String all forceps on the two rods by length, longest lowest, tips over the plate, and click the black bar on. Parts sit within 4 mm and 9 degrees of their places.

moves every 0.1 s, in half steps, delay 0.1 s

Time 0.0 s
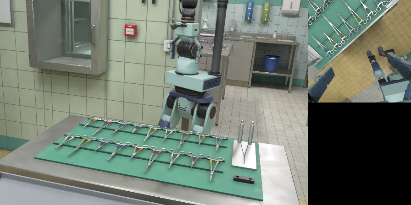C517 R545569651500600500425500566138e548482737

hold
B503500505
B512502516
B525504532
B537506546
B546507559
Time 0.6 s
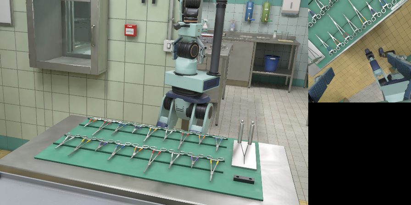C517 R549569644500600500421500561138e547482732

B550509565
B552510569
B553510569
B549508564
B543507557
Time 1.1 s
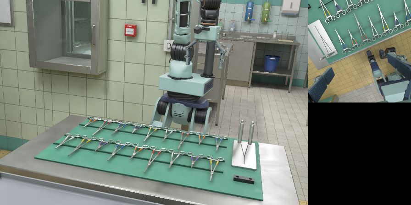C517 R566569619500600500408500539138e542482704

B534506545
B522504530
B510502513
hold
hold
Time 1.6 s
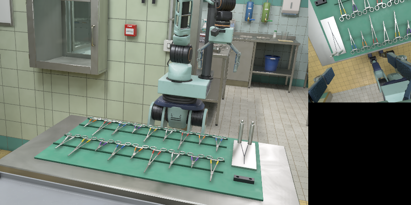C517 R577569608500600500404500528138e543482687

hold
hold
hold
R486506503500500500460
R470516506500500500460
R447530512500500500460
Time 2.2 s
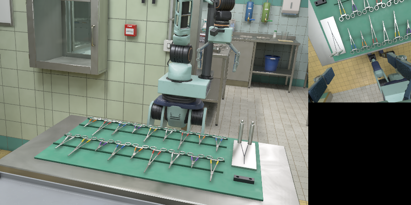C517 R575569609500600500404500528136e543482688

R426540518500500500460
R414544520500500500460
R410546521500500500460
R409548519500500500460
R410548521500500500474
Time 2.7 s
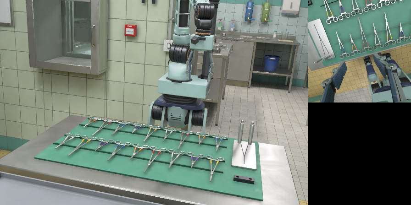C517 R556580613500600500404500528070e543481695

R410548521
R408548522
R407548520
R409548519501498502500
R410548521
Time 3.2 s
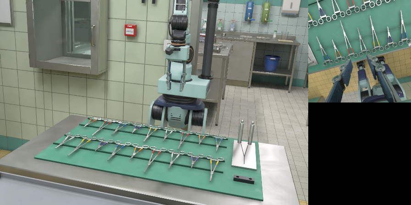C517 R531593619501600500404501528044e539481695

R410548521
R410548521
R410546521
R410548521
R409548519
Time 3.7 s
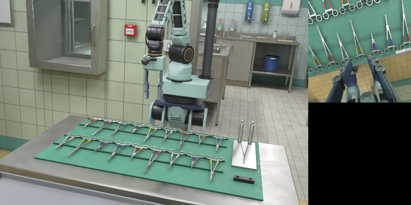C517 R507606625501600500404501527044e529483690

R409548519e441520483
R412546521
R410548521
R409548519
R410548521
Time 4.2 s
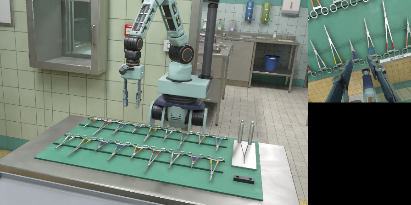C517 R482620631501600500404501527044e513489685

R410548521
R411546519
R419542518
R439532513
R461522510
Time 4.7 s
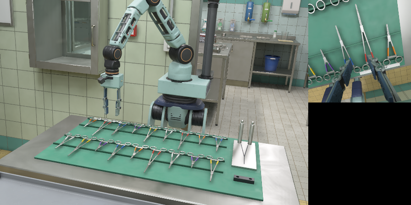C517 R458632636501600500404501527044e497499683

R482510504
hold
hold
hold
hold
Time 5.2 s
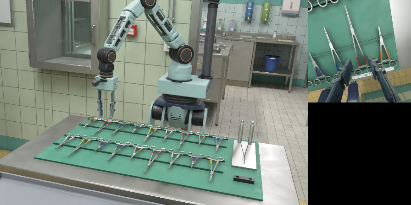C517 R453635638500600500404500527044e493502682

R499510498500498500500
R499524498
R497538497
R497542497
R499536498
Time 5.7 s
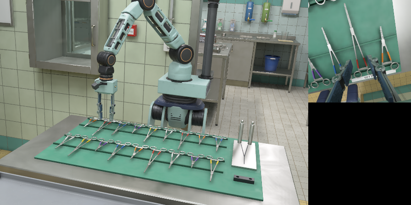C517 R453640637500600500404500526044e491505681

R500528500
hold
R500504500
hold
hold
R500500500500500500480
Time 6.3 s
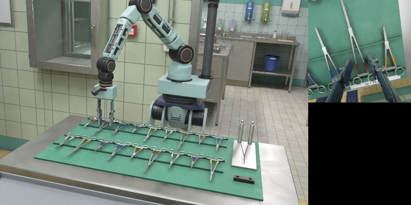C517 R452646637500600500404500526044e488508678

hold
hold
hold
hold
hold
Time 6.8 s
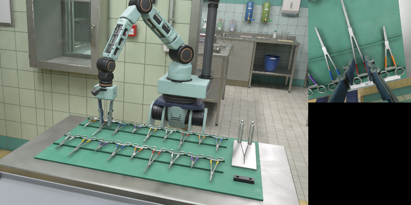C517 R452646637500600500404500526027e488508678

R500498500500500500496
R500484500
R500466500
R501444502
R500430500
R498422501
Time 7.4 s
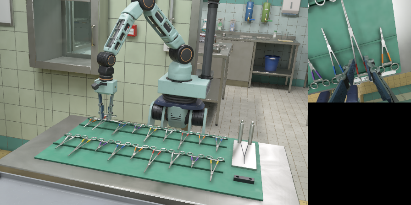C517 R452637637500600500404500526027e492504681

R499420498
R500420500e528470531
R502422499
R511426496
R528434490
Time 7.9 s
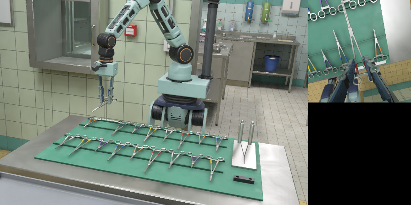C517 R453616637500600500404500526027e500495688

R559460481
R587486471
R601500467
R604500465
R603500468
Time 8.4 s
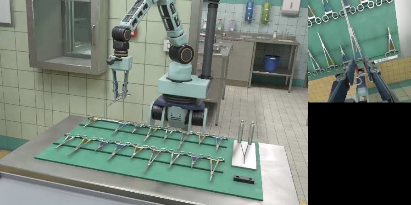C517 R473609630499600500404499526027e512488689

R603500468
R603500468
R601500467
R601500467
R601500468
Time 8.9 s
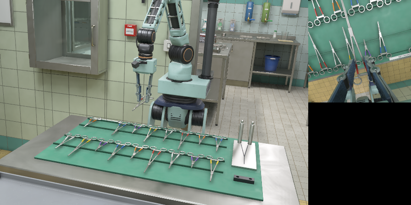C517 R500609621499600500404499526027e523485687

R603500468
R603500468
R603500466e514504480
R601498467e511506477
R601500467
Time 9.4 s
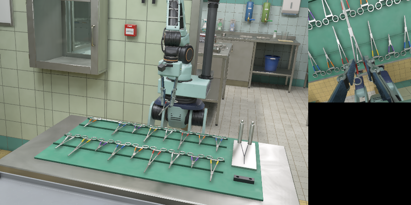C517 R528609612499600500404499526027e529486682

R603500466
R605500467499498498500
R603500468
R601500468
R601500467
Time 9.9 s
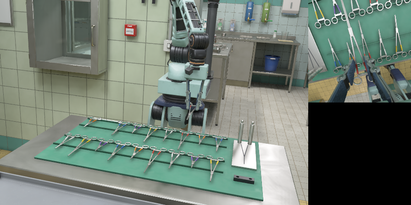C517 R556609602500600500403500526027e535489672

R603500466
R601500467
R603500468
R603500468e537532453
R603500468
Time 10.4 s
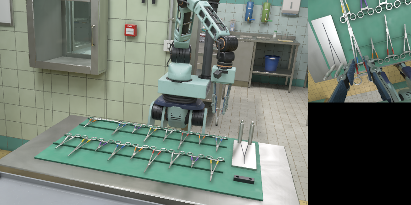C517 R584609593500600500403500525027e544495660

R599500467
R597502468
R589508471
R559520481
R527528493
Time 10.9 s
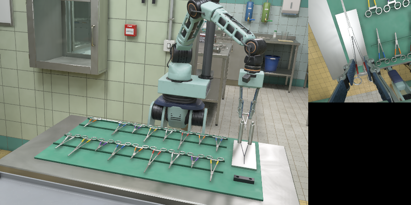C517 R609610585500600501403500525027e557506648

R506518498
hold
hold
hold
hold
R501512502
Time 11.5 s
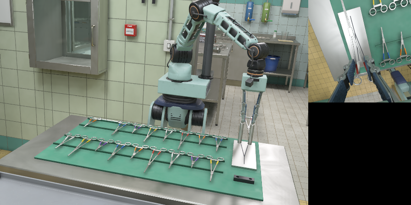C517 R611613584500600500403500525027e560508646

R501526504
R501536504500502500500
R501538502
R501542502
R500544500
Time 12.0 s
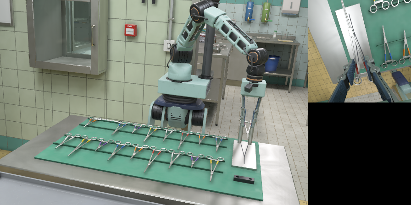C517 R611620585500600500404500526027e561510644

R500546500
R501548502e502524482
R501548502
R498548501
R500548500
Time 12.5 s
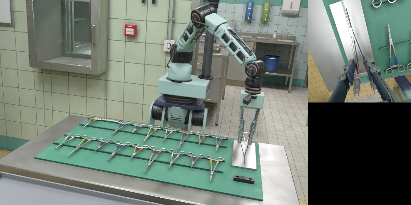C517 R611633585500600500404500526027e562516640

R500548500
R500542500
R500534500
R500518500
hold
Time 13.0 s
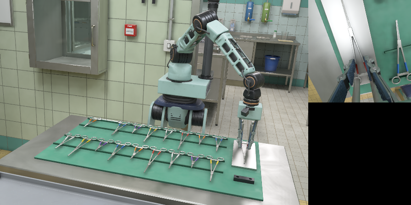C517 R611645585500600500404500526027e564522636

R502502499
hold
hold
hold
hold
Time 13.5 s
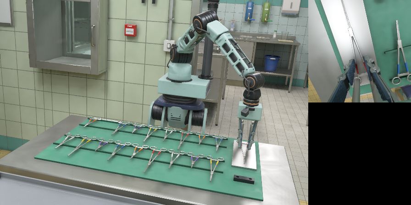C517 R611645585500600500403500526027e564522636

R500500500500500500517
hold
hold
hold
hold
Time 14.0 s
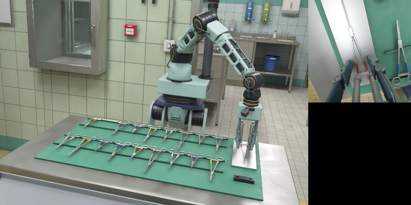C517 R611645585500600500404500526044e564522636

R497490497
R488476496
R457476487
R421486479
R396496471
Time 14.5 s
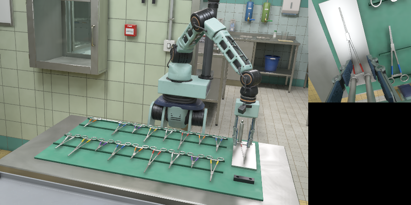C517 R605641583500600500404500526044e561520637

R392498470
R394496470
R392496470
R392498470
R392498470e438506499
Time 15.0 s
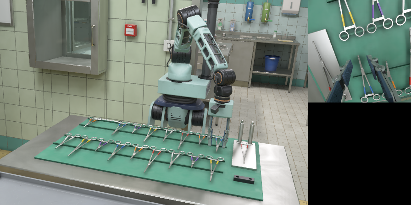C517 R576640575500600500403500526044e545517638

R390498471e439508500
R390498471e443510501
R394496470e448512502
R394498470e449516501
R393498472e451520500
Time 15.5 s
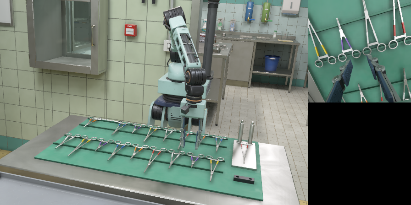C517 R546639568501600500403500526044e529520638

R392498470e451522500
R394498471e455526499
R399498472e460528499
R418498478499502503500e468526499
R444498486e480516498
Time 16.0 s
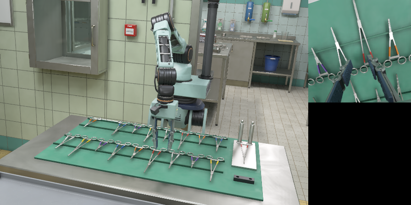C517 R518638560500600500404500526044e516527638

R474498492
R490500497
hold
hold
hold
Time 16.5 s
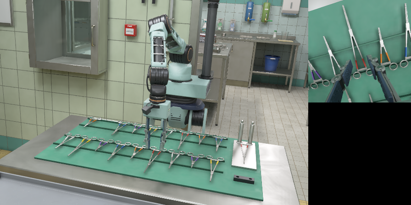C517 R513638559500600500404500527044e513529637

hold
R502514499500498500500
R504530499
R504536501
R502530499
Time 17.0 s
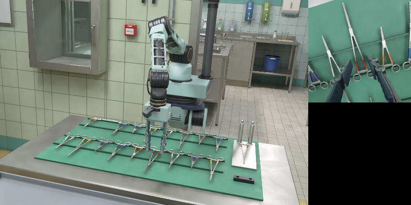C517 R513642559500600500403500526044e513531636

R500518500
hold
hold
hold
R500500500500500500480
hold
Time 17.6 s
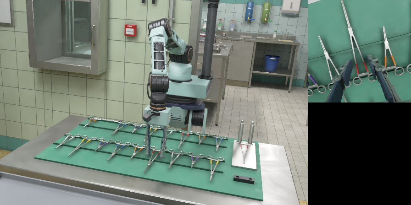C517 R513645559500600500403500526044e513533635

hold
hold
hold
hold
R500490500500500500496
R502474499
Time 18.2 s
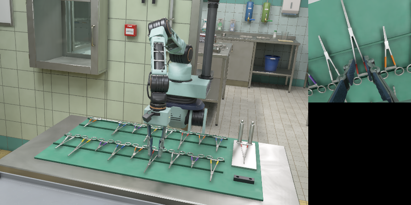C517 R513646559500600500403500526027e513533635

R514454504
R533436510
R558432515
R582448522
R599460527
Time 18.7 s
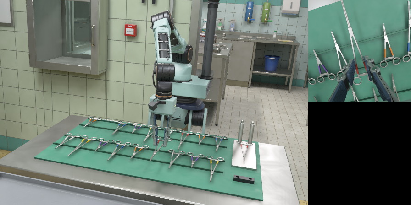C517 R520633561500600499403500526027e517523639

R601464528
R599464529e537466515
R599464529
R601464528
R603464527
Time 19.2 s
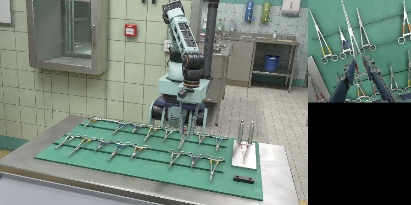C517 R547623568499600499403499526027e529512644

R600464526
R601466528
R604472529
R606478529
R606486529
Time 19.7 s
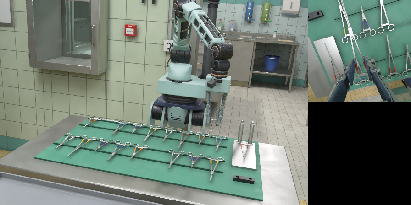C517 R575613575499600500404500526027e542506647

R607492528e544504497
R606498529
R604504529
R587512524
R554518515
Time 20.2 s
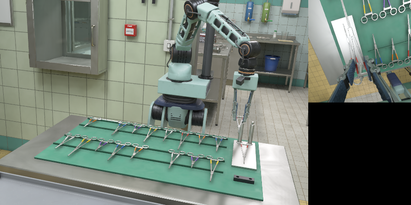C517 R604612583499600500404499526027e555507646

R524518507501500497500
R507510502
hold
hold
R498508501
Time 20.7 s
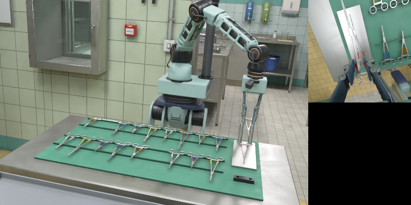C517 R612615585500600500403500526027e560509645

R498520501
R500530500
R500534500
R498540501
R500546500
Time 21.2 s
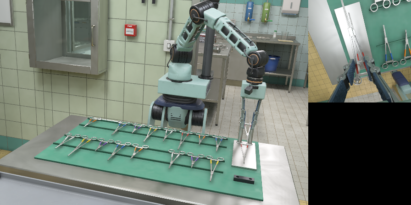C517 R611622585500600500403500526027e560511643

R500554500
R500556500
R500560500
R500558500
R500548500e503524484
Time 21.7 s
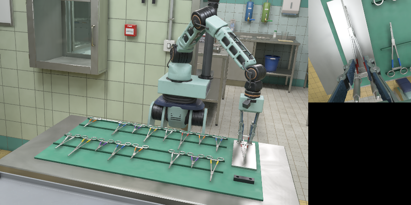C517 R611637585500600501403500526027e562518639

R500532500e500518489
R500516500e501508496
Re499502498
hold
hold
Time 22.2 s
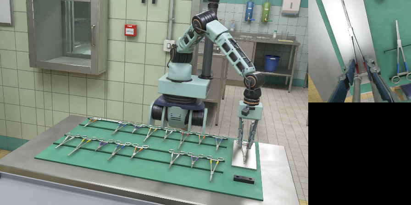C517 R611643585500600500403500526027e563522636

R500500500500500500517
hold
hold
hold
R498496501
R496486501
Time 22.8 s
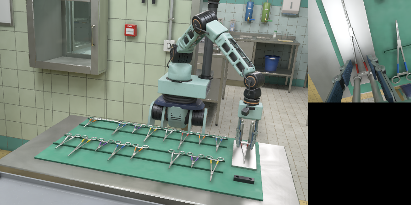C517 R611643585500600500403500526045e563522636

R489476504
R461480516
R431488527
R413496535
R405496538
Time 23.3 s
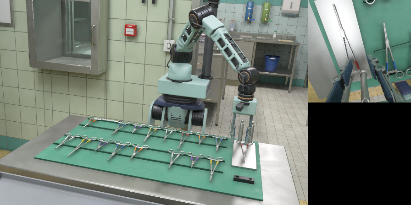C517 R603639588500600500403500526045e558515640

R405498538
R405498538
R405498538e445470530
R405496538e446472532
R407498537e452474532
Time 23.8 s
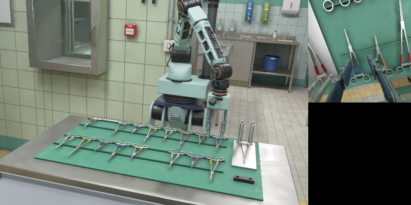C517 R578639599500600500403500526045e543505648

R407498537e454476533
R411498536e456478532
R416498534e460482531
R437498525e470488523
R461498516
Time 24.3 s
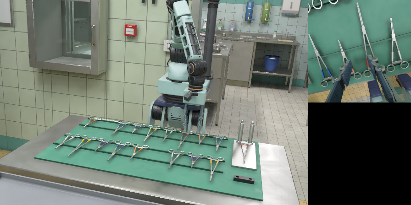C517 R553638609500600500403500526045e531499657

R481500507
hold
hold
hold
R500516500
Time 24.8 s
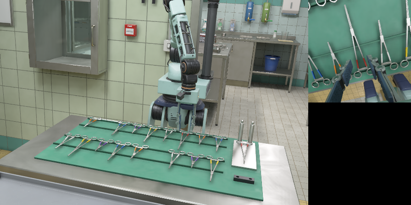C517 R548638611500600500403500526045e528498659

R500532500
R500538500
R500532500
R501518502
hold
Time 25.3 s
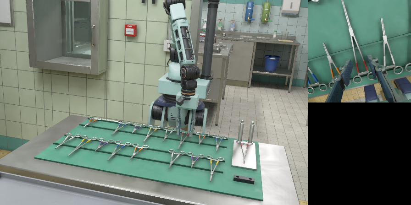C517 R548645611500600501403500526045e529502654

hold
R500500500
R500500500500500500480
hold
hold
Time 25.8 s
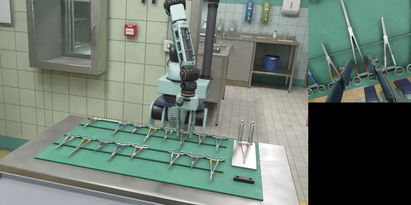C517 R548646611500600500404500526042e529502654

hold
R500498500
R500484500
R504466499498500501496
R513444493
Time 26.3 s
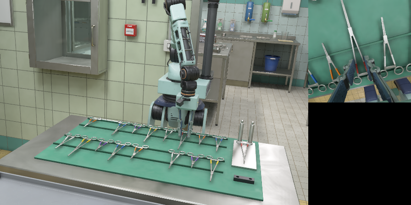C517 R548644611500600500403500526028e529501655

R528428488
R548426481502500499500
R567434474
R578438468
R582440467e525498500
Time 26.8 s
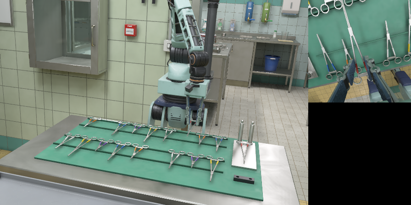C517 R558627607500600500404500526028e534494663

R584444466e525502491
R587452465e528508484
R595464462
R595478462
R598488459
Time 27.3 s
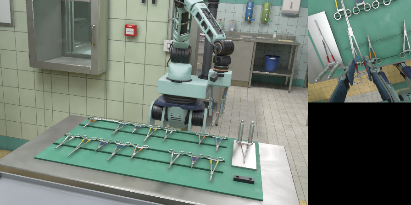C517 R581613597500600500404500526028e542496659

R599498461
R597504462
R587508465
R562516476
R535522485
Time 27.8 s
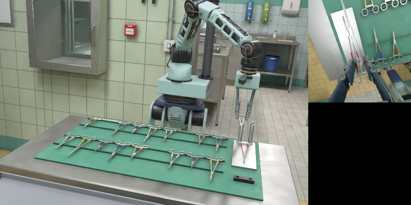C517 R607612587499600501403499526028e556506647

R513514493
hold
hold
hold
R500512500
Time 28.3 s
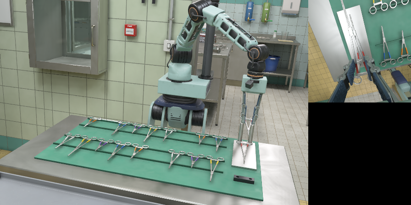C517 R611615585500600500403500526028e559509645

R500526500
R501536502e497514486
R501540502
R498552501
R500562500
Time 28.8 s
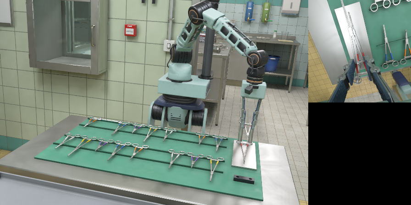C517 R611622585500600500403500526028e559512642

R500568500
R501568502
R498558501
R500540500
R500522500
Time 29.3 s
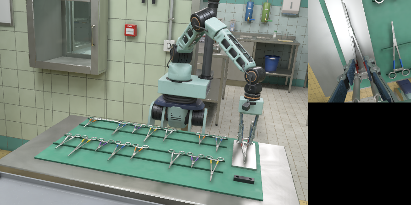C517 R611639585500600500403500526028e562520637

R500506500
hold
hold
R500500500500500500516
hold
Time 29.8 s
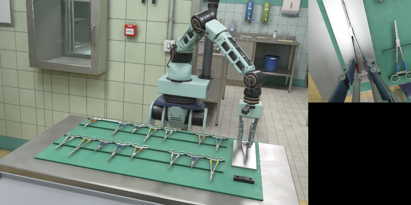C517 R611642585500600500403500526028e562521636

hold
hold
hold
hold
R498492501
R494478502
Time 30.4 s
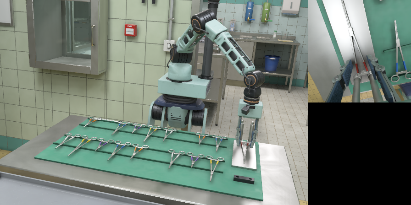C517 R611642585500600500403500526044e562521636

R472476510
R438486522
R411496529e442462521
R399498533e437462525
R398500536e440462528
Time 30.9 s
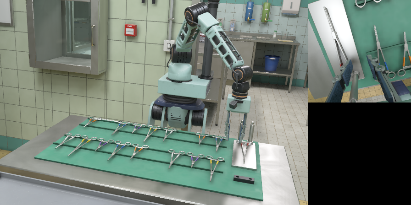C517 R597638590500600500404500526044e554514641

R399500538e444464528
R398500536e447468529
R401500533e449474531
R400500535e448476533
R400498535
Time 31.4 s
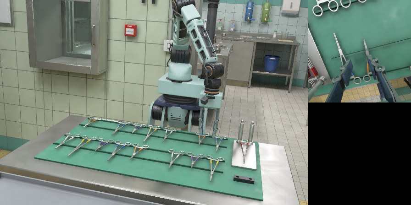C517 R569638600500600499403500526044e539504649

R399498533
R399500533
R400500535
R400500535
R400500535
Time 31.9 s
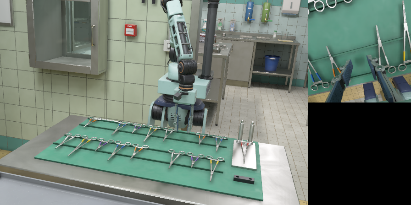C517 R542638610500600500403500526044e526499659

R399500533
R399500533e449496537
R406500533
R419502529500502500500
R443500520
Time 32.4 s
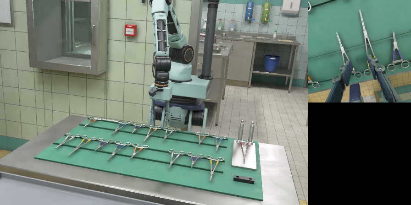C517 R516638620500600500404500526044e513497669

R468500511
hold
hold
hold
hold
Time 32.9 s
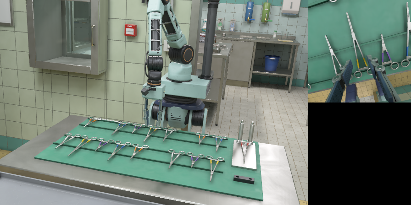C517 R510638622500600500404500527044e509497672

R498516501
R498530501500498500500
R499536498
R500530500
R500518500
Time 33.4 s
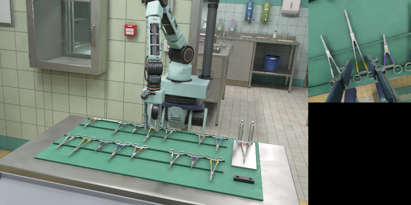C517 R509644622501600500403500526044e508500669

hold
hold
hold
R502500499500500500480
hold
R500500500
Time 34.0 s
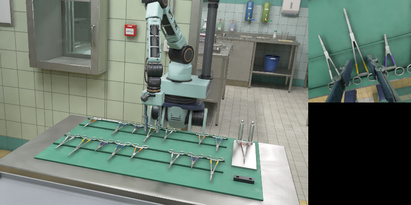C517 R509646622500600500403500526041e508501667

hold
hold
hold
R500492500500500500496
R500476500
R511456496
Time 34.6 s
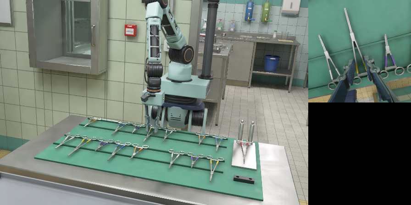C517 R509645622500600500403500526027e508501667

R528438490
R551436482
R575450473
R592462467e542488492
R596466466e538492487
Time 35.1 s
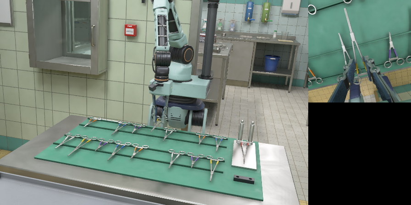C517 R520631618500600500403500526027e516493673

R595468469500500500500e537494485
R596468466e537498485
R596468466e535502484
R598466465
R596468466
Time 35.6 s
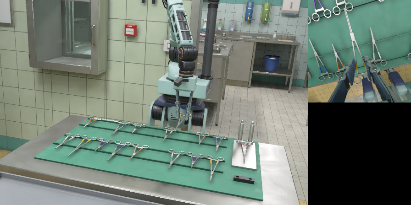C517 R546622608500600500404500526027e526492669

R594468467
R596470466
R599472467
R601478467
R598486465e536526458
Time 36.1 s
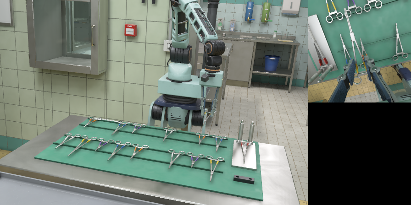C517 R572614599500600500404500526027e537495662

R598492465e539532454
R600496465e545536454
R598500465
R596504466
R577512473
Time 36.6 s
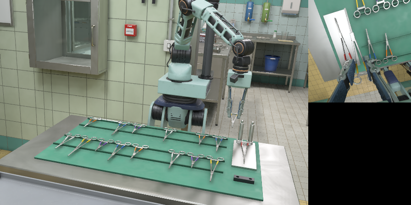C517 R599611589500600500403499526027e549504649

R549520483
R523518492
R506508498
hold
hold
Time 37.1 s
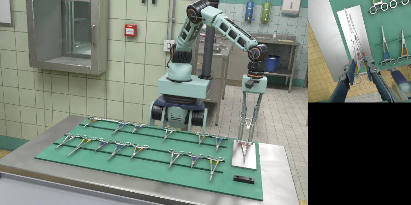C517 R612615585500600500403500526027e557510644

hold
R500512500
R498524501500498500500
R498534501
R500538500
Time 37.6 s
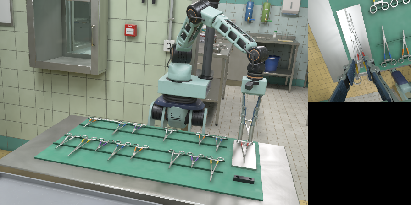C517 R611618585500600500403500526027e557511643

R500550500
R502558499
R500564500e505532477
R501566502
R500554500
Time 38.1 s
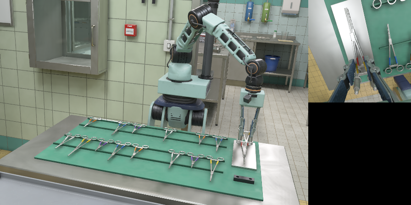C517 R611632585500600500403500525027e558517638

R500538500
R498520501
hold
hold
hold
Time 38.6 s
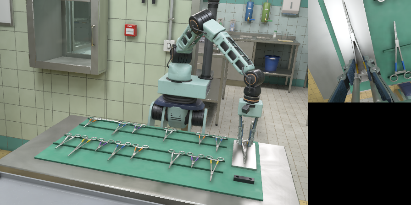C517 R611641585500600500403500525027e560522636

R502500499501500502517
hold
hold
hold
hold
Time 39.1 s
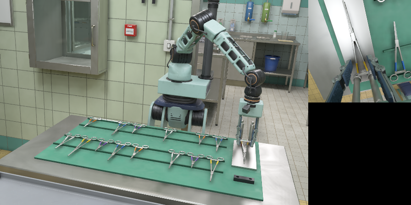C517 R611641585499600500403499525044e560522636

hold
R496492501
R492478501
R468476499
R428486496
R396498494
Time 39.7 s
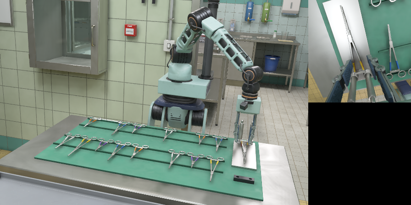C517 R607637585499600500403499525044e558519637

R388500495e427478509
R389500497e427482511
R388500495
R388502495500500500500
R388500495
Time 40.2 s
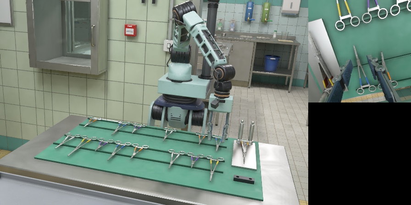C517 R576637584500600500403500525044e540513641

R391500496
R391502496
R386502496
R386500496e438504518
R388500495
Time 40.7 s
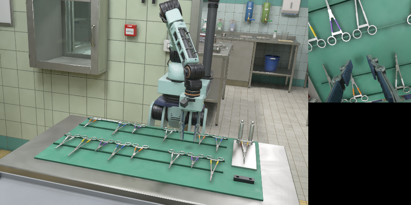C517 R546637583500600500403500525044e524511646

R388502495
R392502496500502500500
R390500494
R388500495
R386500496
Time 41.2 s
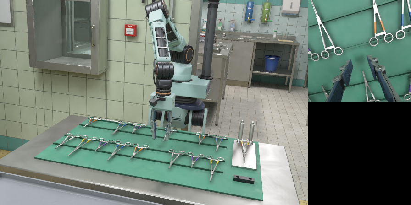C517 R516637582500600500403500526044e509514651

R388502495e448524514
R391502496e448528514
R386502496
R388500495
R390500494
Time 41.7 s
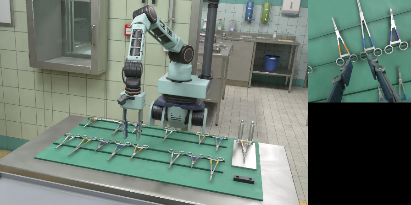C517 R485638582500600500403500526044e495520655

R388502495
R389502497
R386502496
R391502496
R394502495499502503500
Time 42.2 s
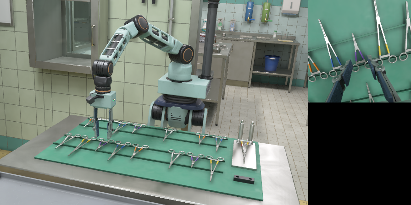C517 R454638581501600500403501526044e485532655

R409502496
R434502498
R463500498
hold
R497500499
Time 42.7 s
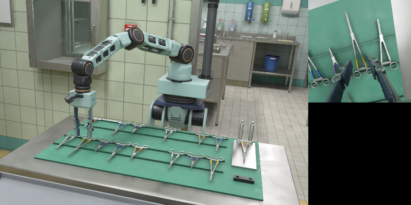C517 R436638580500600500404500527044e481546653

hold
hold
R501514497
R503528497500498500500
R503534497e495522498
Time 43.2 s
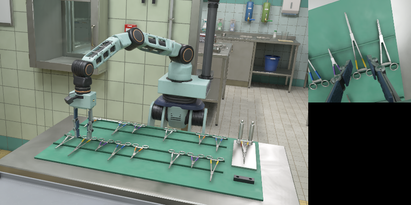C517 R437640580500600500404500526044e481547653

R502530499e492520501
R500518500
hold
hold
hold
R498500501500500500480
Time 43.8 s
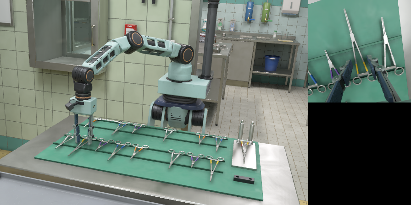C517 R437645580500600500403500526044e480551652

hold
R500500500
hold
hold
hold
R500490500500500500495
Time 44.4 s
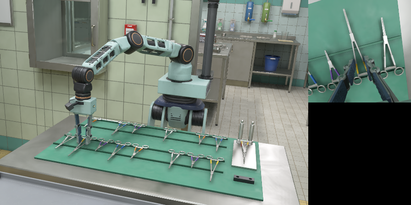C517 R437645580500600500403500526027e480551652

R500474500
R515456501
R540444501
R566446502
R591462504
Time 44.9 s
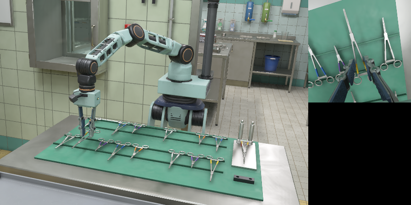C517 R442635580499600499403499526027e481542654

R606476505
R609480504
R609480504
R608482504e534454505
R609482504501500497500e534458505
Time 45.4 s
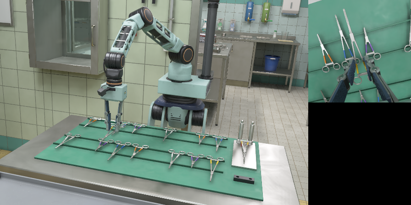C517 R471629581499600499403499526027e491523657

R609480504e539460501
R608480504e542462500
R609482504e544466499
R609480504e544468497
R608480504e544472497
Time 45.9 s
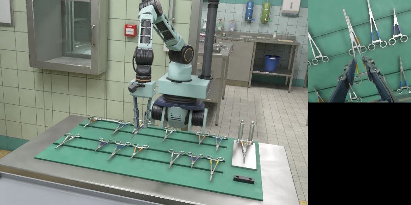C517 R500624582499600500403500526027e502512658

R608482504e545476495
R608482504e545478495
R609480504e547480494
R609480504e547484494
R608482506e546488492
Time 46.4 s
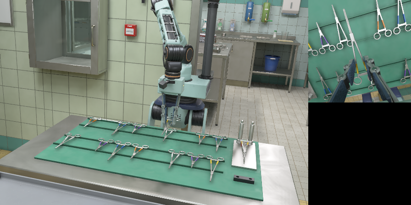C517 R530619582499600500403500526027e514505657

R608482504e545490490
R608482504e545492488
R609480504e547496488
R608482504
R608484504
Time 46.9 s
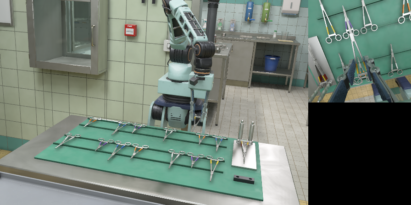C517 R559614583499600500403500526027e527502654

R609486504
R610490506
R608494504
R608496504e549520476
R610500506
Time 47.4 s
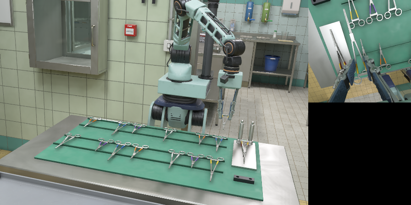C517 R589611584499600500403499526027e542504650

R608504504
R586512504
R551520501
R523518500
hold
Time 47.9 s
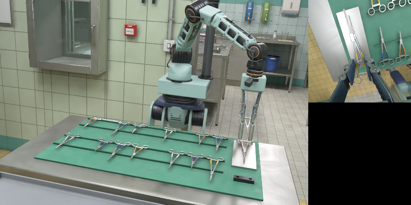C517 R611614585499600500403500526027e555510644

R503502501
R500500500
hold
R500506500
R500516500500502500500
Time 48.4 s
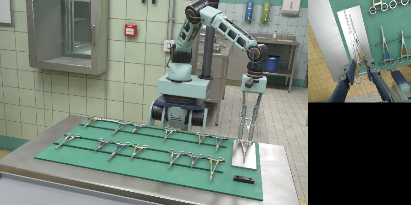C517 R611615585500600500403500526027e555511643

R500526500
R500534500
R500542500
R500550500
R500558500
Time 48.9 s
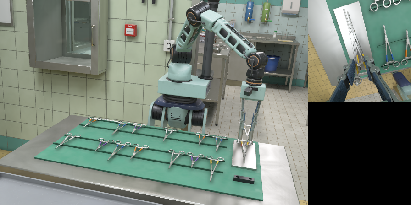C517 R611624585500600500404500527027e557514641

R500564500e504532475
R502560499500500500500
R500546500
R501528502
hold
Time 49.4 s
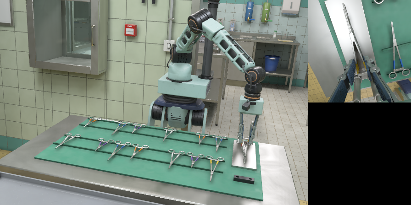C517 R611639585500600500404500527027e558521636

hold
hold
R498500501
R500500500500500500517
hold
R500500500
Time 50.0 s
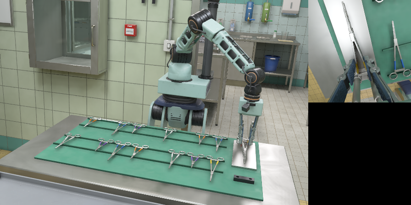C517 R611639585500600500404500527029e558521636

hold
R500498500
R497486497
R490476491
R470480468
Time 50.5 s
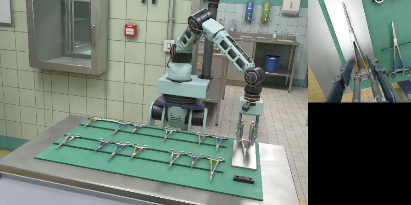C517 R611638585500600500404500527044e558521636

R447492445
R430500429
R430502427
R427502426
R427506426e466542476
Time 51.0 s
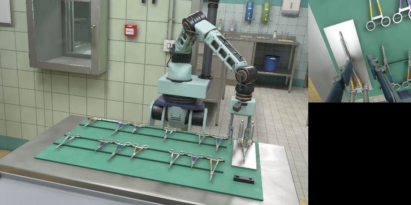C517 R597635571500600500404500527044e551525633

R427508424
R427508426
R430508429
R436508433
R450508450
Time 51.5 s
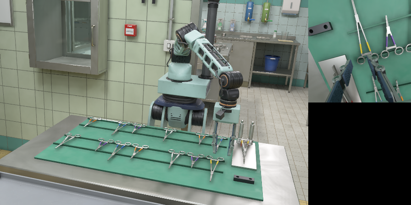C517 R577637551500600501404500527044e545538626

R470504468
R486502486
hold
R500500500
hold
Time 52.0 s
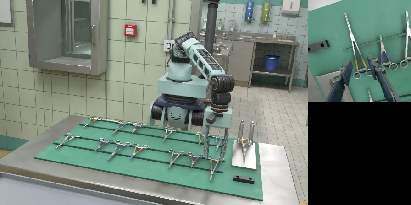C517 R570638543500600500404500527044e544546624

R500502500
R503514501
R505526502500498500500
R504532501
R502530499
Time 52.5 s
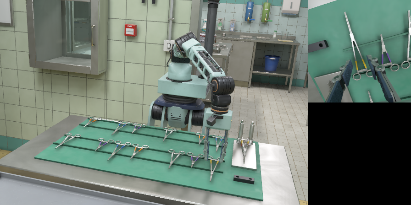C517 R570641544500600500403500526044e544547624

R500518500
hold
hold
R500500500500500500480
hold
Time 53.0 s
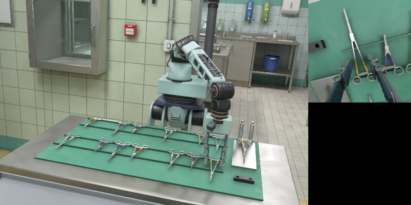C517 R570645544500600500403500526044e545549623

hold
hold
hold
hold
R500498500500500500495
R500486500
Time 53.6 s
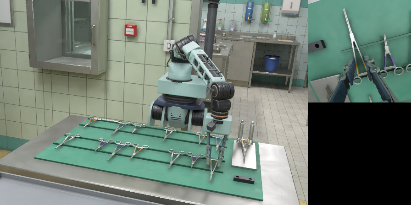C517 R570645544500600500403500526027e545549623

R503468503
R514446514
R527434529
R543432544e498434524
R553436555
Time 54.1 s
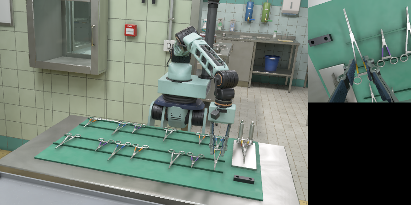C517 R574633548500600499403500526027e545540626

R557440560
R562440561
R562446563
R564454567
R564466568
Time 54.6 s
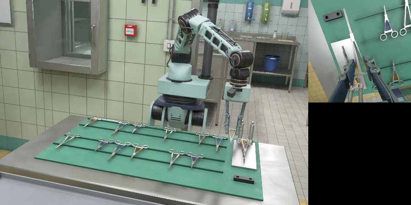C517 R591618564500600499403500526027e547522635

R570476571
R570488571e521472522
R564498567
R547506549
R530508530
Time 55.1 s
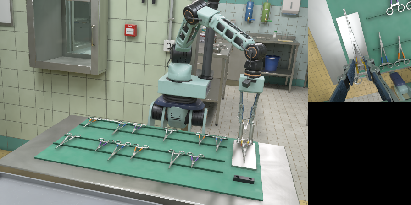C517 R609614582500600499403500526027e553512642

R513506512
hold
R500500500
hold
R500502500
R500510500
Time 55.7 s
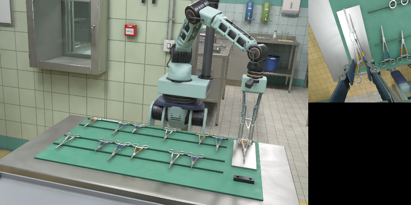C517 R611615585500600500403500526027e555511643

R500522500
R502530499500502500500
R502536499
R500544500
R500552500
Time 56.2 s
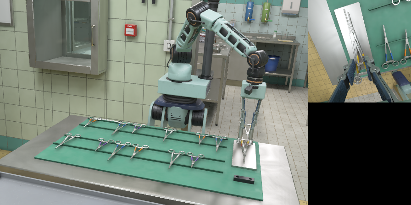C517 R611622585500600500404500527027e556514641

R500558500
R500558500
R501550502
R501536502
R498518501
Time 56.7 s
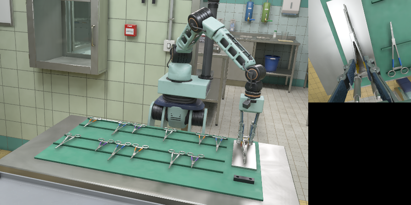C517 R612637585500600500404500527027e559520637

hold
hold
hold
R500500500500500500517
hold
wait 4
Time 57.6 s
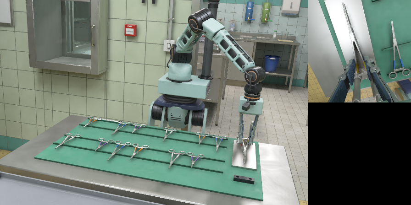C517 R611638585500600500404500527028e559521636

hold
hold
R500498500
R496486499e488494502
R484474502
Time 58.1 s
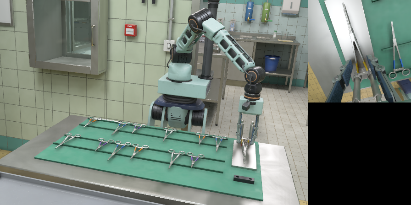C517 R611638585500600500404500527044e559521636

R447480506
R412492510
R392500506
R390502501
R392504494e434488513
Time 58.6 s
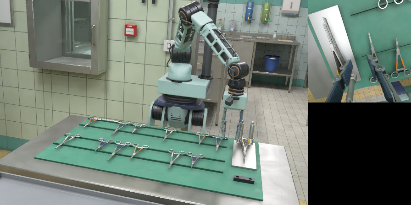C517 R592634587500600500404500527044e548514640

R387502487e432494511
R388502482e438498509
R390504482e442500510
R390504482e444502509
R392504481e445506511
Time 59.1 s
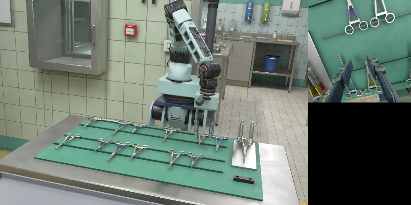C517 R562635583500600500404500527044e530512644

R390504482
R390504482
R390502482
R390504482
R388504482
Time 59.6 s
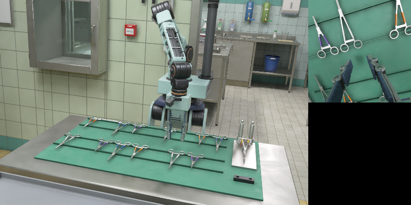C517 R532636579500600500404500527044e516514647

R390504482e448524508
R387504480e448528508
R392504481e453530506
R392504481
R392504483
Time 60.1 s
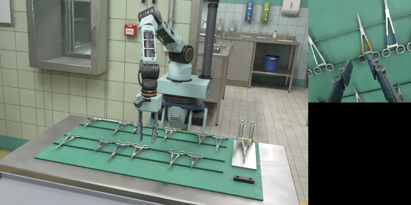C517 R501637574500600501404500527044e502521649

R394504482
R400502482
R421502486
R449502493
R478502497
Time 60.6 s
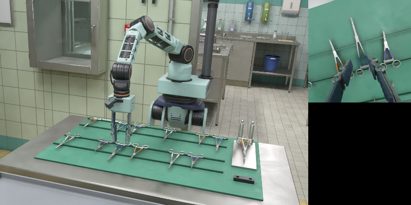C517 R476638570501600501404500527044e493532648

R495500498
hold
hold
R502516499
R502530499498498501500
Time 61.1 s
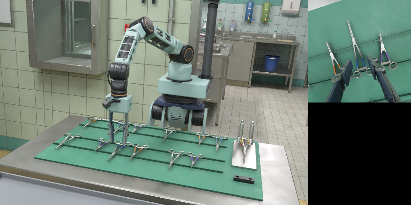C517 R475638570500600500404500527044e492533648

R502536499
R500530500
R499518498
hold
hold
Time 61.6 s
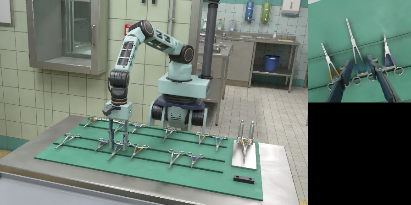C517 R475645569500600500403500526044e492537647

hold
R500500500500500500479
hold
hold
hold
hold
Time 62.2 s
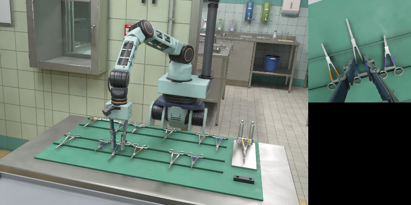C517 R475645569500600500403500526026e492537647

hold
R503490501500500500495
R503476501e498490507
R518460502e501478510
R544452506
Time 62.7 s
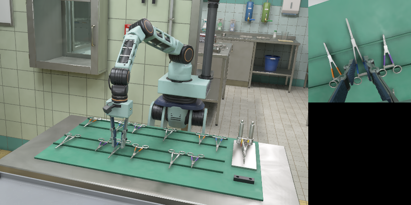C517 R475642570500600500403500526025e492536647

R573452508
R595464511
R604472512
R604476512
R605476514
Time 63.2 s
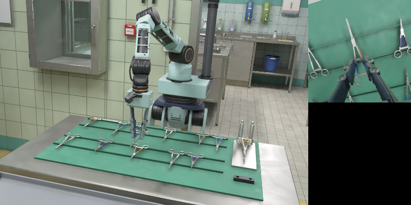C517 R498632572499600499403499526025e500522650

R605476514
R605474514e538472499
R604474512
R600476513
R602476513
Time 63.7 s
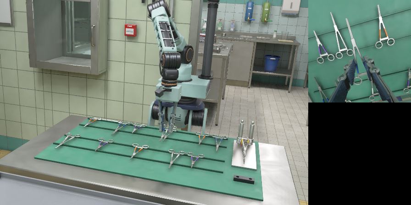C517 R526625575499600499403499526025e511512650

R607476513
R602476513502500499500
R602476513
R602476513e541490496
R602478513e538494495
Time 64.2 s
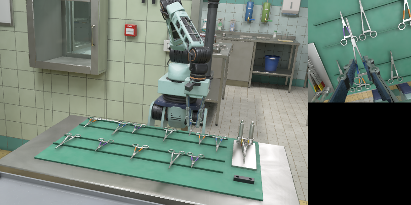C517 R554619579499600500404499526025e525507650

R604478512
R607480513
R607484513
R607490513
R605496514
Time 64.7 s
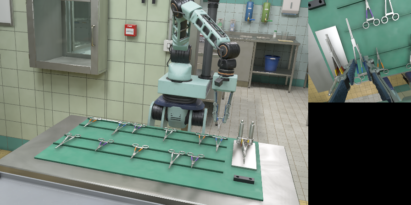C517 R583614582499600500403499526025e538506648

R605500514
R600500512e549520483
R584504511e541522483
R555508506
R529508505
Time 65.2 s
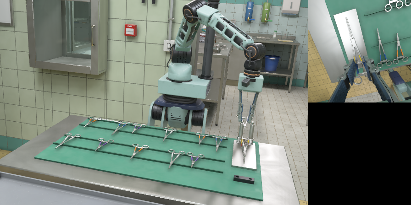C517 R609614585499600500403499526025e552510643

R511504502
hold
hold
hold
R501510497
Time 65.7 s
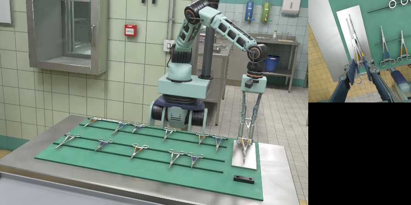C517 R611615585500600500403500526025e554511643

R501522496500502500500
R501530496
R499534498
R501540502
R501548502
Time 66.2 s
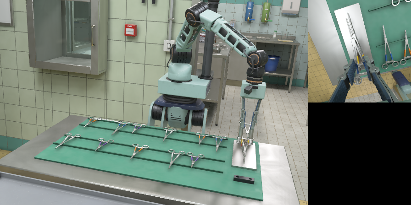C517 R611622584500600500404500527025e555514641

R500556500
R500556500
R500548500
R500532500
R500516500
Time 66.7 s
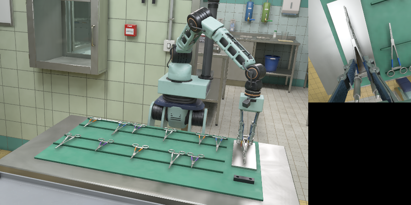C517 R611636584500600500404500527025e558520637

hold
R500500500
hold
R500500500500500500518
hold
hold
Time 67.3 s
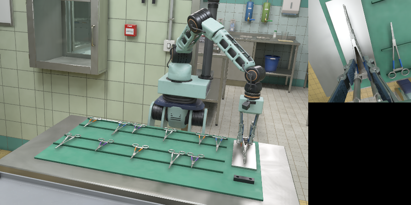C517 R611637584500600500404500527030e558521636

hold
R498498501
R494486502
R486474503
R451480507e459476510
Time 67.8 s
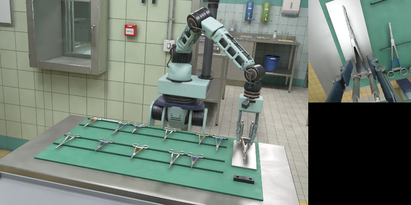C517 R610635585500600500404500527044e557520637

R415494511
R393500516
R392500523
R394502531
R395504533
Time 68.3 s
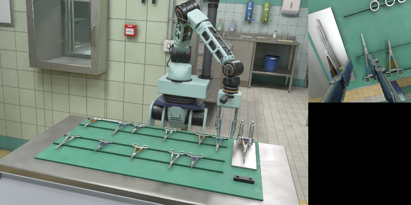C517 R586633589500600499404500527044e543511642

R396504535e442474533
R398502536e442476535
R398502536e448478538
R399504538e450480539
R397504538
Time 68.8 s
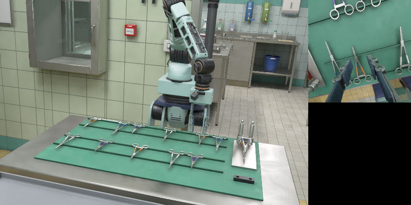C517 R558634600500600499404500527044e528503652

R396504537
R394504537
R396504537
R398504536
R396502537e451496543
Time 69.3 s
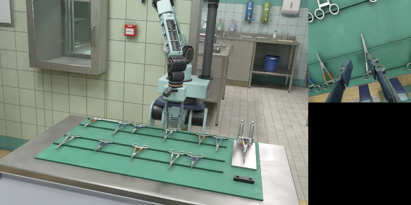C517 R530636610500600500404500527044e516499664

R396502537
R396504537
R396504537
R396504537
R396504537
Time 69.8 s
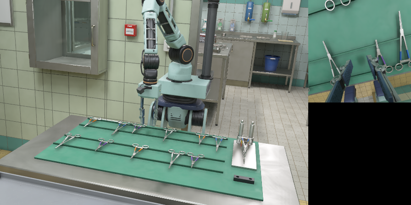C517 R502636621500600500404500527044e503499675

R396504537
R400504535e455512541
R406504533
R426504526
R455502516
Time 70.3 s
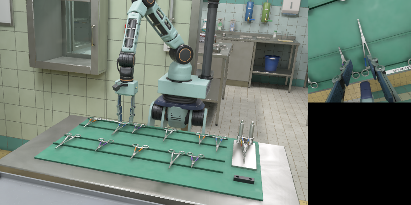C517 R475637631500600500404500527044e492502686

R479500507
hold
R500500500
hold
hold
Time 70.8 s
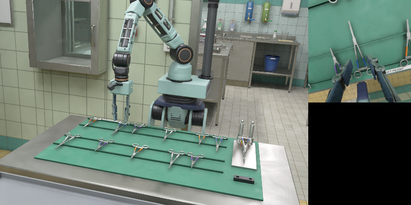C517 R471638632500600500404500527044e489503688

R500508500
R500516500500498500500
R500526500
R498532501
R498530501
R501522502
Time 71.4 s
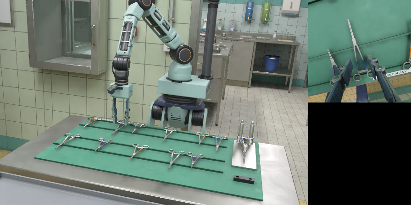C517 R471643632500600500403500526044e487506686

hold
hold
hold
R500500500500500500479
hold
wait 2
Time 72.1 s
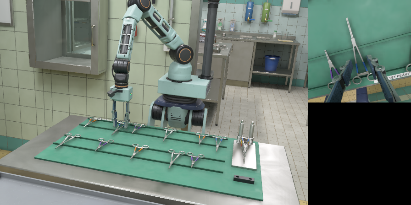C517 R471646632500600500403500526044e487507684

hold
hold
hold
hold
R500492500500500500495
R500476500
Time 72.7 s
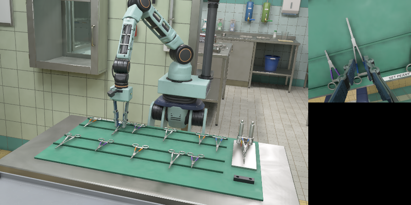C517 R471646632500600500403500526026e487507684

R511456496
R534442488
R561444481500500500500
R586458472e544470493
R597474468
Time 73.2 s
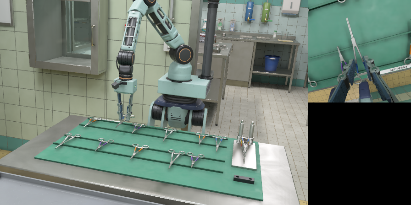C517 R478634630499600500403499526026e494500687

R601478467
R603478466
R601478468
R599478469
R599478469e533492480
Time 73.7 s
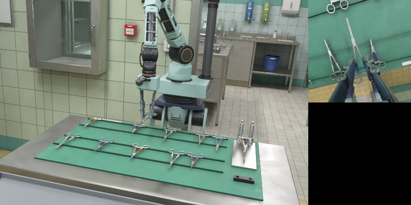C517 R505627621499600500403499526026e507494681

R601478467e531496479
R601476467
R601478467
R603476466
R601478467
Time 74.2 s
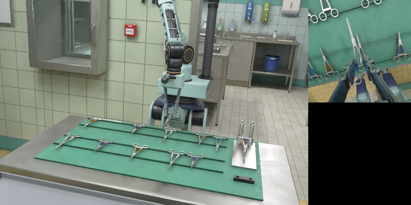C517 R533621612499600500403499526026e518492674

R601478467
R599478469e529512467
R601478468e527514463
R601478467
R603480466
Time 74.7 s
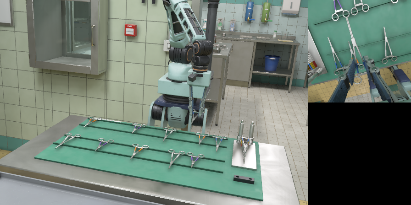C517 R560615602499600500404499526026e527494665

R601486467
R601490467
R601494467
R605496467e548538451
R603500468
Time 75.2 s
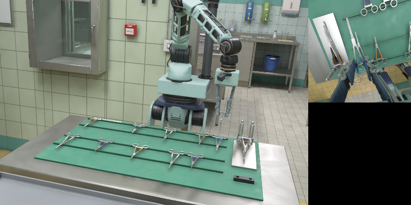C517 R588611593499600500403499526026e539501653

R597504468
R578512475
R549520483
R523518492499500498500
hold
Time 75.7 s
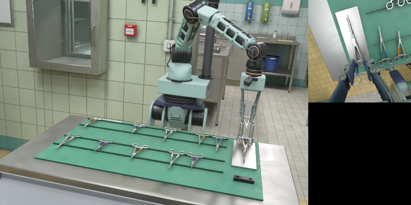C517 R610614585499600500403499526026e553511642

R500502500
hold
hold
R498510501
R498520501
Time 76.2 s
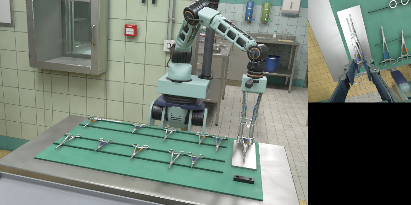C517 R611615585500600500403500526026e553512642

R500528500
R502532499
R501538502
R501544502
R500552500e502524482
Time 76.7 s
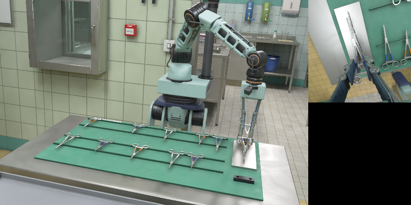C517 R611623585500600500403500526026e554515640

R500556500e502528480
R500546500
R500532500
R500514500
hold
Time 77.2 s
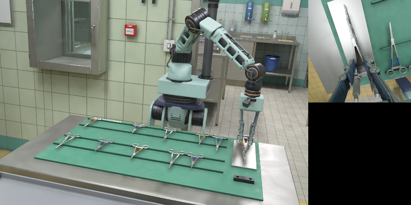C517 R611635585500600500403500526026e555521636

hold
hold
R500500500500500500518
hold
hold
hold
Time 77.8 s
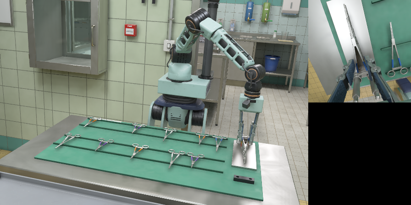C517 R611636585500600500403500526035e555521636

hold
hold
R498492501
R496480499
R477476502
R443486507
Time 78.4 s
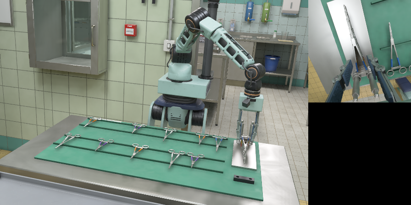C517 R611634585500600500403500526044e555520636

R418498514
R410508521
R422516536e450474522
R440524557e464474523
R462522560e480476522
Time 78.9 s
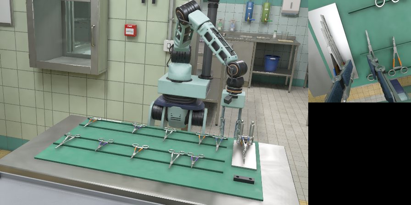C517 R591634590500600500403500526044e543512642

R478516546
R488510527
hold
hold
hold
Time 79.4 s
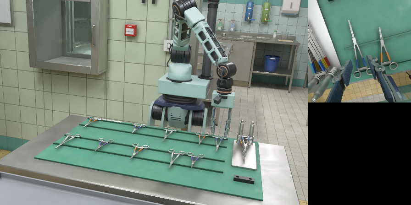C517 R585638601500600500403500526044e540508646

R502500499500502500500
hold
R500500500
R498508501
R498524501
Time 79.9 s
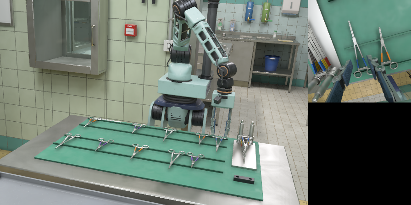C517 R586638601500600500404500527044e540508645

R500534500500498500500
R500536500
R501526502500500500500
R500512500
hold
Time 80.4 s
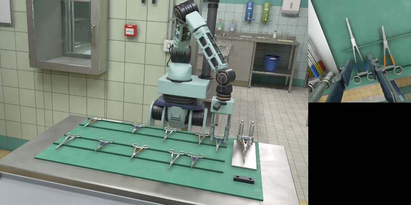C517 R585645601500600500404500526044e542512642

hold
hold
R500500500500500500479
hold
hold
hold
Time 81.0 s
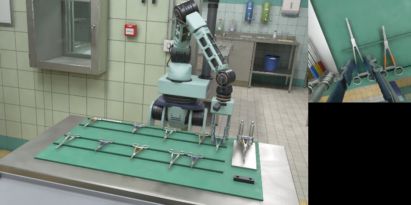C517 R585646601500600500404500527032e542512642

hold
hold
R501492502500500500495
R500480500
R500460500
R501436497
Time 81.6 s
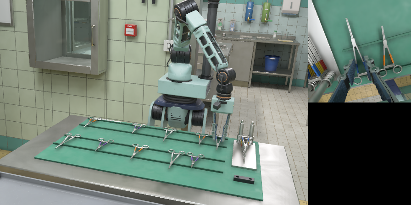C517 R586643601500600500404500526026e542511643

R505420496e484466533
R511412494e486468533
R517412488
R529414481
R545438471
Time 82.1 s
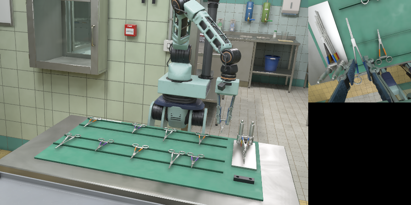C517 R588620599500600500404500527026e539502652

R568466459
R579492453
R581500452
R563504463e539542465
R542508475
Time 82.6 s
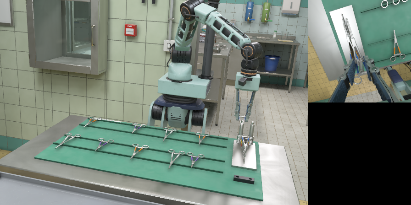C517 R607614588499600501404499527026e549508645

R522508484
hold
hold
hold
hold
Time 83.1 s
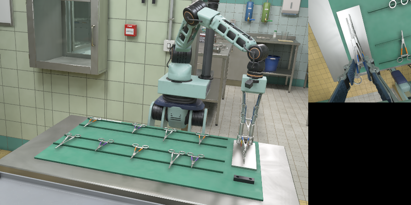C517 R611615585500600500404500527026e553512642

R501512502
R501526502
R502536499
R501540497
R500552500
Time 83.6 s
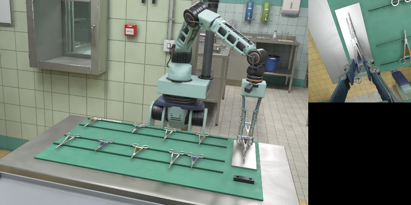C517 R611621585500600500404500527026e554514640

R501562502
R501556502
R498544501
R500522500
hold
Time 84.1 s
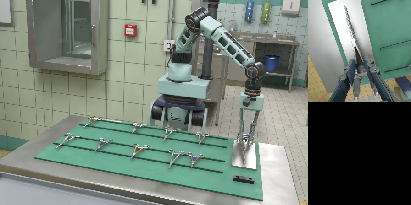C517 R611634585500600500404500527026e556520636

hold
hold
R500500500500500500518
hold
hold
hold
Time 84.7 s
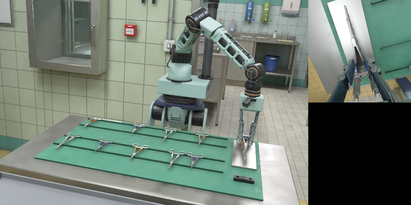C517 R611634585500600500404500527035e556520636

hold
hold
R498492501
R492478501
R467476503e471480508
R430488506e449474512
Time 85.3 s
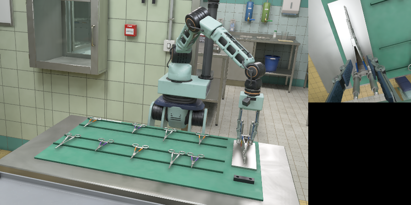C517 R611632585500600500404500526044e555519637

R401500503e438476516
R392504494e435482514
R396506477e441496506
R399510461e446508498
R402512452e451520492
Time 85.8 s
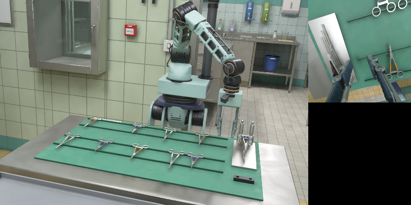C517 R586631584500600500404500527044e539514640

R405512447e454524489
R406512444e456528488
R406512444
R404512445
R404512445
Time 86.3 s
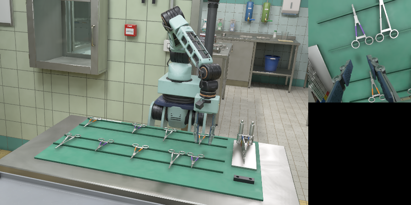C517 R560635570500600500404500526044e526521638

R407512446
R407512448
R423510455
R444508469
R472504482
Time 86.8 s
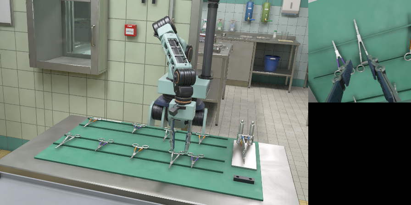C517 R535638556500600501404500526044e518532634

R488500491
hold
hold
hold
R502514499
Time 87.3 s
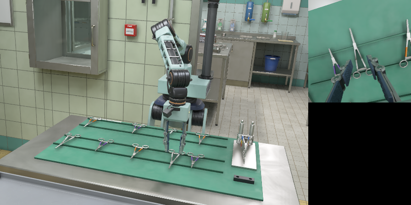C517 R531638554500600500404500526044e517534633

R504530501e496518495
R504536501
R502530499
R500518500
hold
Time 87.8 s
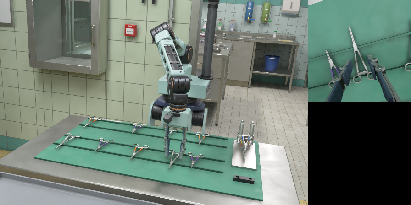C517 R532645554500600500404500526044e517538632

hold
R500498500500500500478
hold
R500500500
hold
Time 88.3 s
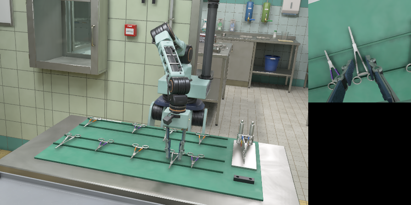C517 R532645554500600500404500526029e517538632

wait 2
R500498500500500500496
R500486500
R505470502
R527454512
R554448521
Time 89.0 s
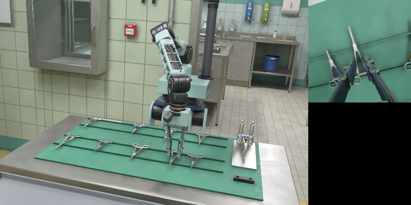C517 R532642554500600500404500526025e517536632

R574448529
R584454534
R587458535e531458515
R589460536e530464513
R587460535
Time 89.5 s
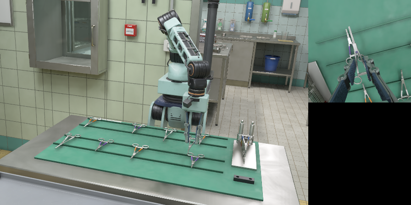C517 R552629562499600500404500526025e525523637

R587458535
R589458536
R589462536
R589470536
R591476536
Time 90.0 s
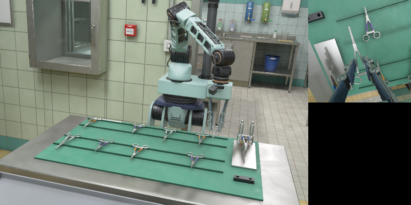C517 R576618571500600500404500527025e535514641

R594484537e541494502
R594492537e540498501
R589498536e544500499
R587500535e544502499
R564500526
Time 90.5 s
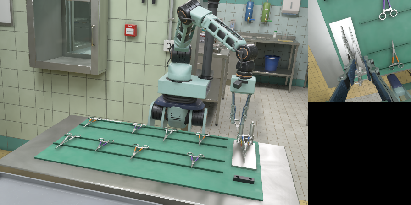C517 R601615581500600500404500527025e547512642

R539500516
R517500507
hold
hold
hold
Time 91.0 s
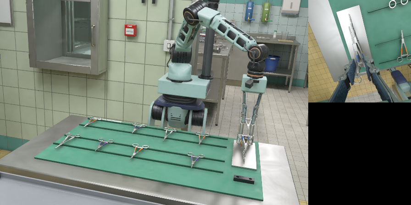C517 R611615585500600500404500526025e553512642

hold
R500512500
R502524499
R502534499
R500538500
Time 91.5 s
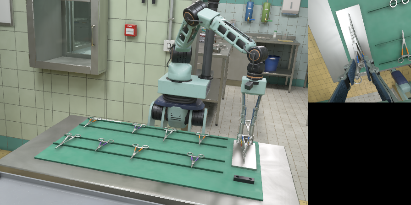C517 R611617585500600500404500527025e553513641

R501550502
R500556500
R500552500
R500540500
R501522502
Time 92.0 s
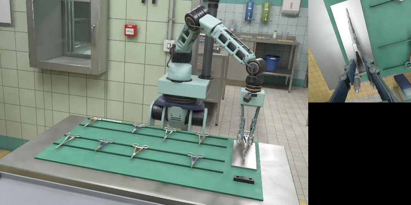C517 R611630585500600500404500526025e555519637

hold
R500498500
hold
hold
hold
R500500500500500500519
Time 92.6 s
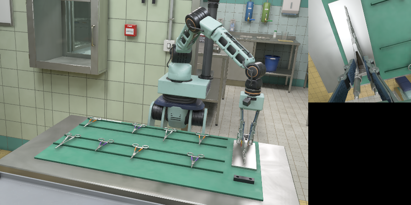C517 R611633585500600500404500526025e556520636

hold
hold
hold
hold
hold
R498492501
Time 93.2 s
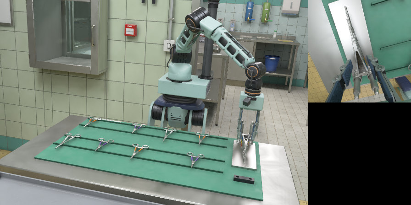C517 R611633585500600500404500526044e556520636

R494478500e487490505
R470476504e472480510
R431488508e453472517
R404498511e440468521
R391500509500500500500e434470523
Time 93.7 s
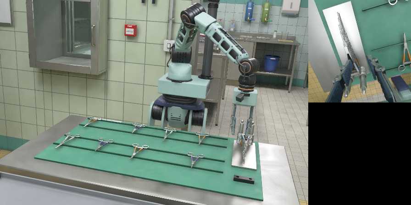C517 R601630586500600500404500526044e550516639

R392502506e437476525
R391504503498500501500e438480524
R394504499
R393504497499500503500
R389506499499500503500
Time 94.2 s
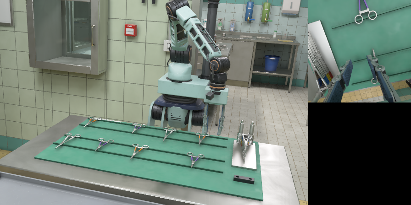C517 R572630588500600498404500526044e533509646

R393506497496500501500
R391506498e445496524
R393504497e444500522
R389506497499500503500e449502522
R391506498e451502524
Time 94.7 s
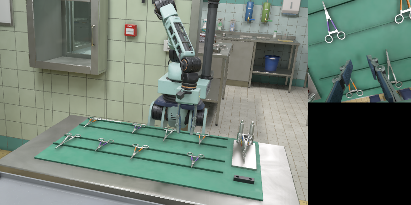C517 R542632587499600496404500526044e518507652

R393506497496500501500e451504524
R392504496e453506523
R391504498e453510523
R391504498498502501500e455514522
R391506496496502501500e454516520
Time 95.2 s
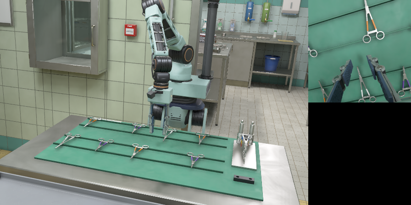C517 R513633587499600494404500526044e504509659

R389506497497500503500e454520520
R393506497497500503500e456522520
R394506499
R389504499496500501500
R389506497
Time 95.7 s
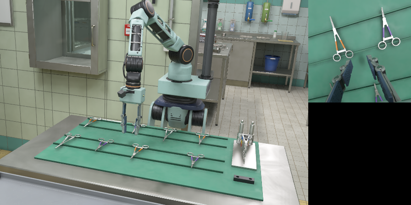C517 R483635587498600492404500527044e492515664

R393506497
R393506497497500503500
R391504498e460540512
R393504497496500501500
R391506496496500501500
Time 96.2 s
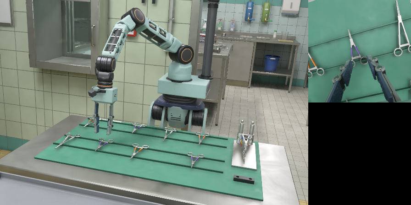C517 R453636587497599490404500526044e481525668

R391508498
R394506499497502503500
R394506499
R410504498497500503500
R437504497
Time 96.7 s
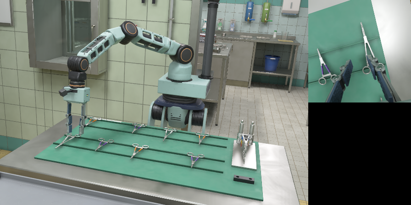C517 R424637587497599488404500527044e473541666

R465502497
R487500498
hold
hold
hold
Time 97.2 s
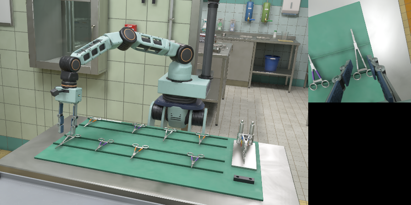C517 R418638586496599487404500527044e472548664

R501514497
R501528496
R501536496
R502532499500498500500
R500518500
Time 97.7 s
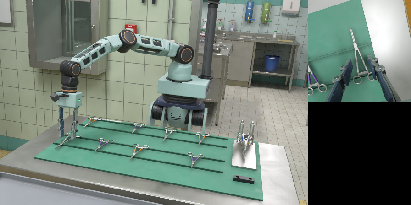C517 R418644586496599487404500526044e472551663

hold
hold
hold
R500500500500500500478
hold
hold
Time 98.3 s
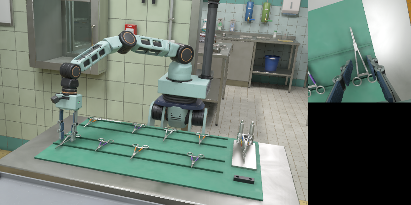C517 R418645586496599487403500526038e472552663

hold
hold
hold
R500490500500500500496
R503474501
R523464500e500464517
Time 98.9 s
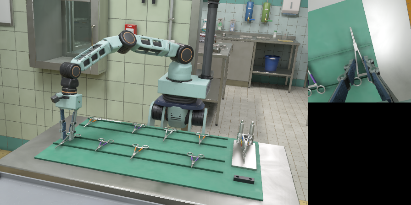C517 R418644586496599487403499526025e472552663

R561464500
R593468499
R605474503
R609482502
R611484501
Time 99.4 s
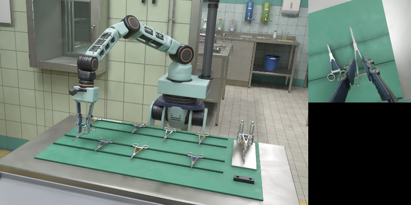C517 R439635586495599487403499526025e475534668

R611484501e530446506
R609482502
R609482502
R610484499
R610484499
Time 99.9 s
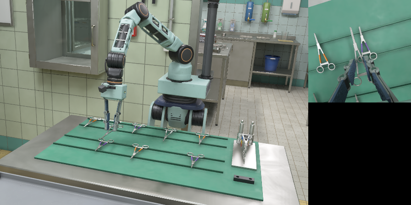C517 R468631586495599487403499526025e485518669

R607484503
R609482502e543466495
R609482502
R609484502
R611484501
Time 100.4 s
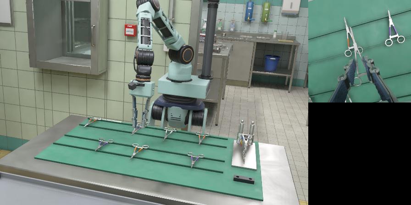C517 R498627586495599487403499526025e498507667

R610484499
R610484499
R611484501e543484489
R609482504
R609482502
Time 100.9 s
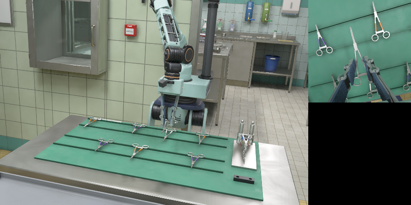C517 R528622586495599487403499526025e513501663

R608484500
R610484499
R608484500
R611484501e543502483
R607484503499500498500
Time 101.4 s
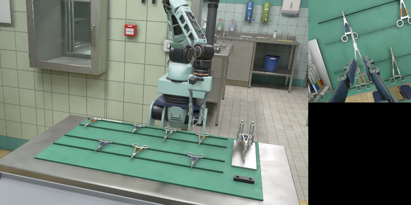C517 R558618586495599487403499526025e527498659

R607486503
R609490502
R610494499
R608498500
R609498502e553524469
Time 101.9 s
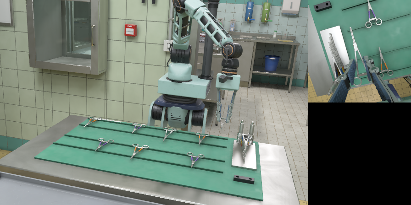C517 R587615586496599487404500526025e540500653

R607500503e553528471
R589502500
R566502500
R536500500
R511498500
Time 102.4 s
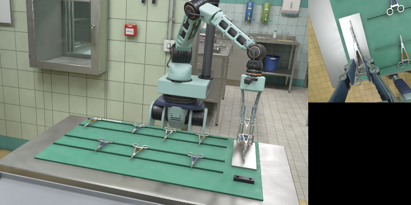C517 R611615586496599486403500526025e554507647

hold
R500500500
hold
R500506500
R500516500
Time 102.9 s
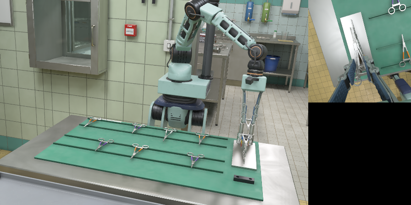C517 R612615586496599486403500526025e555507647

R500526500
R500534500
R500540500
R500550500
R501550502
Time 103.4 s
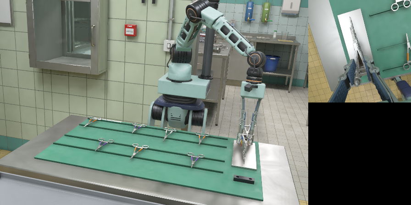C517 R611624586496599486403500526025e556510644

R500540500500500500500
R500526500
hold
hold
hold
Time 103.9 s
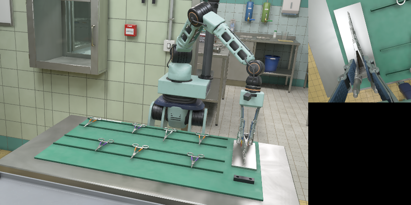C517 R612632586496599486403500526025e558514641

hold
R500500500500500500519
hold
hold
hold
hold
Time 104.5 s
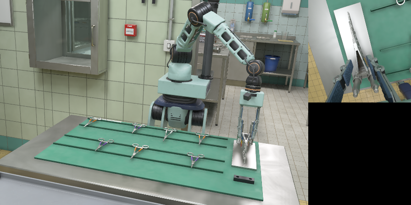C517 R612632586496599486403500526044e558514641

hold
R496492501e491500499
R491480503
R468478511502500499500
R434488523504500499500
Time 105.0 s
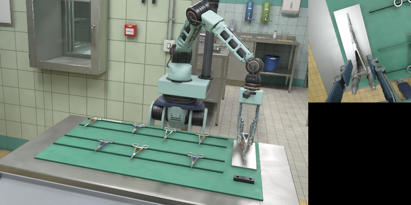C517 R610629586496599486403500526044e556513642

R408500533506500498500
R396506537506500498500
R398510536506500500500e437474526
R396512537506500500500e439478526
R398514536e444480526
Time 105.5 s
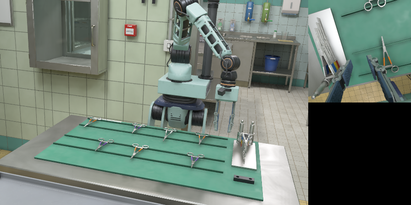C517 R585630595498600491403500526044e542504649

R397516538506502500500e444484528
R399514538e447488529
R396514537506500500500e445490530
R396514537506500500500
R396516537506500500500
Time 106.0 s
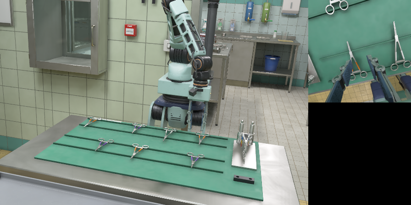C517 R557634606499600495404500526044e526499658

R396516537506500500500
R400514535
R415510530504500499500
R443508520e464504519
R467506509
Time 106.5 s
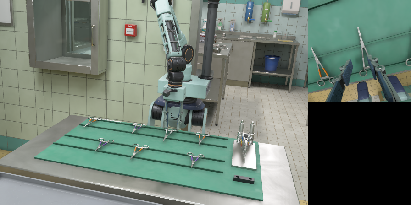C517 R531637615500600499404501527044e513498666

R487502505
hold
hold
hold
R500516500
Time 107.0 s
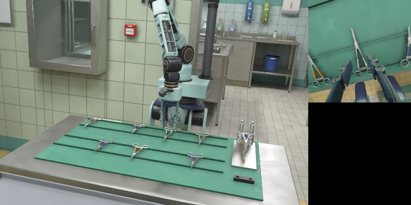C517 R529638616500600500404500527044e510499668

R498532501
R498538501
R500532500
R500518500
R500506500
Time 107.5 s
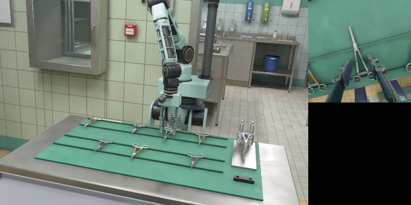C517 R528646617500600500404500526044e510503662

hold
hold
R500500500502500499478
hold
hold
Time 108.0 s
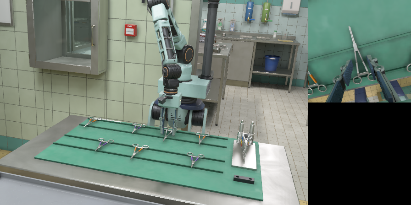C517 R528646617500600500404500527037e510503662

hold
R500496500
R500484500
R504468499499500503495
R526450489
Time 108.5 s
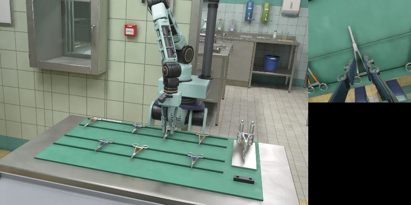C517 R528643616500600500404500527025e510502663

R552440479500500500500
R575444471e527486505
R587452469e529494492
R592456467
R594456465
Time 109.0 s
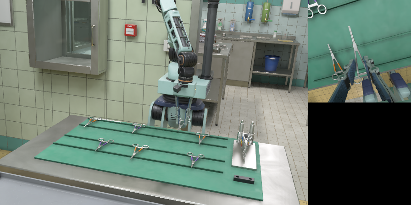C517 R546629610499600500404499527025e517497665

R592456466
R592456466
R592458467
R596462466e536514468
R597472464
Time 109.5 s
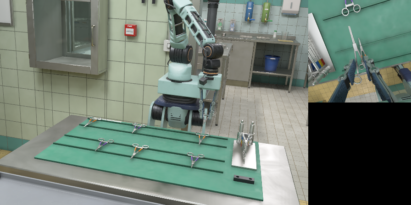C517 R571617600499600500404499527025e529497660

R599482461
R601490462
R600496465
R596500464e554542455
R590502466e553544458
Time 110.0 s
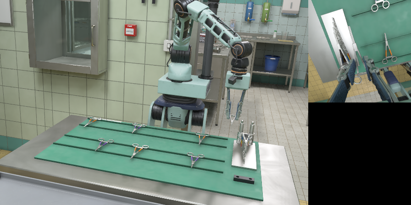C517 R598613590499600500404499526025e542505648

R567506474
R541510485
R517508494
hold
hold
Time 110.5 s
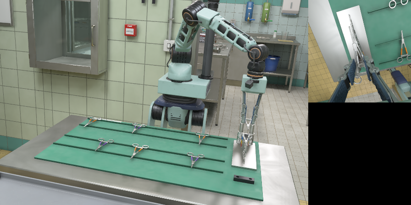C517 R611615585500600500404500526025e552513641

R501510502
R501520502
R501530502
R500534500
R502544499
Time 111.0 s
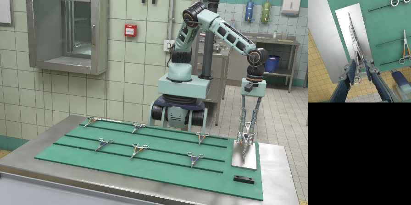C517 R611620585500600500404500526025e552514640

R500548500
R500544500
R500532500
R500518500
hold
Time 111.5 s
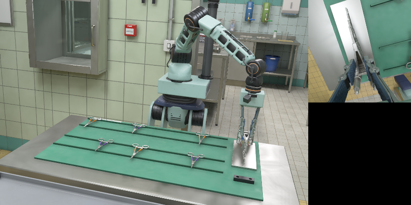C517 R611631585500600500404500526025e554519637

R500498500
hold
R500500500502500499519
hold
hold
hold
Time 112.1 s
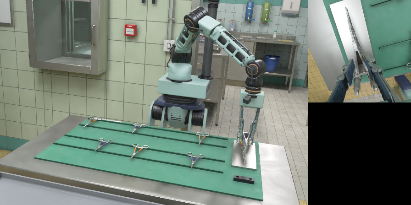C517 R611631585500600500404500526038e554520636

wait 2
R498498501
R496486501
R488474502
R453480506e462478513
R416494508e440474517
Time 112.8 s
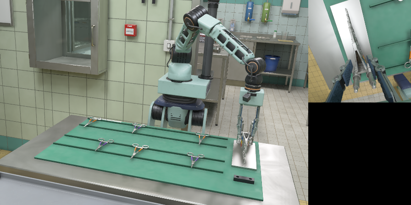C517 R610628585500600500404500526044e553518638

R398502504500500500500e435474519
R394506499e436480518
R393508491e440488515
R394510482e443496512
R396510477e446502509
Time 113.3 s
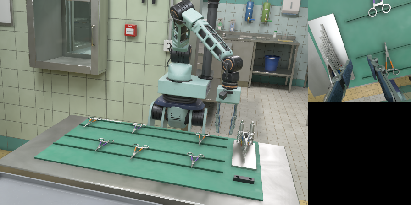C517 R584628586500600500404500526044e536512642

R398512476e447506506
R396512475e447510506
R395512473e450512507
R396510475e451514507
R398510476e451516507
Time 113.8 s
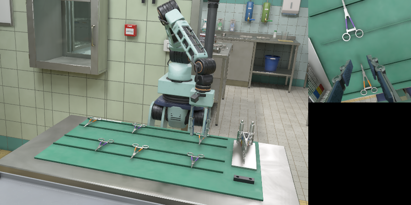C517 R556631580500600500404500526044e521514645

R396512475e453518506
R395512473e455522505
R393512474e455526505
R396512475e457528505
R396512477e459528504
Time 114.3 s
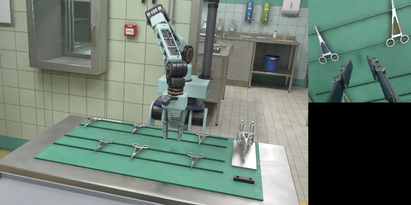C517 R528634573500600501403500526044e508520646

R398512476e462532501
R398510475498502501500e464536500
R405510476e470536498
R430508482e478528499
R456506490
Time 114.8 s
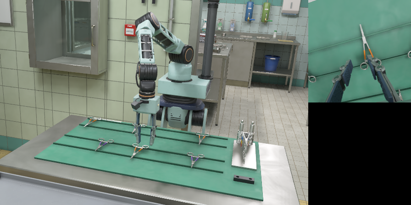C517 R500637567501600500404501527044e498529646

R479502495
hold
hold
hold
R500516500
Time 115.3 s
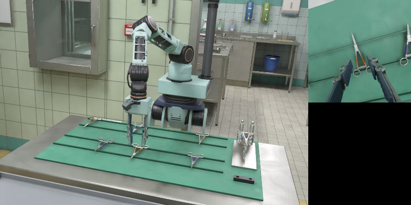C517 R494638566500600500404500527044e496532646

R502530499500498500500
R502536499
R502532499
R500520500
hold
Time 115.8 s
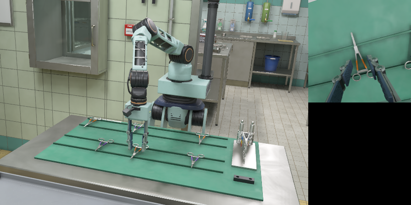C517 R494644566500600500403500526044e496535644

hold
hold
R500500500500500500478
hold
hold
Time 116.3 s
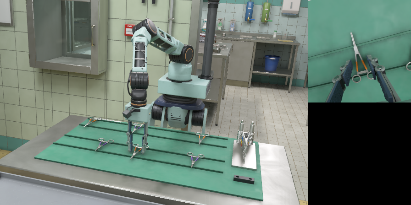C517 R494645566500600500403500526040e496536644

hold
hold
hold
R502492499500500500495
R503476501
R523460505
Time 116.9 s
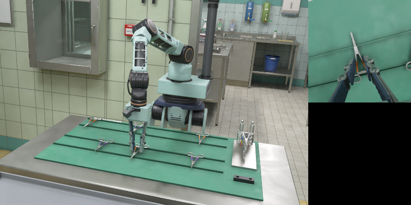C517 R495644566500600500403500526025e496535644

R556454510
R586458516e528454507
R600464518e534456505
R602470519e539460503
R605470520e543462502
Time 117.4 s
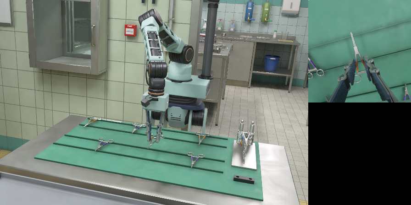C517 R514633569500600500403500526025e502524646

R605470520e543466502
R602470519e542470500
R605472520e544472499
R604470518e546474499
R604470518e548478498
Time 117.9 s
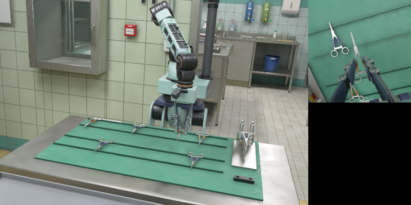C517 R542626574500600500404500526025e514515647

R603470521e548482498
R603470521e548484498
R605470520e549488495
R604474518e550492493
R604480518e552498490
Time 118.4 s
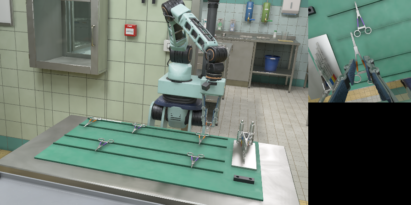C517 R571617579500600500403500526025e528509646

R607486520e554502490
R609492521e557506486
R609498521e560510485
R604500518e560514485
R586502516e550516486
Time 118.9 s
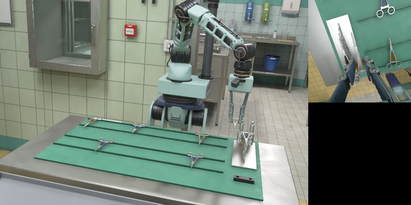C517 R600615584500600500403500526025e543510643

R562500512
R534500507
hold
hold
hold
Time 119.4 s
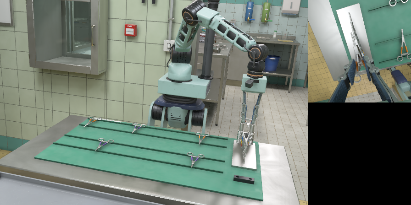C517 R612615586500600500403500526025e552512641

hold
R500510500
R500520500
R500528500
R502532499
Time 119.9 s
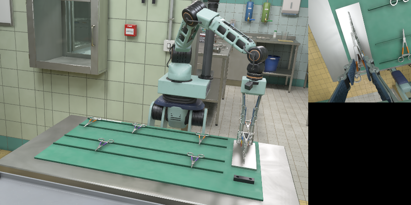C517 R612618586500600500404500526025e552513641

R502540499
R500544500
R498540501
R498530501
R500514500500500500500
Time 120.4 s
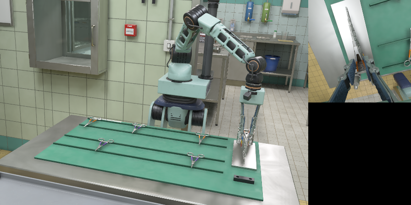C517 R612628586500600500403500526025e553517638

hold
hold
R500500500
R500500500500500500519
hold
hold
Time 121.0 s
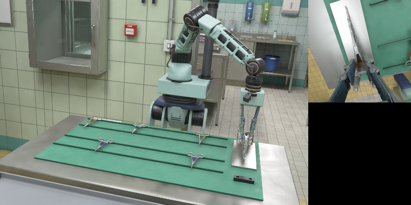C517 R612630586500600500403500526027e554518637

hold
R500498500
R496486499
R484474502
R448480508e460476514
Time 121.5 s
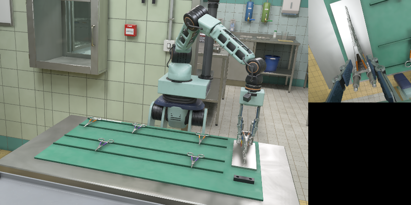C517 R611628586500600500403500526044e553518638

R411492512e437470520
R391502517e431468527
R392504523e435468532
R394506529e438468535
R394506531e441470538
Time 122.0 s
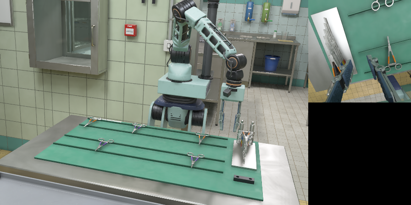C517 R589626590500600500403500526044e538509644

R393506533e444472541
R392508536e447476542
R396508535e451478541
R394508535e453482542
R394508535e454484544
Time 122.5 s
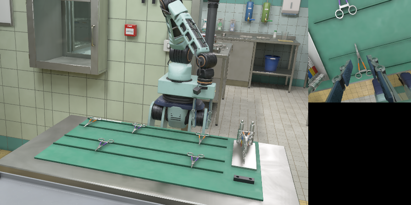C517 R560628600500600500403500526044e523502656

R394508535e456488543
R395506533e458490542
R396508535e458492542
R394508535e460494542
R393508533e460496542
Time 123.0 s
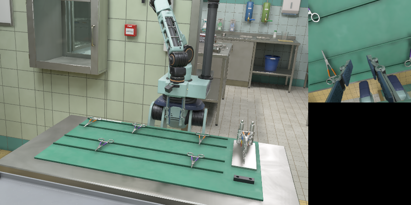C517 R532631610500600500403500526044e511498668

R394508535e459500540
R396508535e459502540
R394508535e461506539
R395508533e463508539
R393508533499502503500e461510539
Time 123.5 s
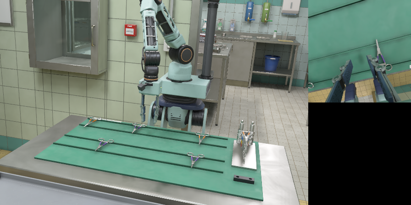C517 R503633620500600500403500526044e499499680

R394508535
R394508535
R396508535
R396508535
R394508535e460528535
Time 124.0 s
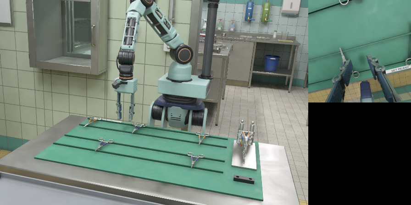C517 R474635630500600500404500527044e488503690

R392510536e458532536
R394510535e461534533
R396508535
R403506532
R424506525
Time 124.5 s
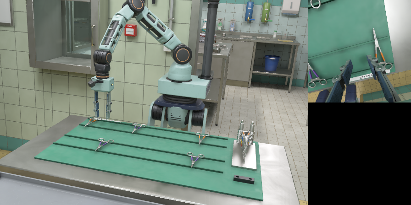C517 R446637640500600500404500527044e478512700

R453504517
R479502507
hold
R499500498
hold
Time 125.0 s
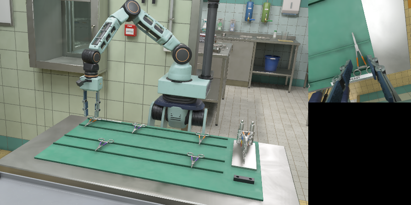C517 R434638644500600500404500527044e474516702

hold
hold
R500516500
R500530500
R500536500
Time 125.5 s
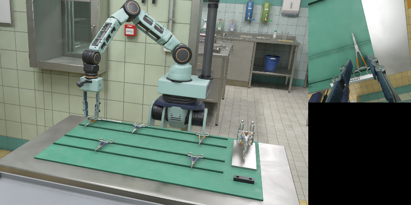C517 R434640644500600500404500527044e474516701

R497530499500498500500
R500518500
hold
R501500502
hold
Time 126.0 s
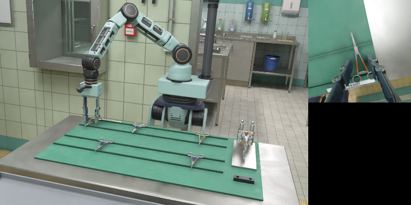C517 R434645644500600500403500526044e471520700

hold
hold
R500500500500500500478
hold
hold
hold
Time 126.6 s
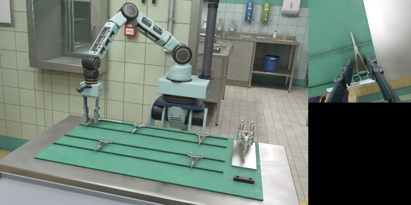C517 R434646644500600500403500526032e471520700

hold
hold
R499490498500500500495
R501476497e506490511
R521466495
R554464485
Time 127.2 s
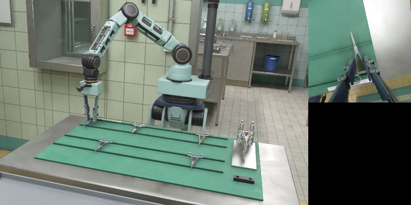C517 R434643644500600500403500526025e472519701

R582466473
R596474470
R601482468e537462478
R603484468e534468477
R603484468e538468476
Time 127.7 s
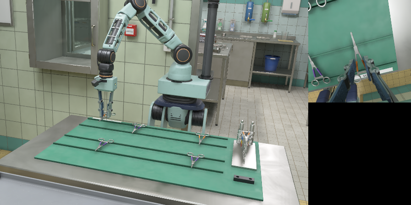C517 R455636637499600500403499526025e482508697

R601482468e542470475
R601482468e541474473
R601484468e539476473
R601484468e539480473
R601482468e539482473
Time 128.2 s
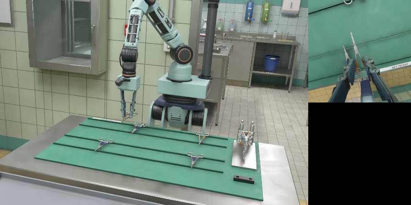C517 R482631628499600500404499526025e493499689

R601482468
R601484468
R601484468
R602484470
R601482468e532496470
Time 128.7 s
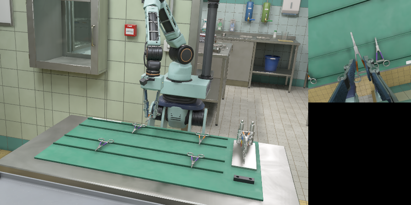C517 R510626619499600500404499526025e505495681

R603482468
R599484469
R601484468
R599484469
R599484469e529510462
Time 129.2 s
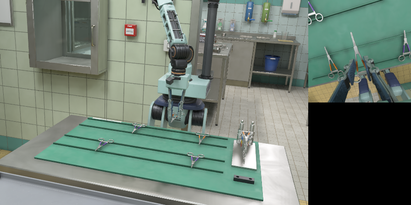C517 R538622610499600500404499526025e516494672

R601484468
R599484467
R603484468
R603484468
R603484468e542524456
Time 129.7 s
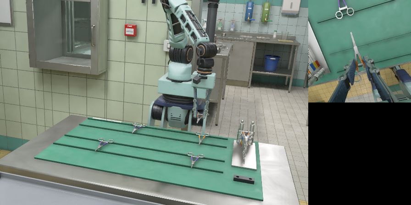C517 R565617601499600500404499526025e526497661

R601488468
R599494469499500498500
R603498468
R601500467
R599502469e557542459
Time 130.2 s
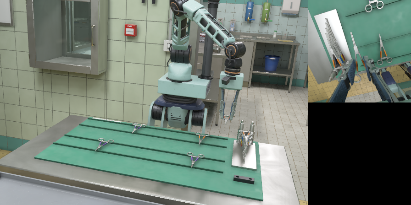C517 R592615593500600500404499526025e539505649

R582502475
R555502483
R530500489
hold
R502500499
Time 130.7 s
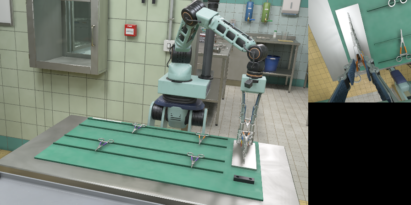C517 R611615586500600500403500526025e551513641

hold
hold
R500508500
R501518502
R501528502
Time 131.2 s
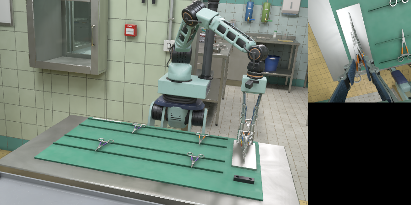C517 R612616586500600500403500526025e551513641

R498532501
R500536500
R500538500
R500536500
R500528500
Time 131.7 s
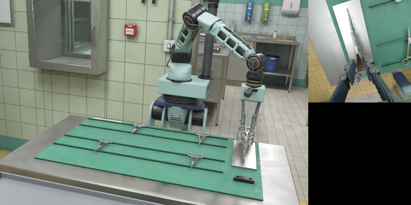C517 R612626586500600500403500526025e553516638

R500514500
hold
hold
hold
R500500500500500500519
hold
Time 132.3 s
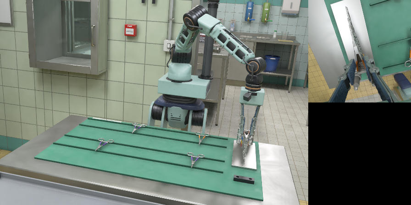C517 R612629586500600500403500526025e553518637

hold
hold
hold
hold
R498492501
R492478501
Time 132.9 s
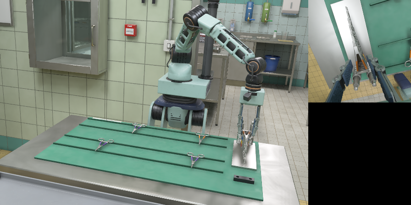C517 R612629586500600500403500526044e553518637

R468474505e472482510
R429486510e448474516
R403504515e438472522
R397518526e437472525
R405528538
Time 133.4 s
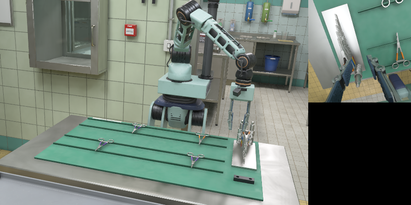C517 R598625589500600499403500526044e543512642

R411536548
R416538555
R419538558503502501500
R431534552
R453524534e475494513
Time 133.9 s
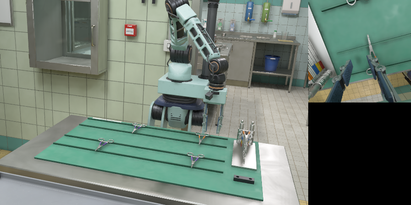C517 R574635602500600500404500527044e531505650

R472514518
R488504508
hold
hold
hold
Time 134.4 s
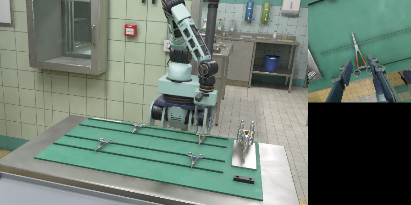C517 R567638607500600500404500527044e527504652

R500516500
R500532500500498500500
R500538500
R500532500
R498518501
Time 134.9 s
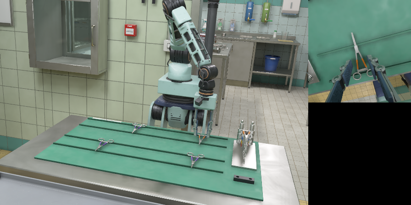C517 R567644607500600501404500526044e528507648

hold
hold
hold
R500500500500500500478
hold
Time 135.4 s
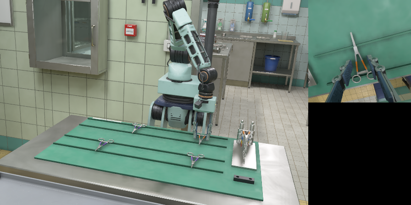C517 R567646607500600500404500526044e529508647

hold
hold
hold
hold
R502498499500500500495
R502484499
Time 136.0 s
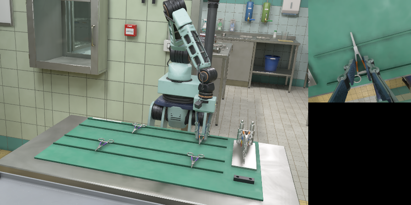C517 R567646607500600500404500526025e529508647

R505466496
R520444491
R538428480
R555420474e512482517
R566422470500500500500e517490507
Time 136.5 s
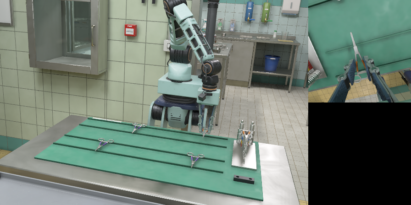C517 R571634605500600500404500526025e530503652

R571430466
R577438465
R586454461
R592472459
R591490457
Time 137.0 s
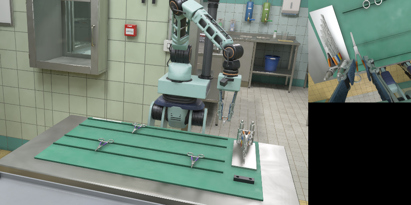C517 R591616596500600500404499526025e538503650

R585500459e551544459
R566502470e540536469
R542502481e526522482
R520500491
hold
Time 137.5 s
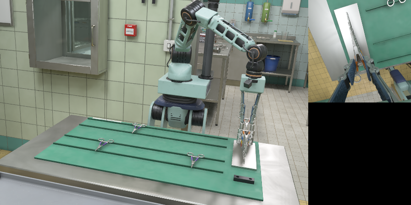C517 R611615587499600501404499526025e551513641

hold
hold
R500512500
R500526500
R500538500
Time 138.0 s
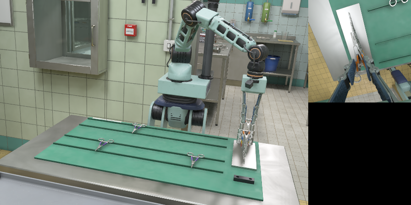C517 R612616586500600500404500526025e551514640

R500540500
R500540500
R501536502
R501522502
hold
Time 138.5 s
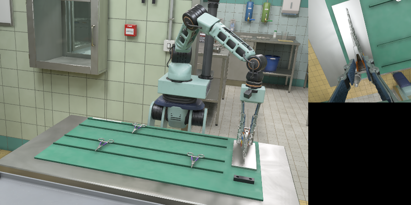C517 R612626586500600500404500526025e552518637

hold
hold
R499500498500500500519
hold
R500500500
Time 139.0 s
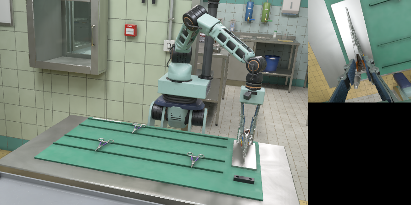C517 R612627586500600500404500526027e553518637

hold
R500498500
R497486499
R489474493
R462478477
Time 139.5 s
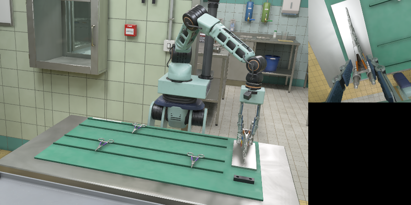C517 R611626586500600500403500526044e552517638

R433492460
R414504450e450512490
R410510449e449518488
R412516448e454520489
R414522450e459524487
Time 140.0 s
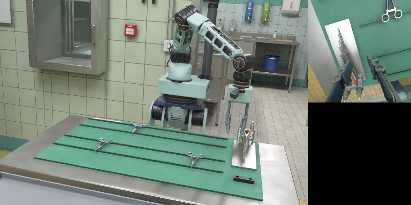C517 R594624576500600500404500526044e542518637

R414528448e461530486
R414530450
R412532448498502501500
R412530448
R417530451
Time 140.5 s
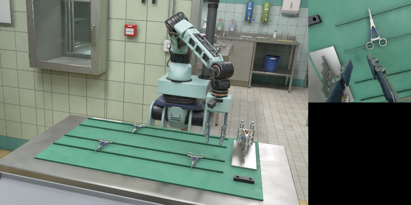C517 R570632562500600500404500527044e532527633

R423528455
R444522467
R465512478
R483506489
R495502498
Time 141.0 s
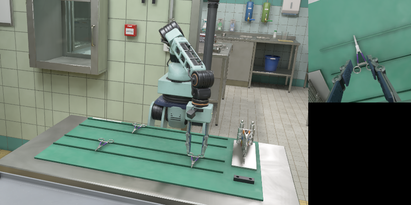C517 R552638552500600500404500527044e526536630

hold
hold
R503516501
R503530501500498500500
R503536501
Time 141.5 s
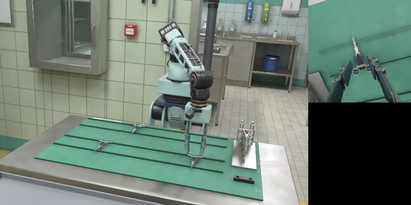C517 R552639552500600500404500527044e526537629

R502530499e497520492
R502520499
hold
hold
hold
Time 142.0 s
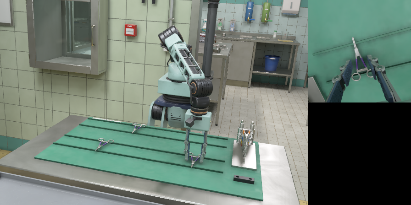C517 R552646552500600500403500526044e526541628

R500500500500500500479
hold
hold
hold
hold
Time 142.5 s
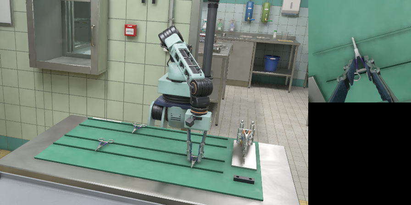C517 R552646552500600500403500526026e526541628

hold
R500492500500500500495
R501480502
R512462509
R533448522
R554442534
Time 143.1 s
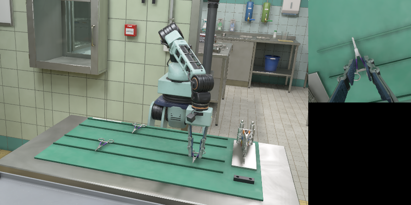C517 R554640553500600500404500526026e526537629

R568446542
R573450544
R575448545e525460517
R573450544
R573452544502500499500
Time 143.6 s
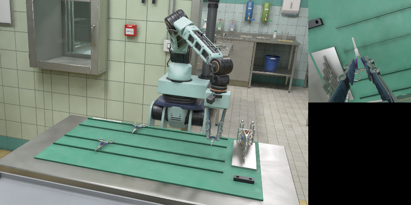C517 R573625565500600499404500526026e532523635

R576456547
R579462549
R581472550
R584484553
R583494549e536490506
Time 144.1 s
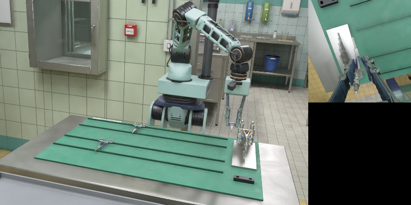C517 R594615577500600500404500526026e541514640

R581500548e537496502
R568500542e533498503
R547500530
R525500517
hold
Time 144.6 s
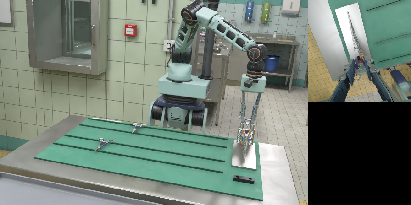C517 R612615588499600500403500526026e551512641

R500500500
hold
hold
R499510498
R499524498
R500534500
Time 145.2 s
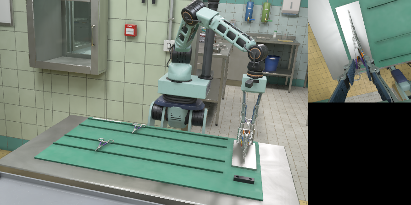C517 R612616588500600500404500526026e551513641

R500538500
R500536500
R500532500
R501518502
R501506502
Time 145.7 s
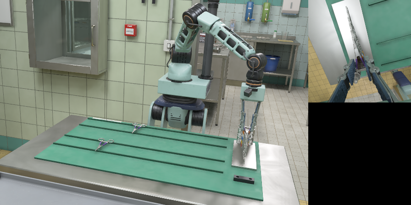C517 R612625588500600500404500526026e552516639

hold
hold
R499500498500500500518
hold
R500500500
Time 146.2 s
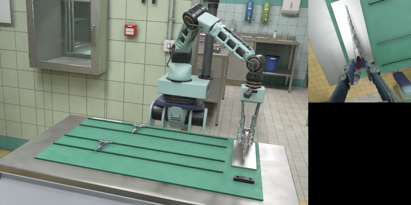C517 R612626588500600500404500526028e553516638

hold
hold
hold
R500496500
R496484499
R485474501
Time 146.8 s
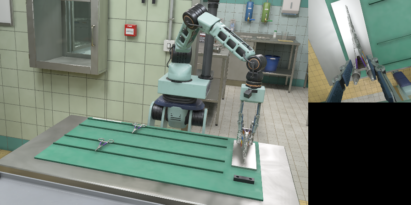C517 R612625588500600500404500526044e553516638

R451482507
R417494510e441474519
R394502508
R391506504
R394508499
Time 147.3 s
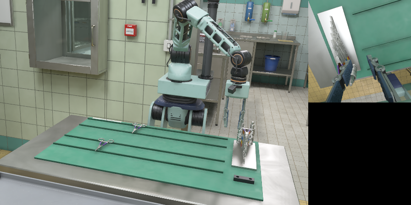C517 R593623590500600499404500526044e542510643

R392510494
R392512489e441496514
R392514489e441502512
R392514489e446504515
R392512489e448504516
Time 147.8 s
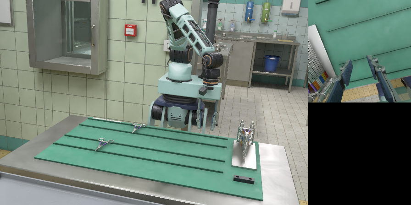C517 R564626588500600500403500526044e526507649

R394512489e448506516
R393512487e450510515
R392512487e452512515
R390512488e452514513
R394514489e452516513
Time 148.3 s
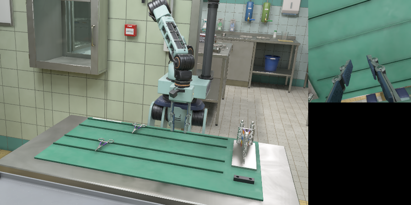C517 R535629586500600500404500526044e511510653

R394512489e453520512
R394512489
R392512489
R394514489
R394514489
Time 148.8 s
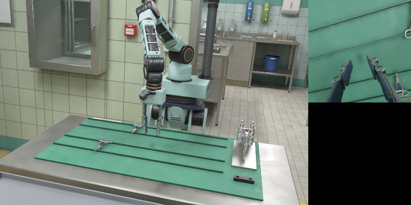C517 R506633583500600500403500526044e499516656

R394512489e458534508
R392512489498502501500e458540506
R392514489e463540504
R394514489e466544499
R396512488e469548496
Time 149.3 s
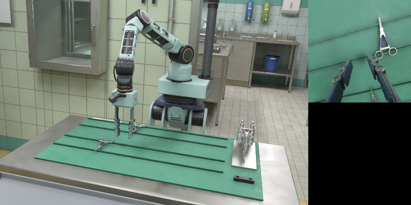C517 R477636580501600500404501527044e488526658

R403512490e476548493
R423510493e483538495
R454506495e490524497
R480502497
hold
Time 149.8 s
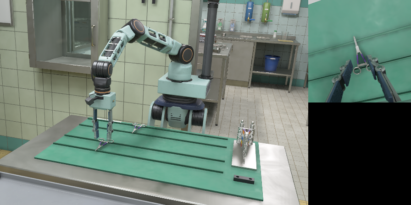C517 R457638578501600500404501527044e481537657

R500500500
R500500500501500502500
R500502500
R502514499
R502528499
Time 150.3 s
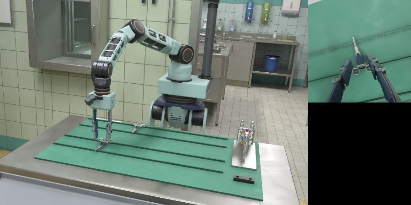C517 R457639578500600500404500527044e482538656

R502534499500498500500
R501530497
R500518500
hold
R500500500
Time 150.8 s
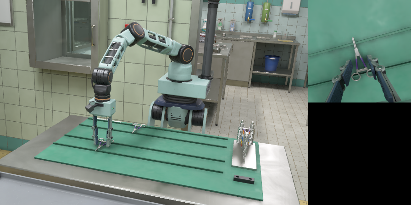C517 R457646578500600500403500526044e481541655

hold
R502500499500500500479
hold
R500500500
hold
R500498500
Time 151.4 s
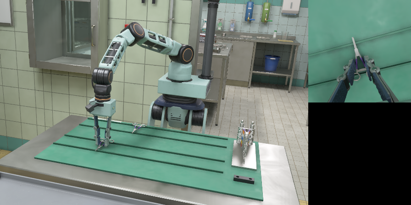C517 R457646578500600500403500526026e481541655

R502484499
R509468501500500500496
R542462504
R576462505e517448513
R598468508
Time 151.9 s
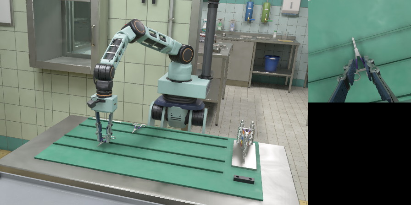C517 R461640578500600500403500526026e483536656

R606474507
R609478508
R607478509
R607478509
R607478509e535466498
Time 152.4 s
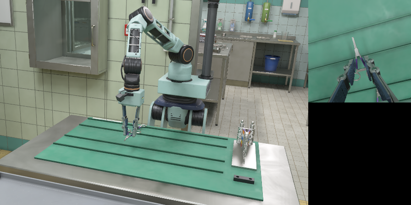C517 R489633580499600500403499526026e492521657

R607478509
R606478507
R608478506
R609478508
R607478509e542480492
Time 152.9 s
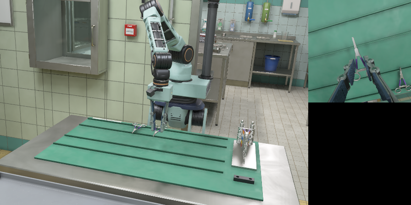C517 R518627582499600500403499526026e504512655

R607478509e539486490
R609478508
R609478508
R609478508
R605478510
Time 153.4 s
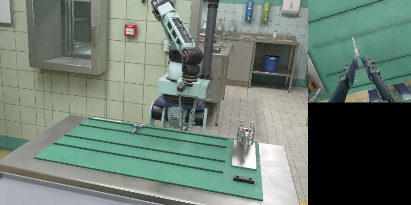C517 R548621584499600500404499526026e517507653

R605478508e544498487
R606480507
R608484506
R609488508
R609494508
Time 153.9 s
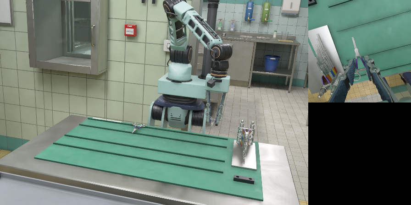C517 R577616586499600500404499526026e531506649

R607498509e553518475
R605500510
R598500508
R577502507
R550500504
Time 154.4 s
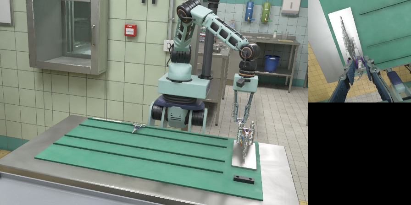C517 R606615588499600500403499526026e547511643

R522500501
hold
hold
hold
R500510500
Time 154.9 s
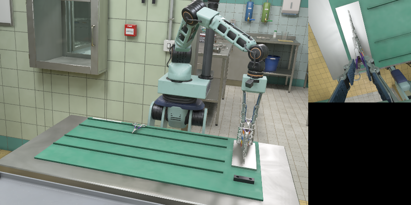C517 R612615588500600500403500526026e551512642

R500522500
R500530500
R500534500
R500532500
R500528500
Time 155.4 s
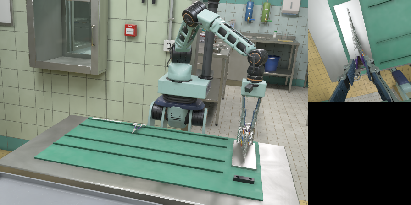C517 R612621588500600500404500526026e552514640

R500514500
hold
hold
R500500500502500499518
hold
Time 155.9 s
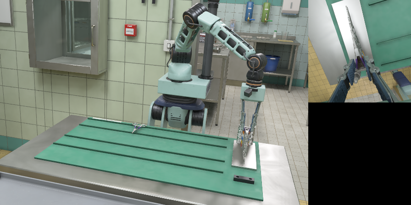C517 R612625588500600500403500526026e553516639

R500500500500500500500
hold
hold
hold
R498498501
R496486501
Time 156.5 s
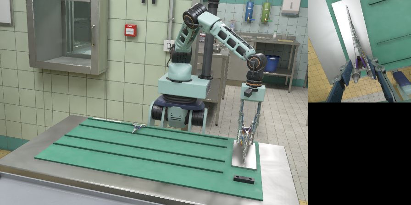C517 R612625588500600500403500526044e553516639

R488476502e484490508
R455480505e462480513
R420492509e446470521
R402502516e438468528
R399506521e439470530
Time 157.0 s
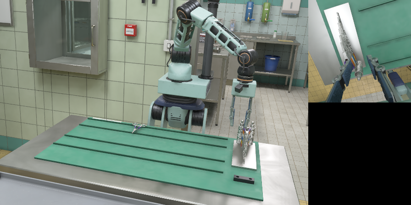C517 R600621590500600500403500526044e545511642

R399510527e440470534
R403514532e447474536
R402518535e449476537
R403516536e452478538
R403514536
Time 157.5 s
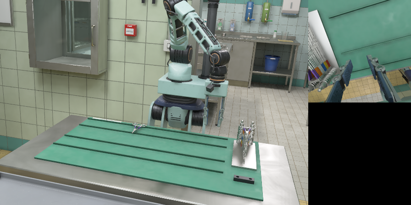C517 R573625598500600500403500526044e530503652

R403516536
R403516536
R403516536
R403516536e456490539
R403516536e455494539
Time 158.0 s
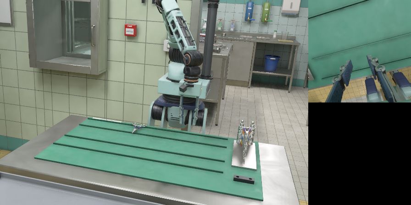C517 R547629609500600500403500526044e518498663

R404516536e458496538
R404516536e462496537
R404514534500502500500e462498537
R403516536e462500537
R403516536e461504535
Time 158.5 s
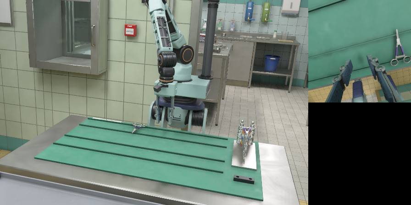C517 R520633619501600500404501527044e507497674

R403516536e461506535
R406516535e463508534
R411514531e464510532
R432510524e474508524
R459506515e486506514
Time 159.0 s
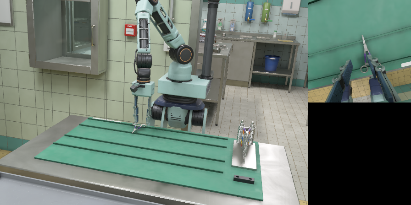C517 R495638629501600500404501527044e496500684

R481504507e496502506
Re500500500
hold
hold
R500514500
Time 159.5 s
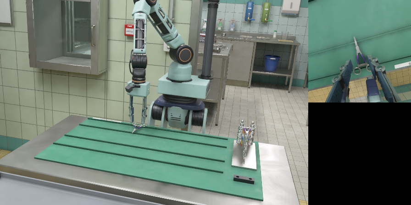C517 R492638630500600500404500527044e494501685

R498530501
R500538500
R501532502498498501500
R501518502
hold
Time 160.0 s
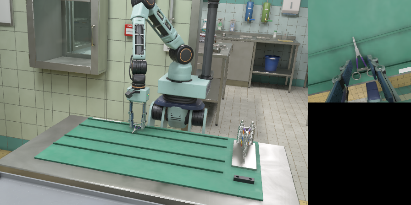C517 R492646630500600500403500526044e492504681

R500500500
hold
R500500500500500500480
hold
hold
hold
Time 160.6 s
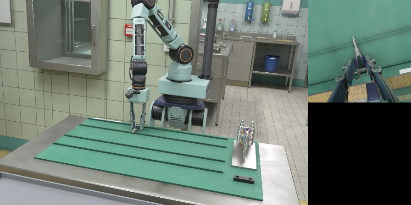C517 R492646630500600500403500526027e491504681

R500498500500500500495
R500484500
R508468497
R536460487e524478508
R568458476e536476494
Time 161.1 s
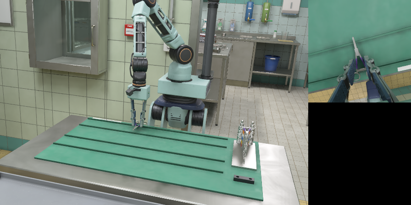C517 R493641630500600499404500526026e493502683

R587464471503500501500e542478481
R597470468
R599472467
R601472467
R599472467
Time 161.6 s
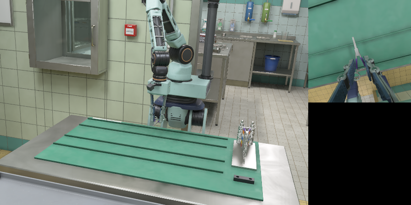C517 R518632621499600500404499526026e505496678

R598474465e534496475
R601474467e533500473
R599474467e534500471
R599472467e536502470
R599472467
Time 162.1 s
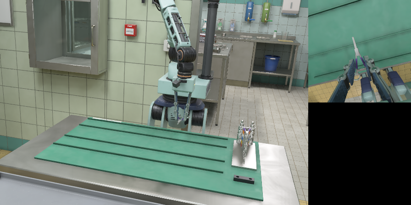C517 R544625612499600500404499526026e516495670

R599474467
R600474465
R598474465
R598476465e535518462
R599480467e538522457
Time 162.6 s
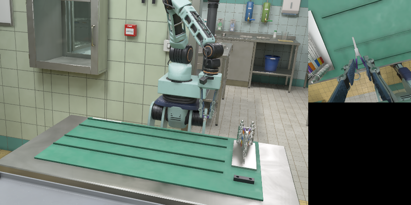C517 R571617602499600500404499526026e527497661

R601486467e546526456
R603492466e552530454
R601498467e554536455
R597500468
R593502469
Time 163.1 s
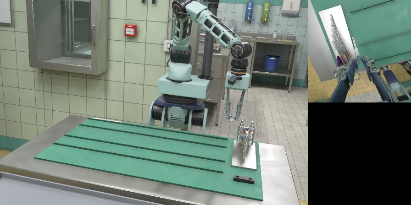C517 R599615593499600501404499526026e540505648

R570504475
R545502484
R521500493
hold
hold
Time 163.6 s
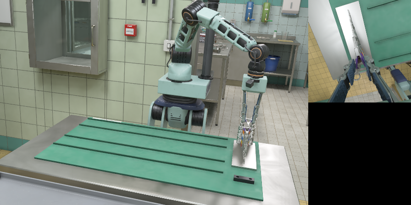C517 R613615588499600500403499526026e552512641

hold
R498506501
R498516501
R498528501500498500500
R500534500
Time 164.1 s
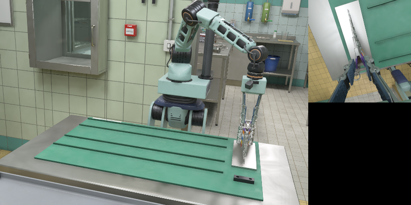C517 R612618588500600500403500526026e551513641

R500532500
R500524500
R500510500
hold
hold
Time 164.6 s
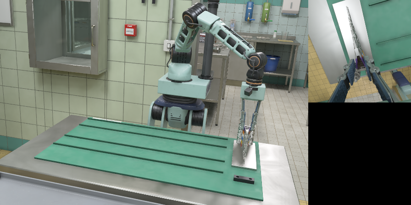C517 R612624588500600500403500525026e552515639

R500500500500500500540
R500500500500500500540
R500500500500500500540
R500500500502500499540
R500500500502500499539
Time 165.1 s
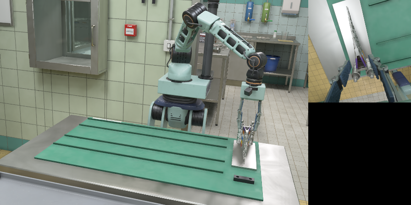C517 R612624588500600500403500525060e552515639

R500500500500500500500
hold
hold
R500498500
R499486496e494498500
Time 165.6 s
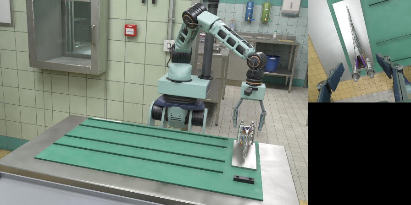C517 R612623588500600500403500525092e552516639

R497474486498500501500e492496503
R488480453492500503500e499504496
R480492418486500503500e504516488
R473502399482502504500e509526482
R471502394480502505500e510530481
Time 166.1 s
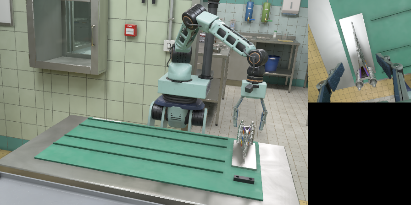C517 R609620576498600493403500525092e552517638

R473500393480500505500e514532480
R473502393480500505500e514536480
R473510393479500505500e515542478
R476520396480500505500
R475534400480500505500
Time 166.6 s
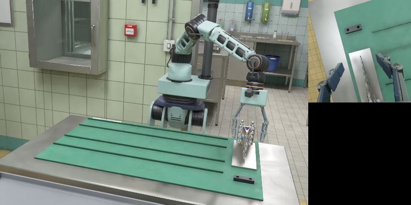C517 R601621548493597477403499526092e555527632

R477548404480500505500
R477556411482502504500
R480558420484500503500
R486546441486500503500
R491530463490500501500
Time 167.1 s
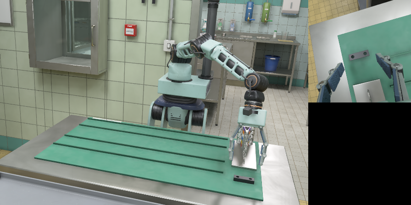C517 R595634524489593464404499527092e562547625

R496512482
R500504494
hold
hold
R500512500
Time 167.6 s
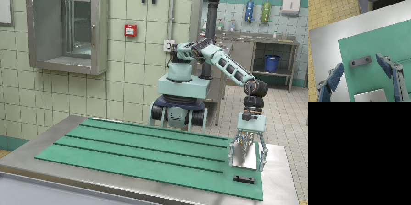C517 R594636521489591461404500527092e564552624

R500524500
R503534501
R503536501
R503532501
R502524499
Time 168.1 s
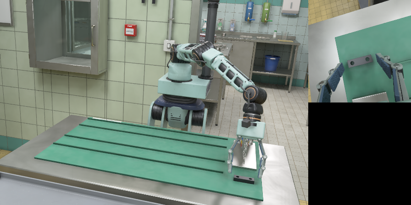C517 R594644521489591461404500527092e564556624

R500514500500498500500
R500504500
hold
hold
R500500500500500500460
R500500500500500500460
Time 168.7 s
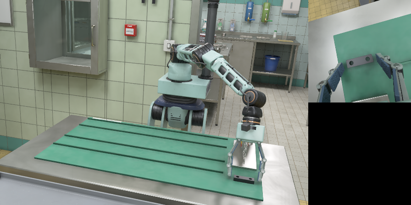C517 R594646521489591461403500526092e565557624

R500500500500500500460
R500500500500500500460
R500500500500500500460
R500500500500500500490
R500498500500500500490
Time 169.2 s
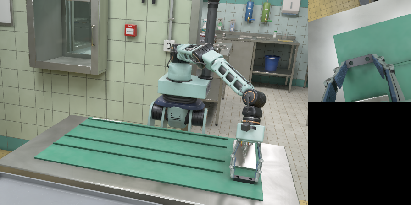C517 R594646521489591461403500526071e565557624

R500484500500500500490
R501466502
R502438512e483450506
R506418523e479430512
R508402535
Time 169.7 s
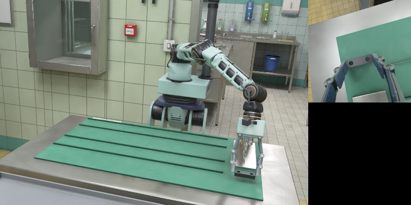C517 R595639522489591461403500526071e563552624

R512408547
R519430565
R522456586
R524474598
R525486601e492430543
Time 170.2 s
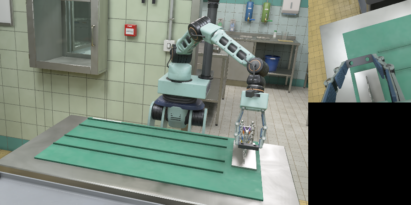C517 R599619537489591460403500526071e559526633

R528492603
R528492603
R528490605
R526492603
R525494601e507458544
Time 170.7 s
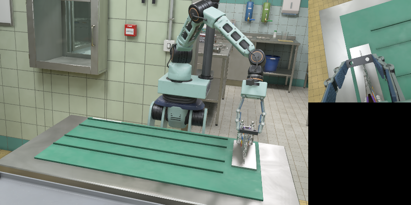C517 R606615565489591460403500526071e559508646

R527494601e506464542
R527496601
R525498595
R519500572
R511500543
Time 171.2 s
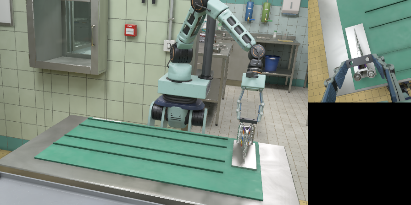C517 R613614592489591460403500526071e563498659

R507502519
hold
R503500501
R500500500
R501500502
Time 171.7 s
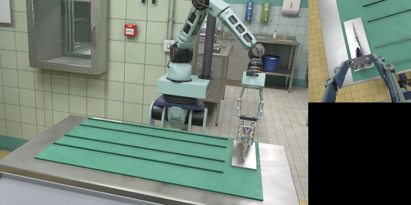C517 R615614598489591461404500526071e564496661

R501500510
R504502518
R505508515
R503514508
R501518502
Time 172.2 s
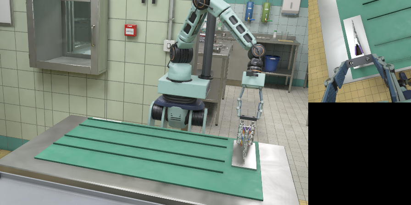C517 R616615601489591461403500526071e565496662

R500516500
R500516500
R501516502
hold
hold
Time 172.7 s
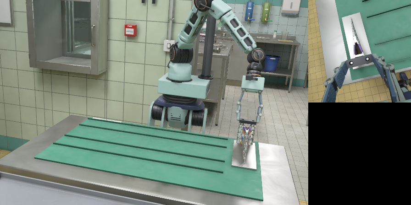C517 R616620601489591461404500526071e566498660

hold
R501508502
R501516502
R501522502
R501528502
R501528502
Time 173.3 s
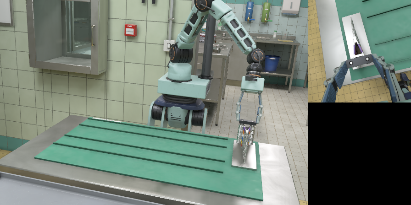C517 R616620601489591460404500526071e567498660

hold
hold
R501518502
R501508502
R501502502
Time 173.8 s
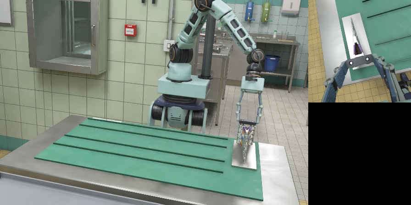C517 R616620600489591460404500526071e567498660

R501498502
R501496502
hold
hold
R501496502502500499526
hold
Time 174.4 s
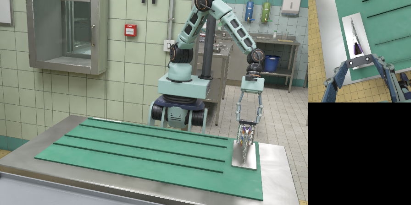C517 R616620600489591460404500526071e567498661

hold
hold
hold
hold
R500494500
R500482500
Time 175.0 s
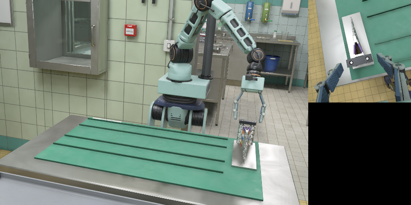C517 R616620601489591460404500526097e566498661

R499462503e481486513
R496442508
R487430517
R479424531
R472426542
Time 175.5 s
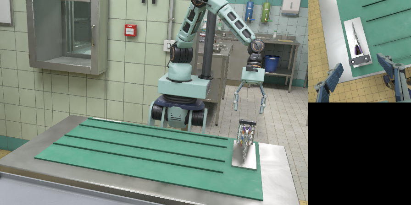C517 R614608603489591460403500526097e561492667

R471428544
R475440538
R483458525
R492480513
hold
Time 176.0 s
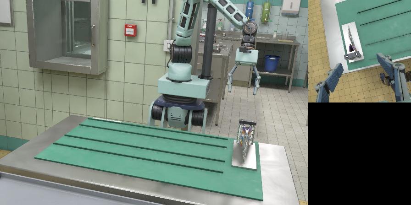C517 R608591613490591460403500526097e555483686

R498498501
hold
hold
hold
hold
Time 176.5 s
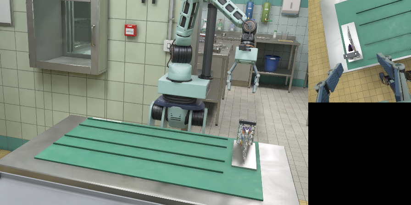C517 R608589614489591461404500526097e554483687

hold
hold
hold
hold
hold
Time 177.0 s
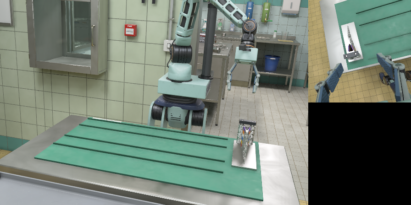C517 R608590613489591461404500526097e554483687

done
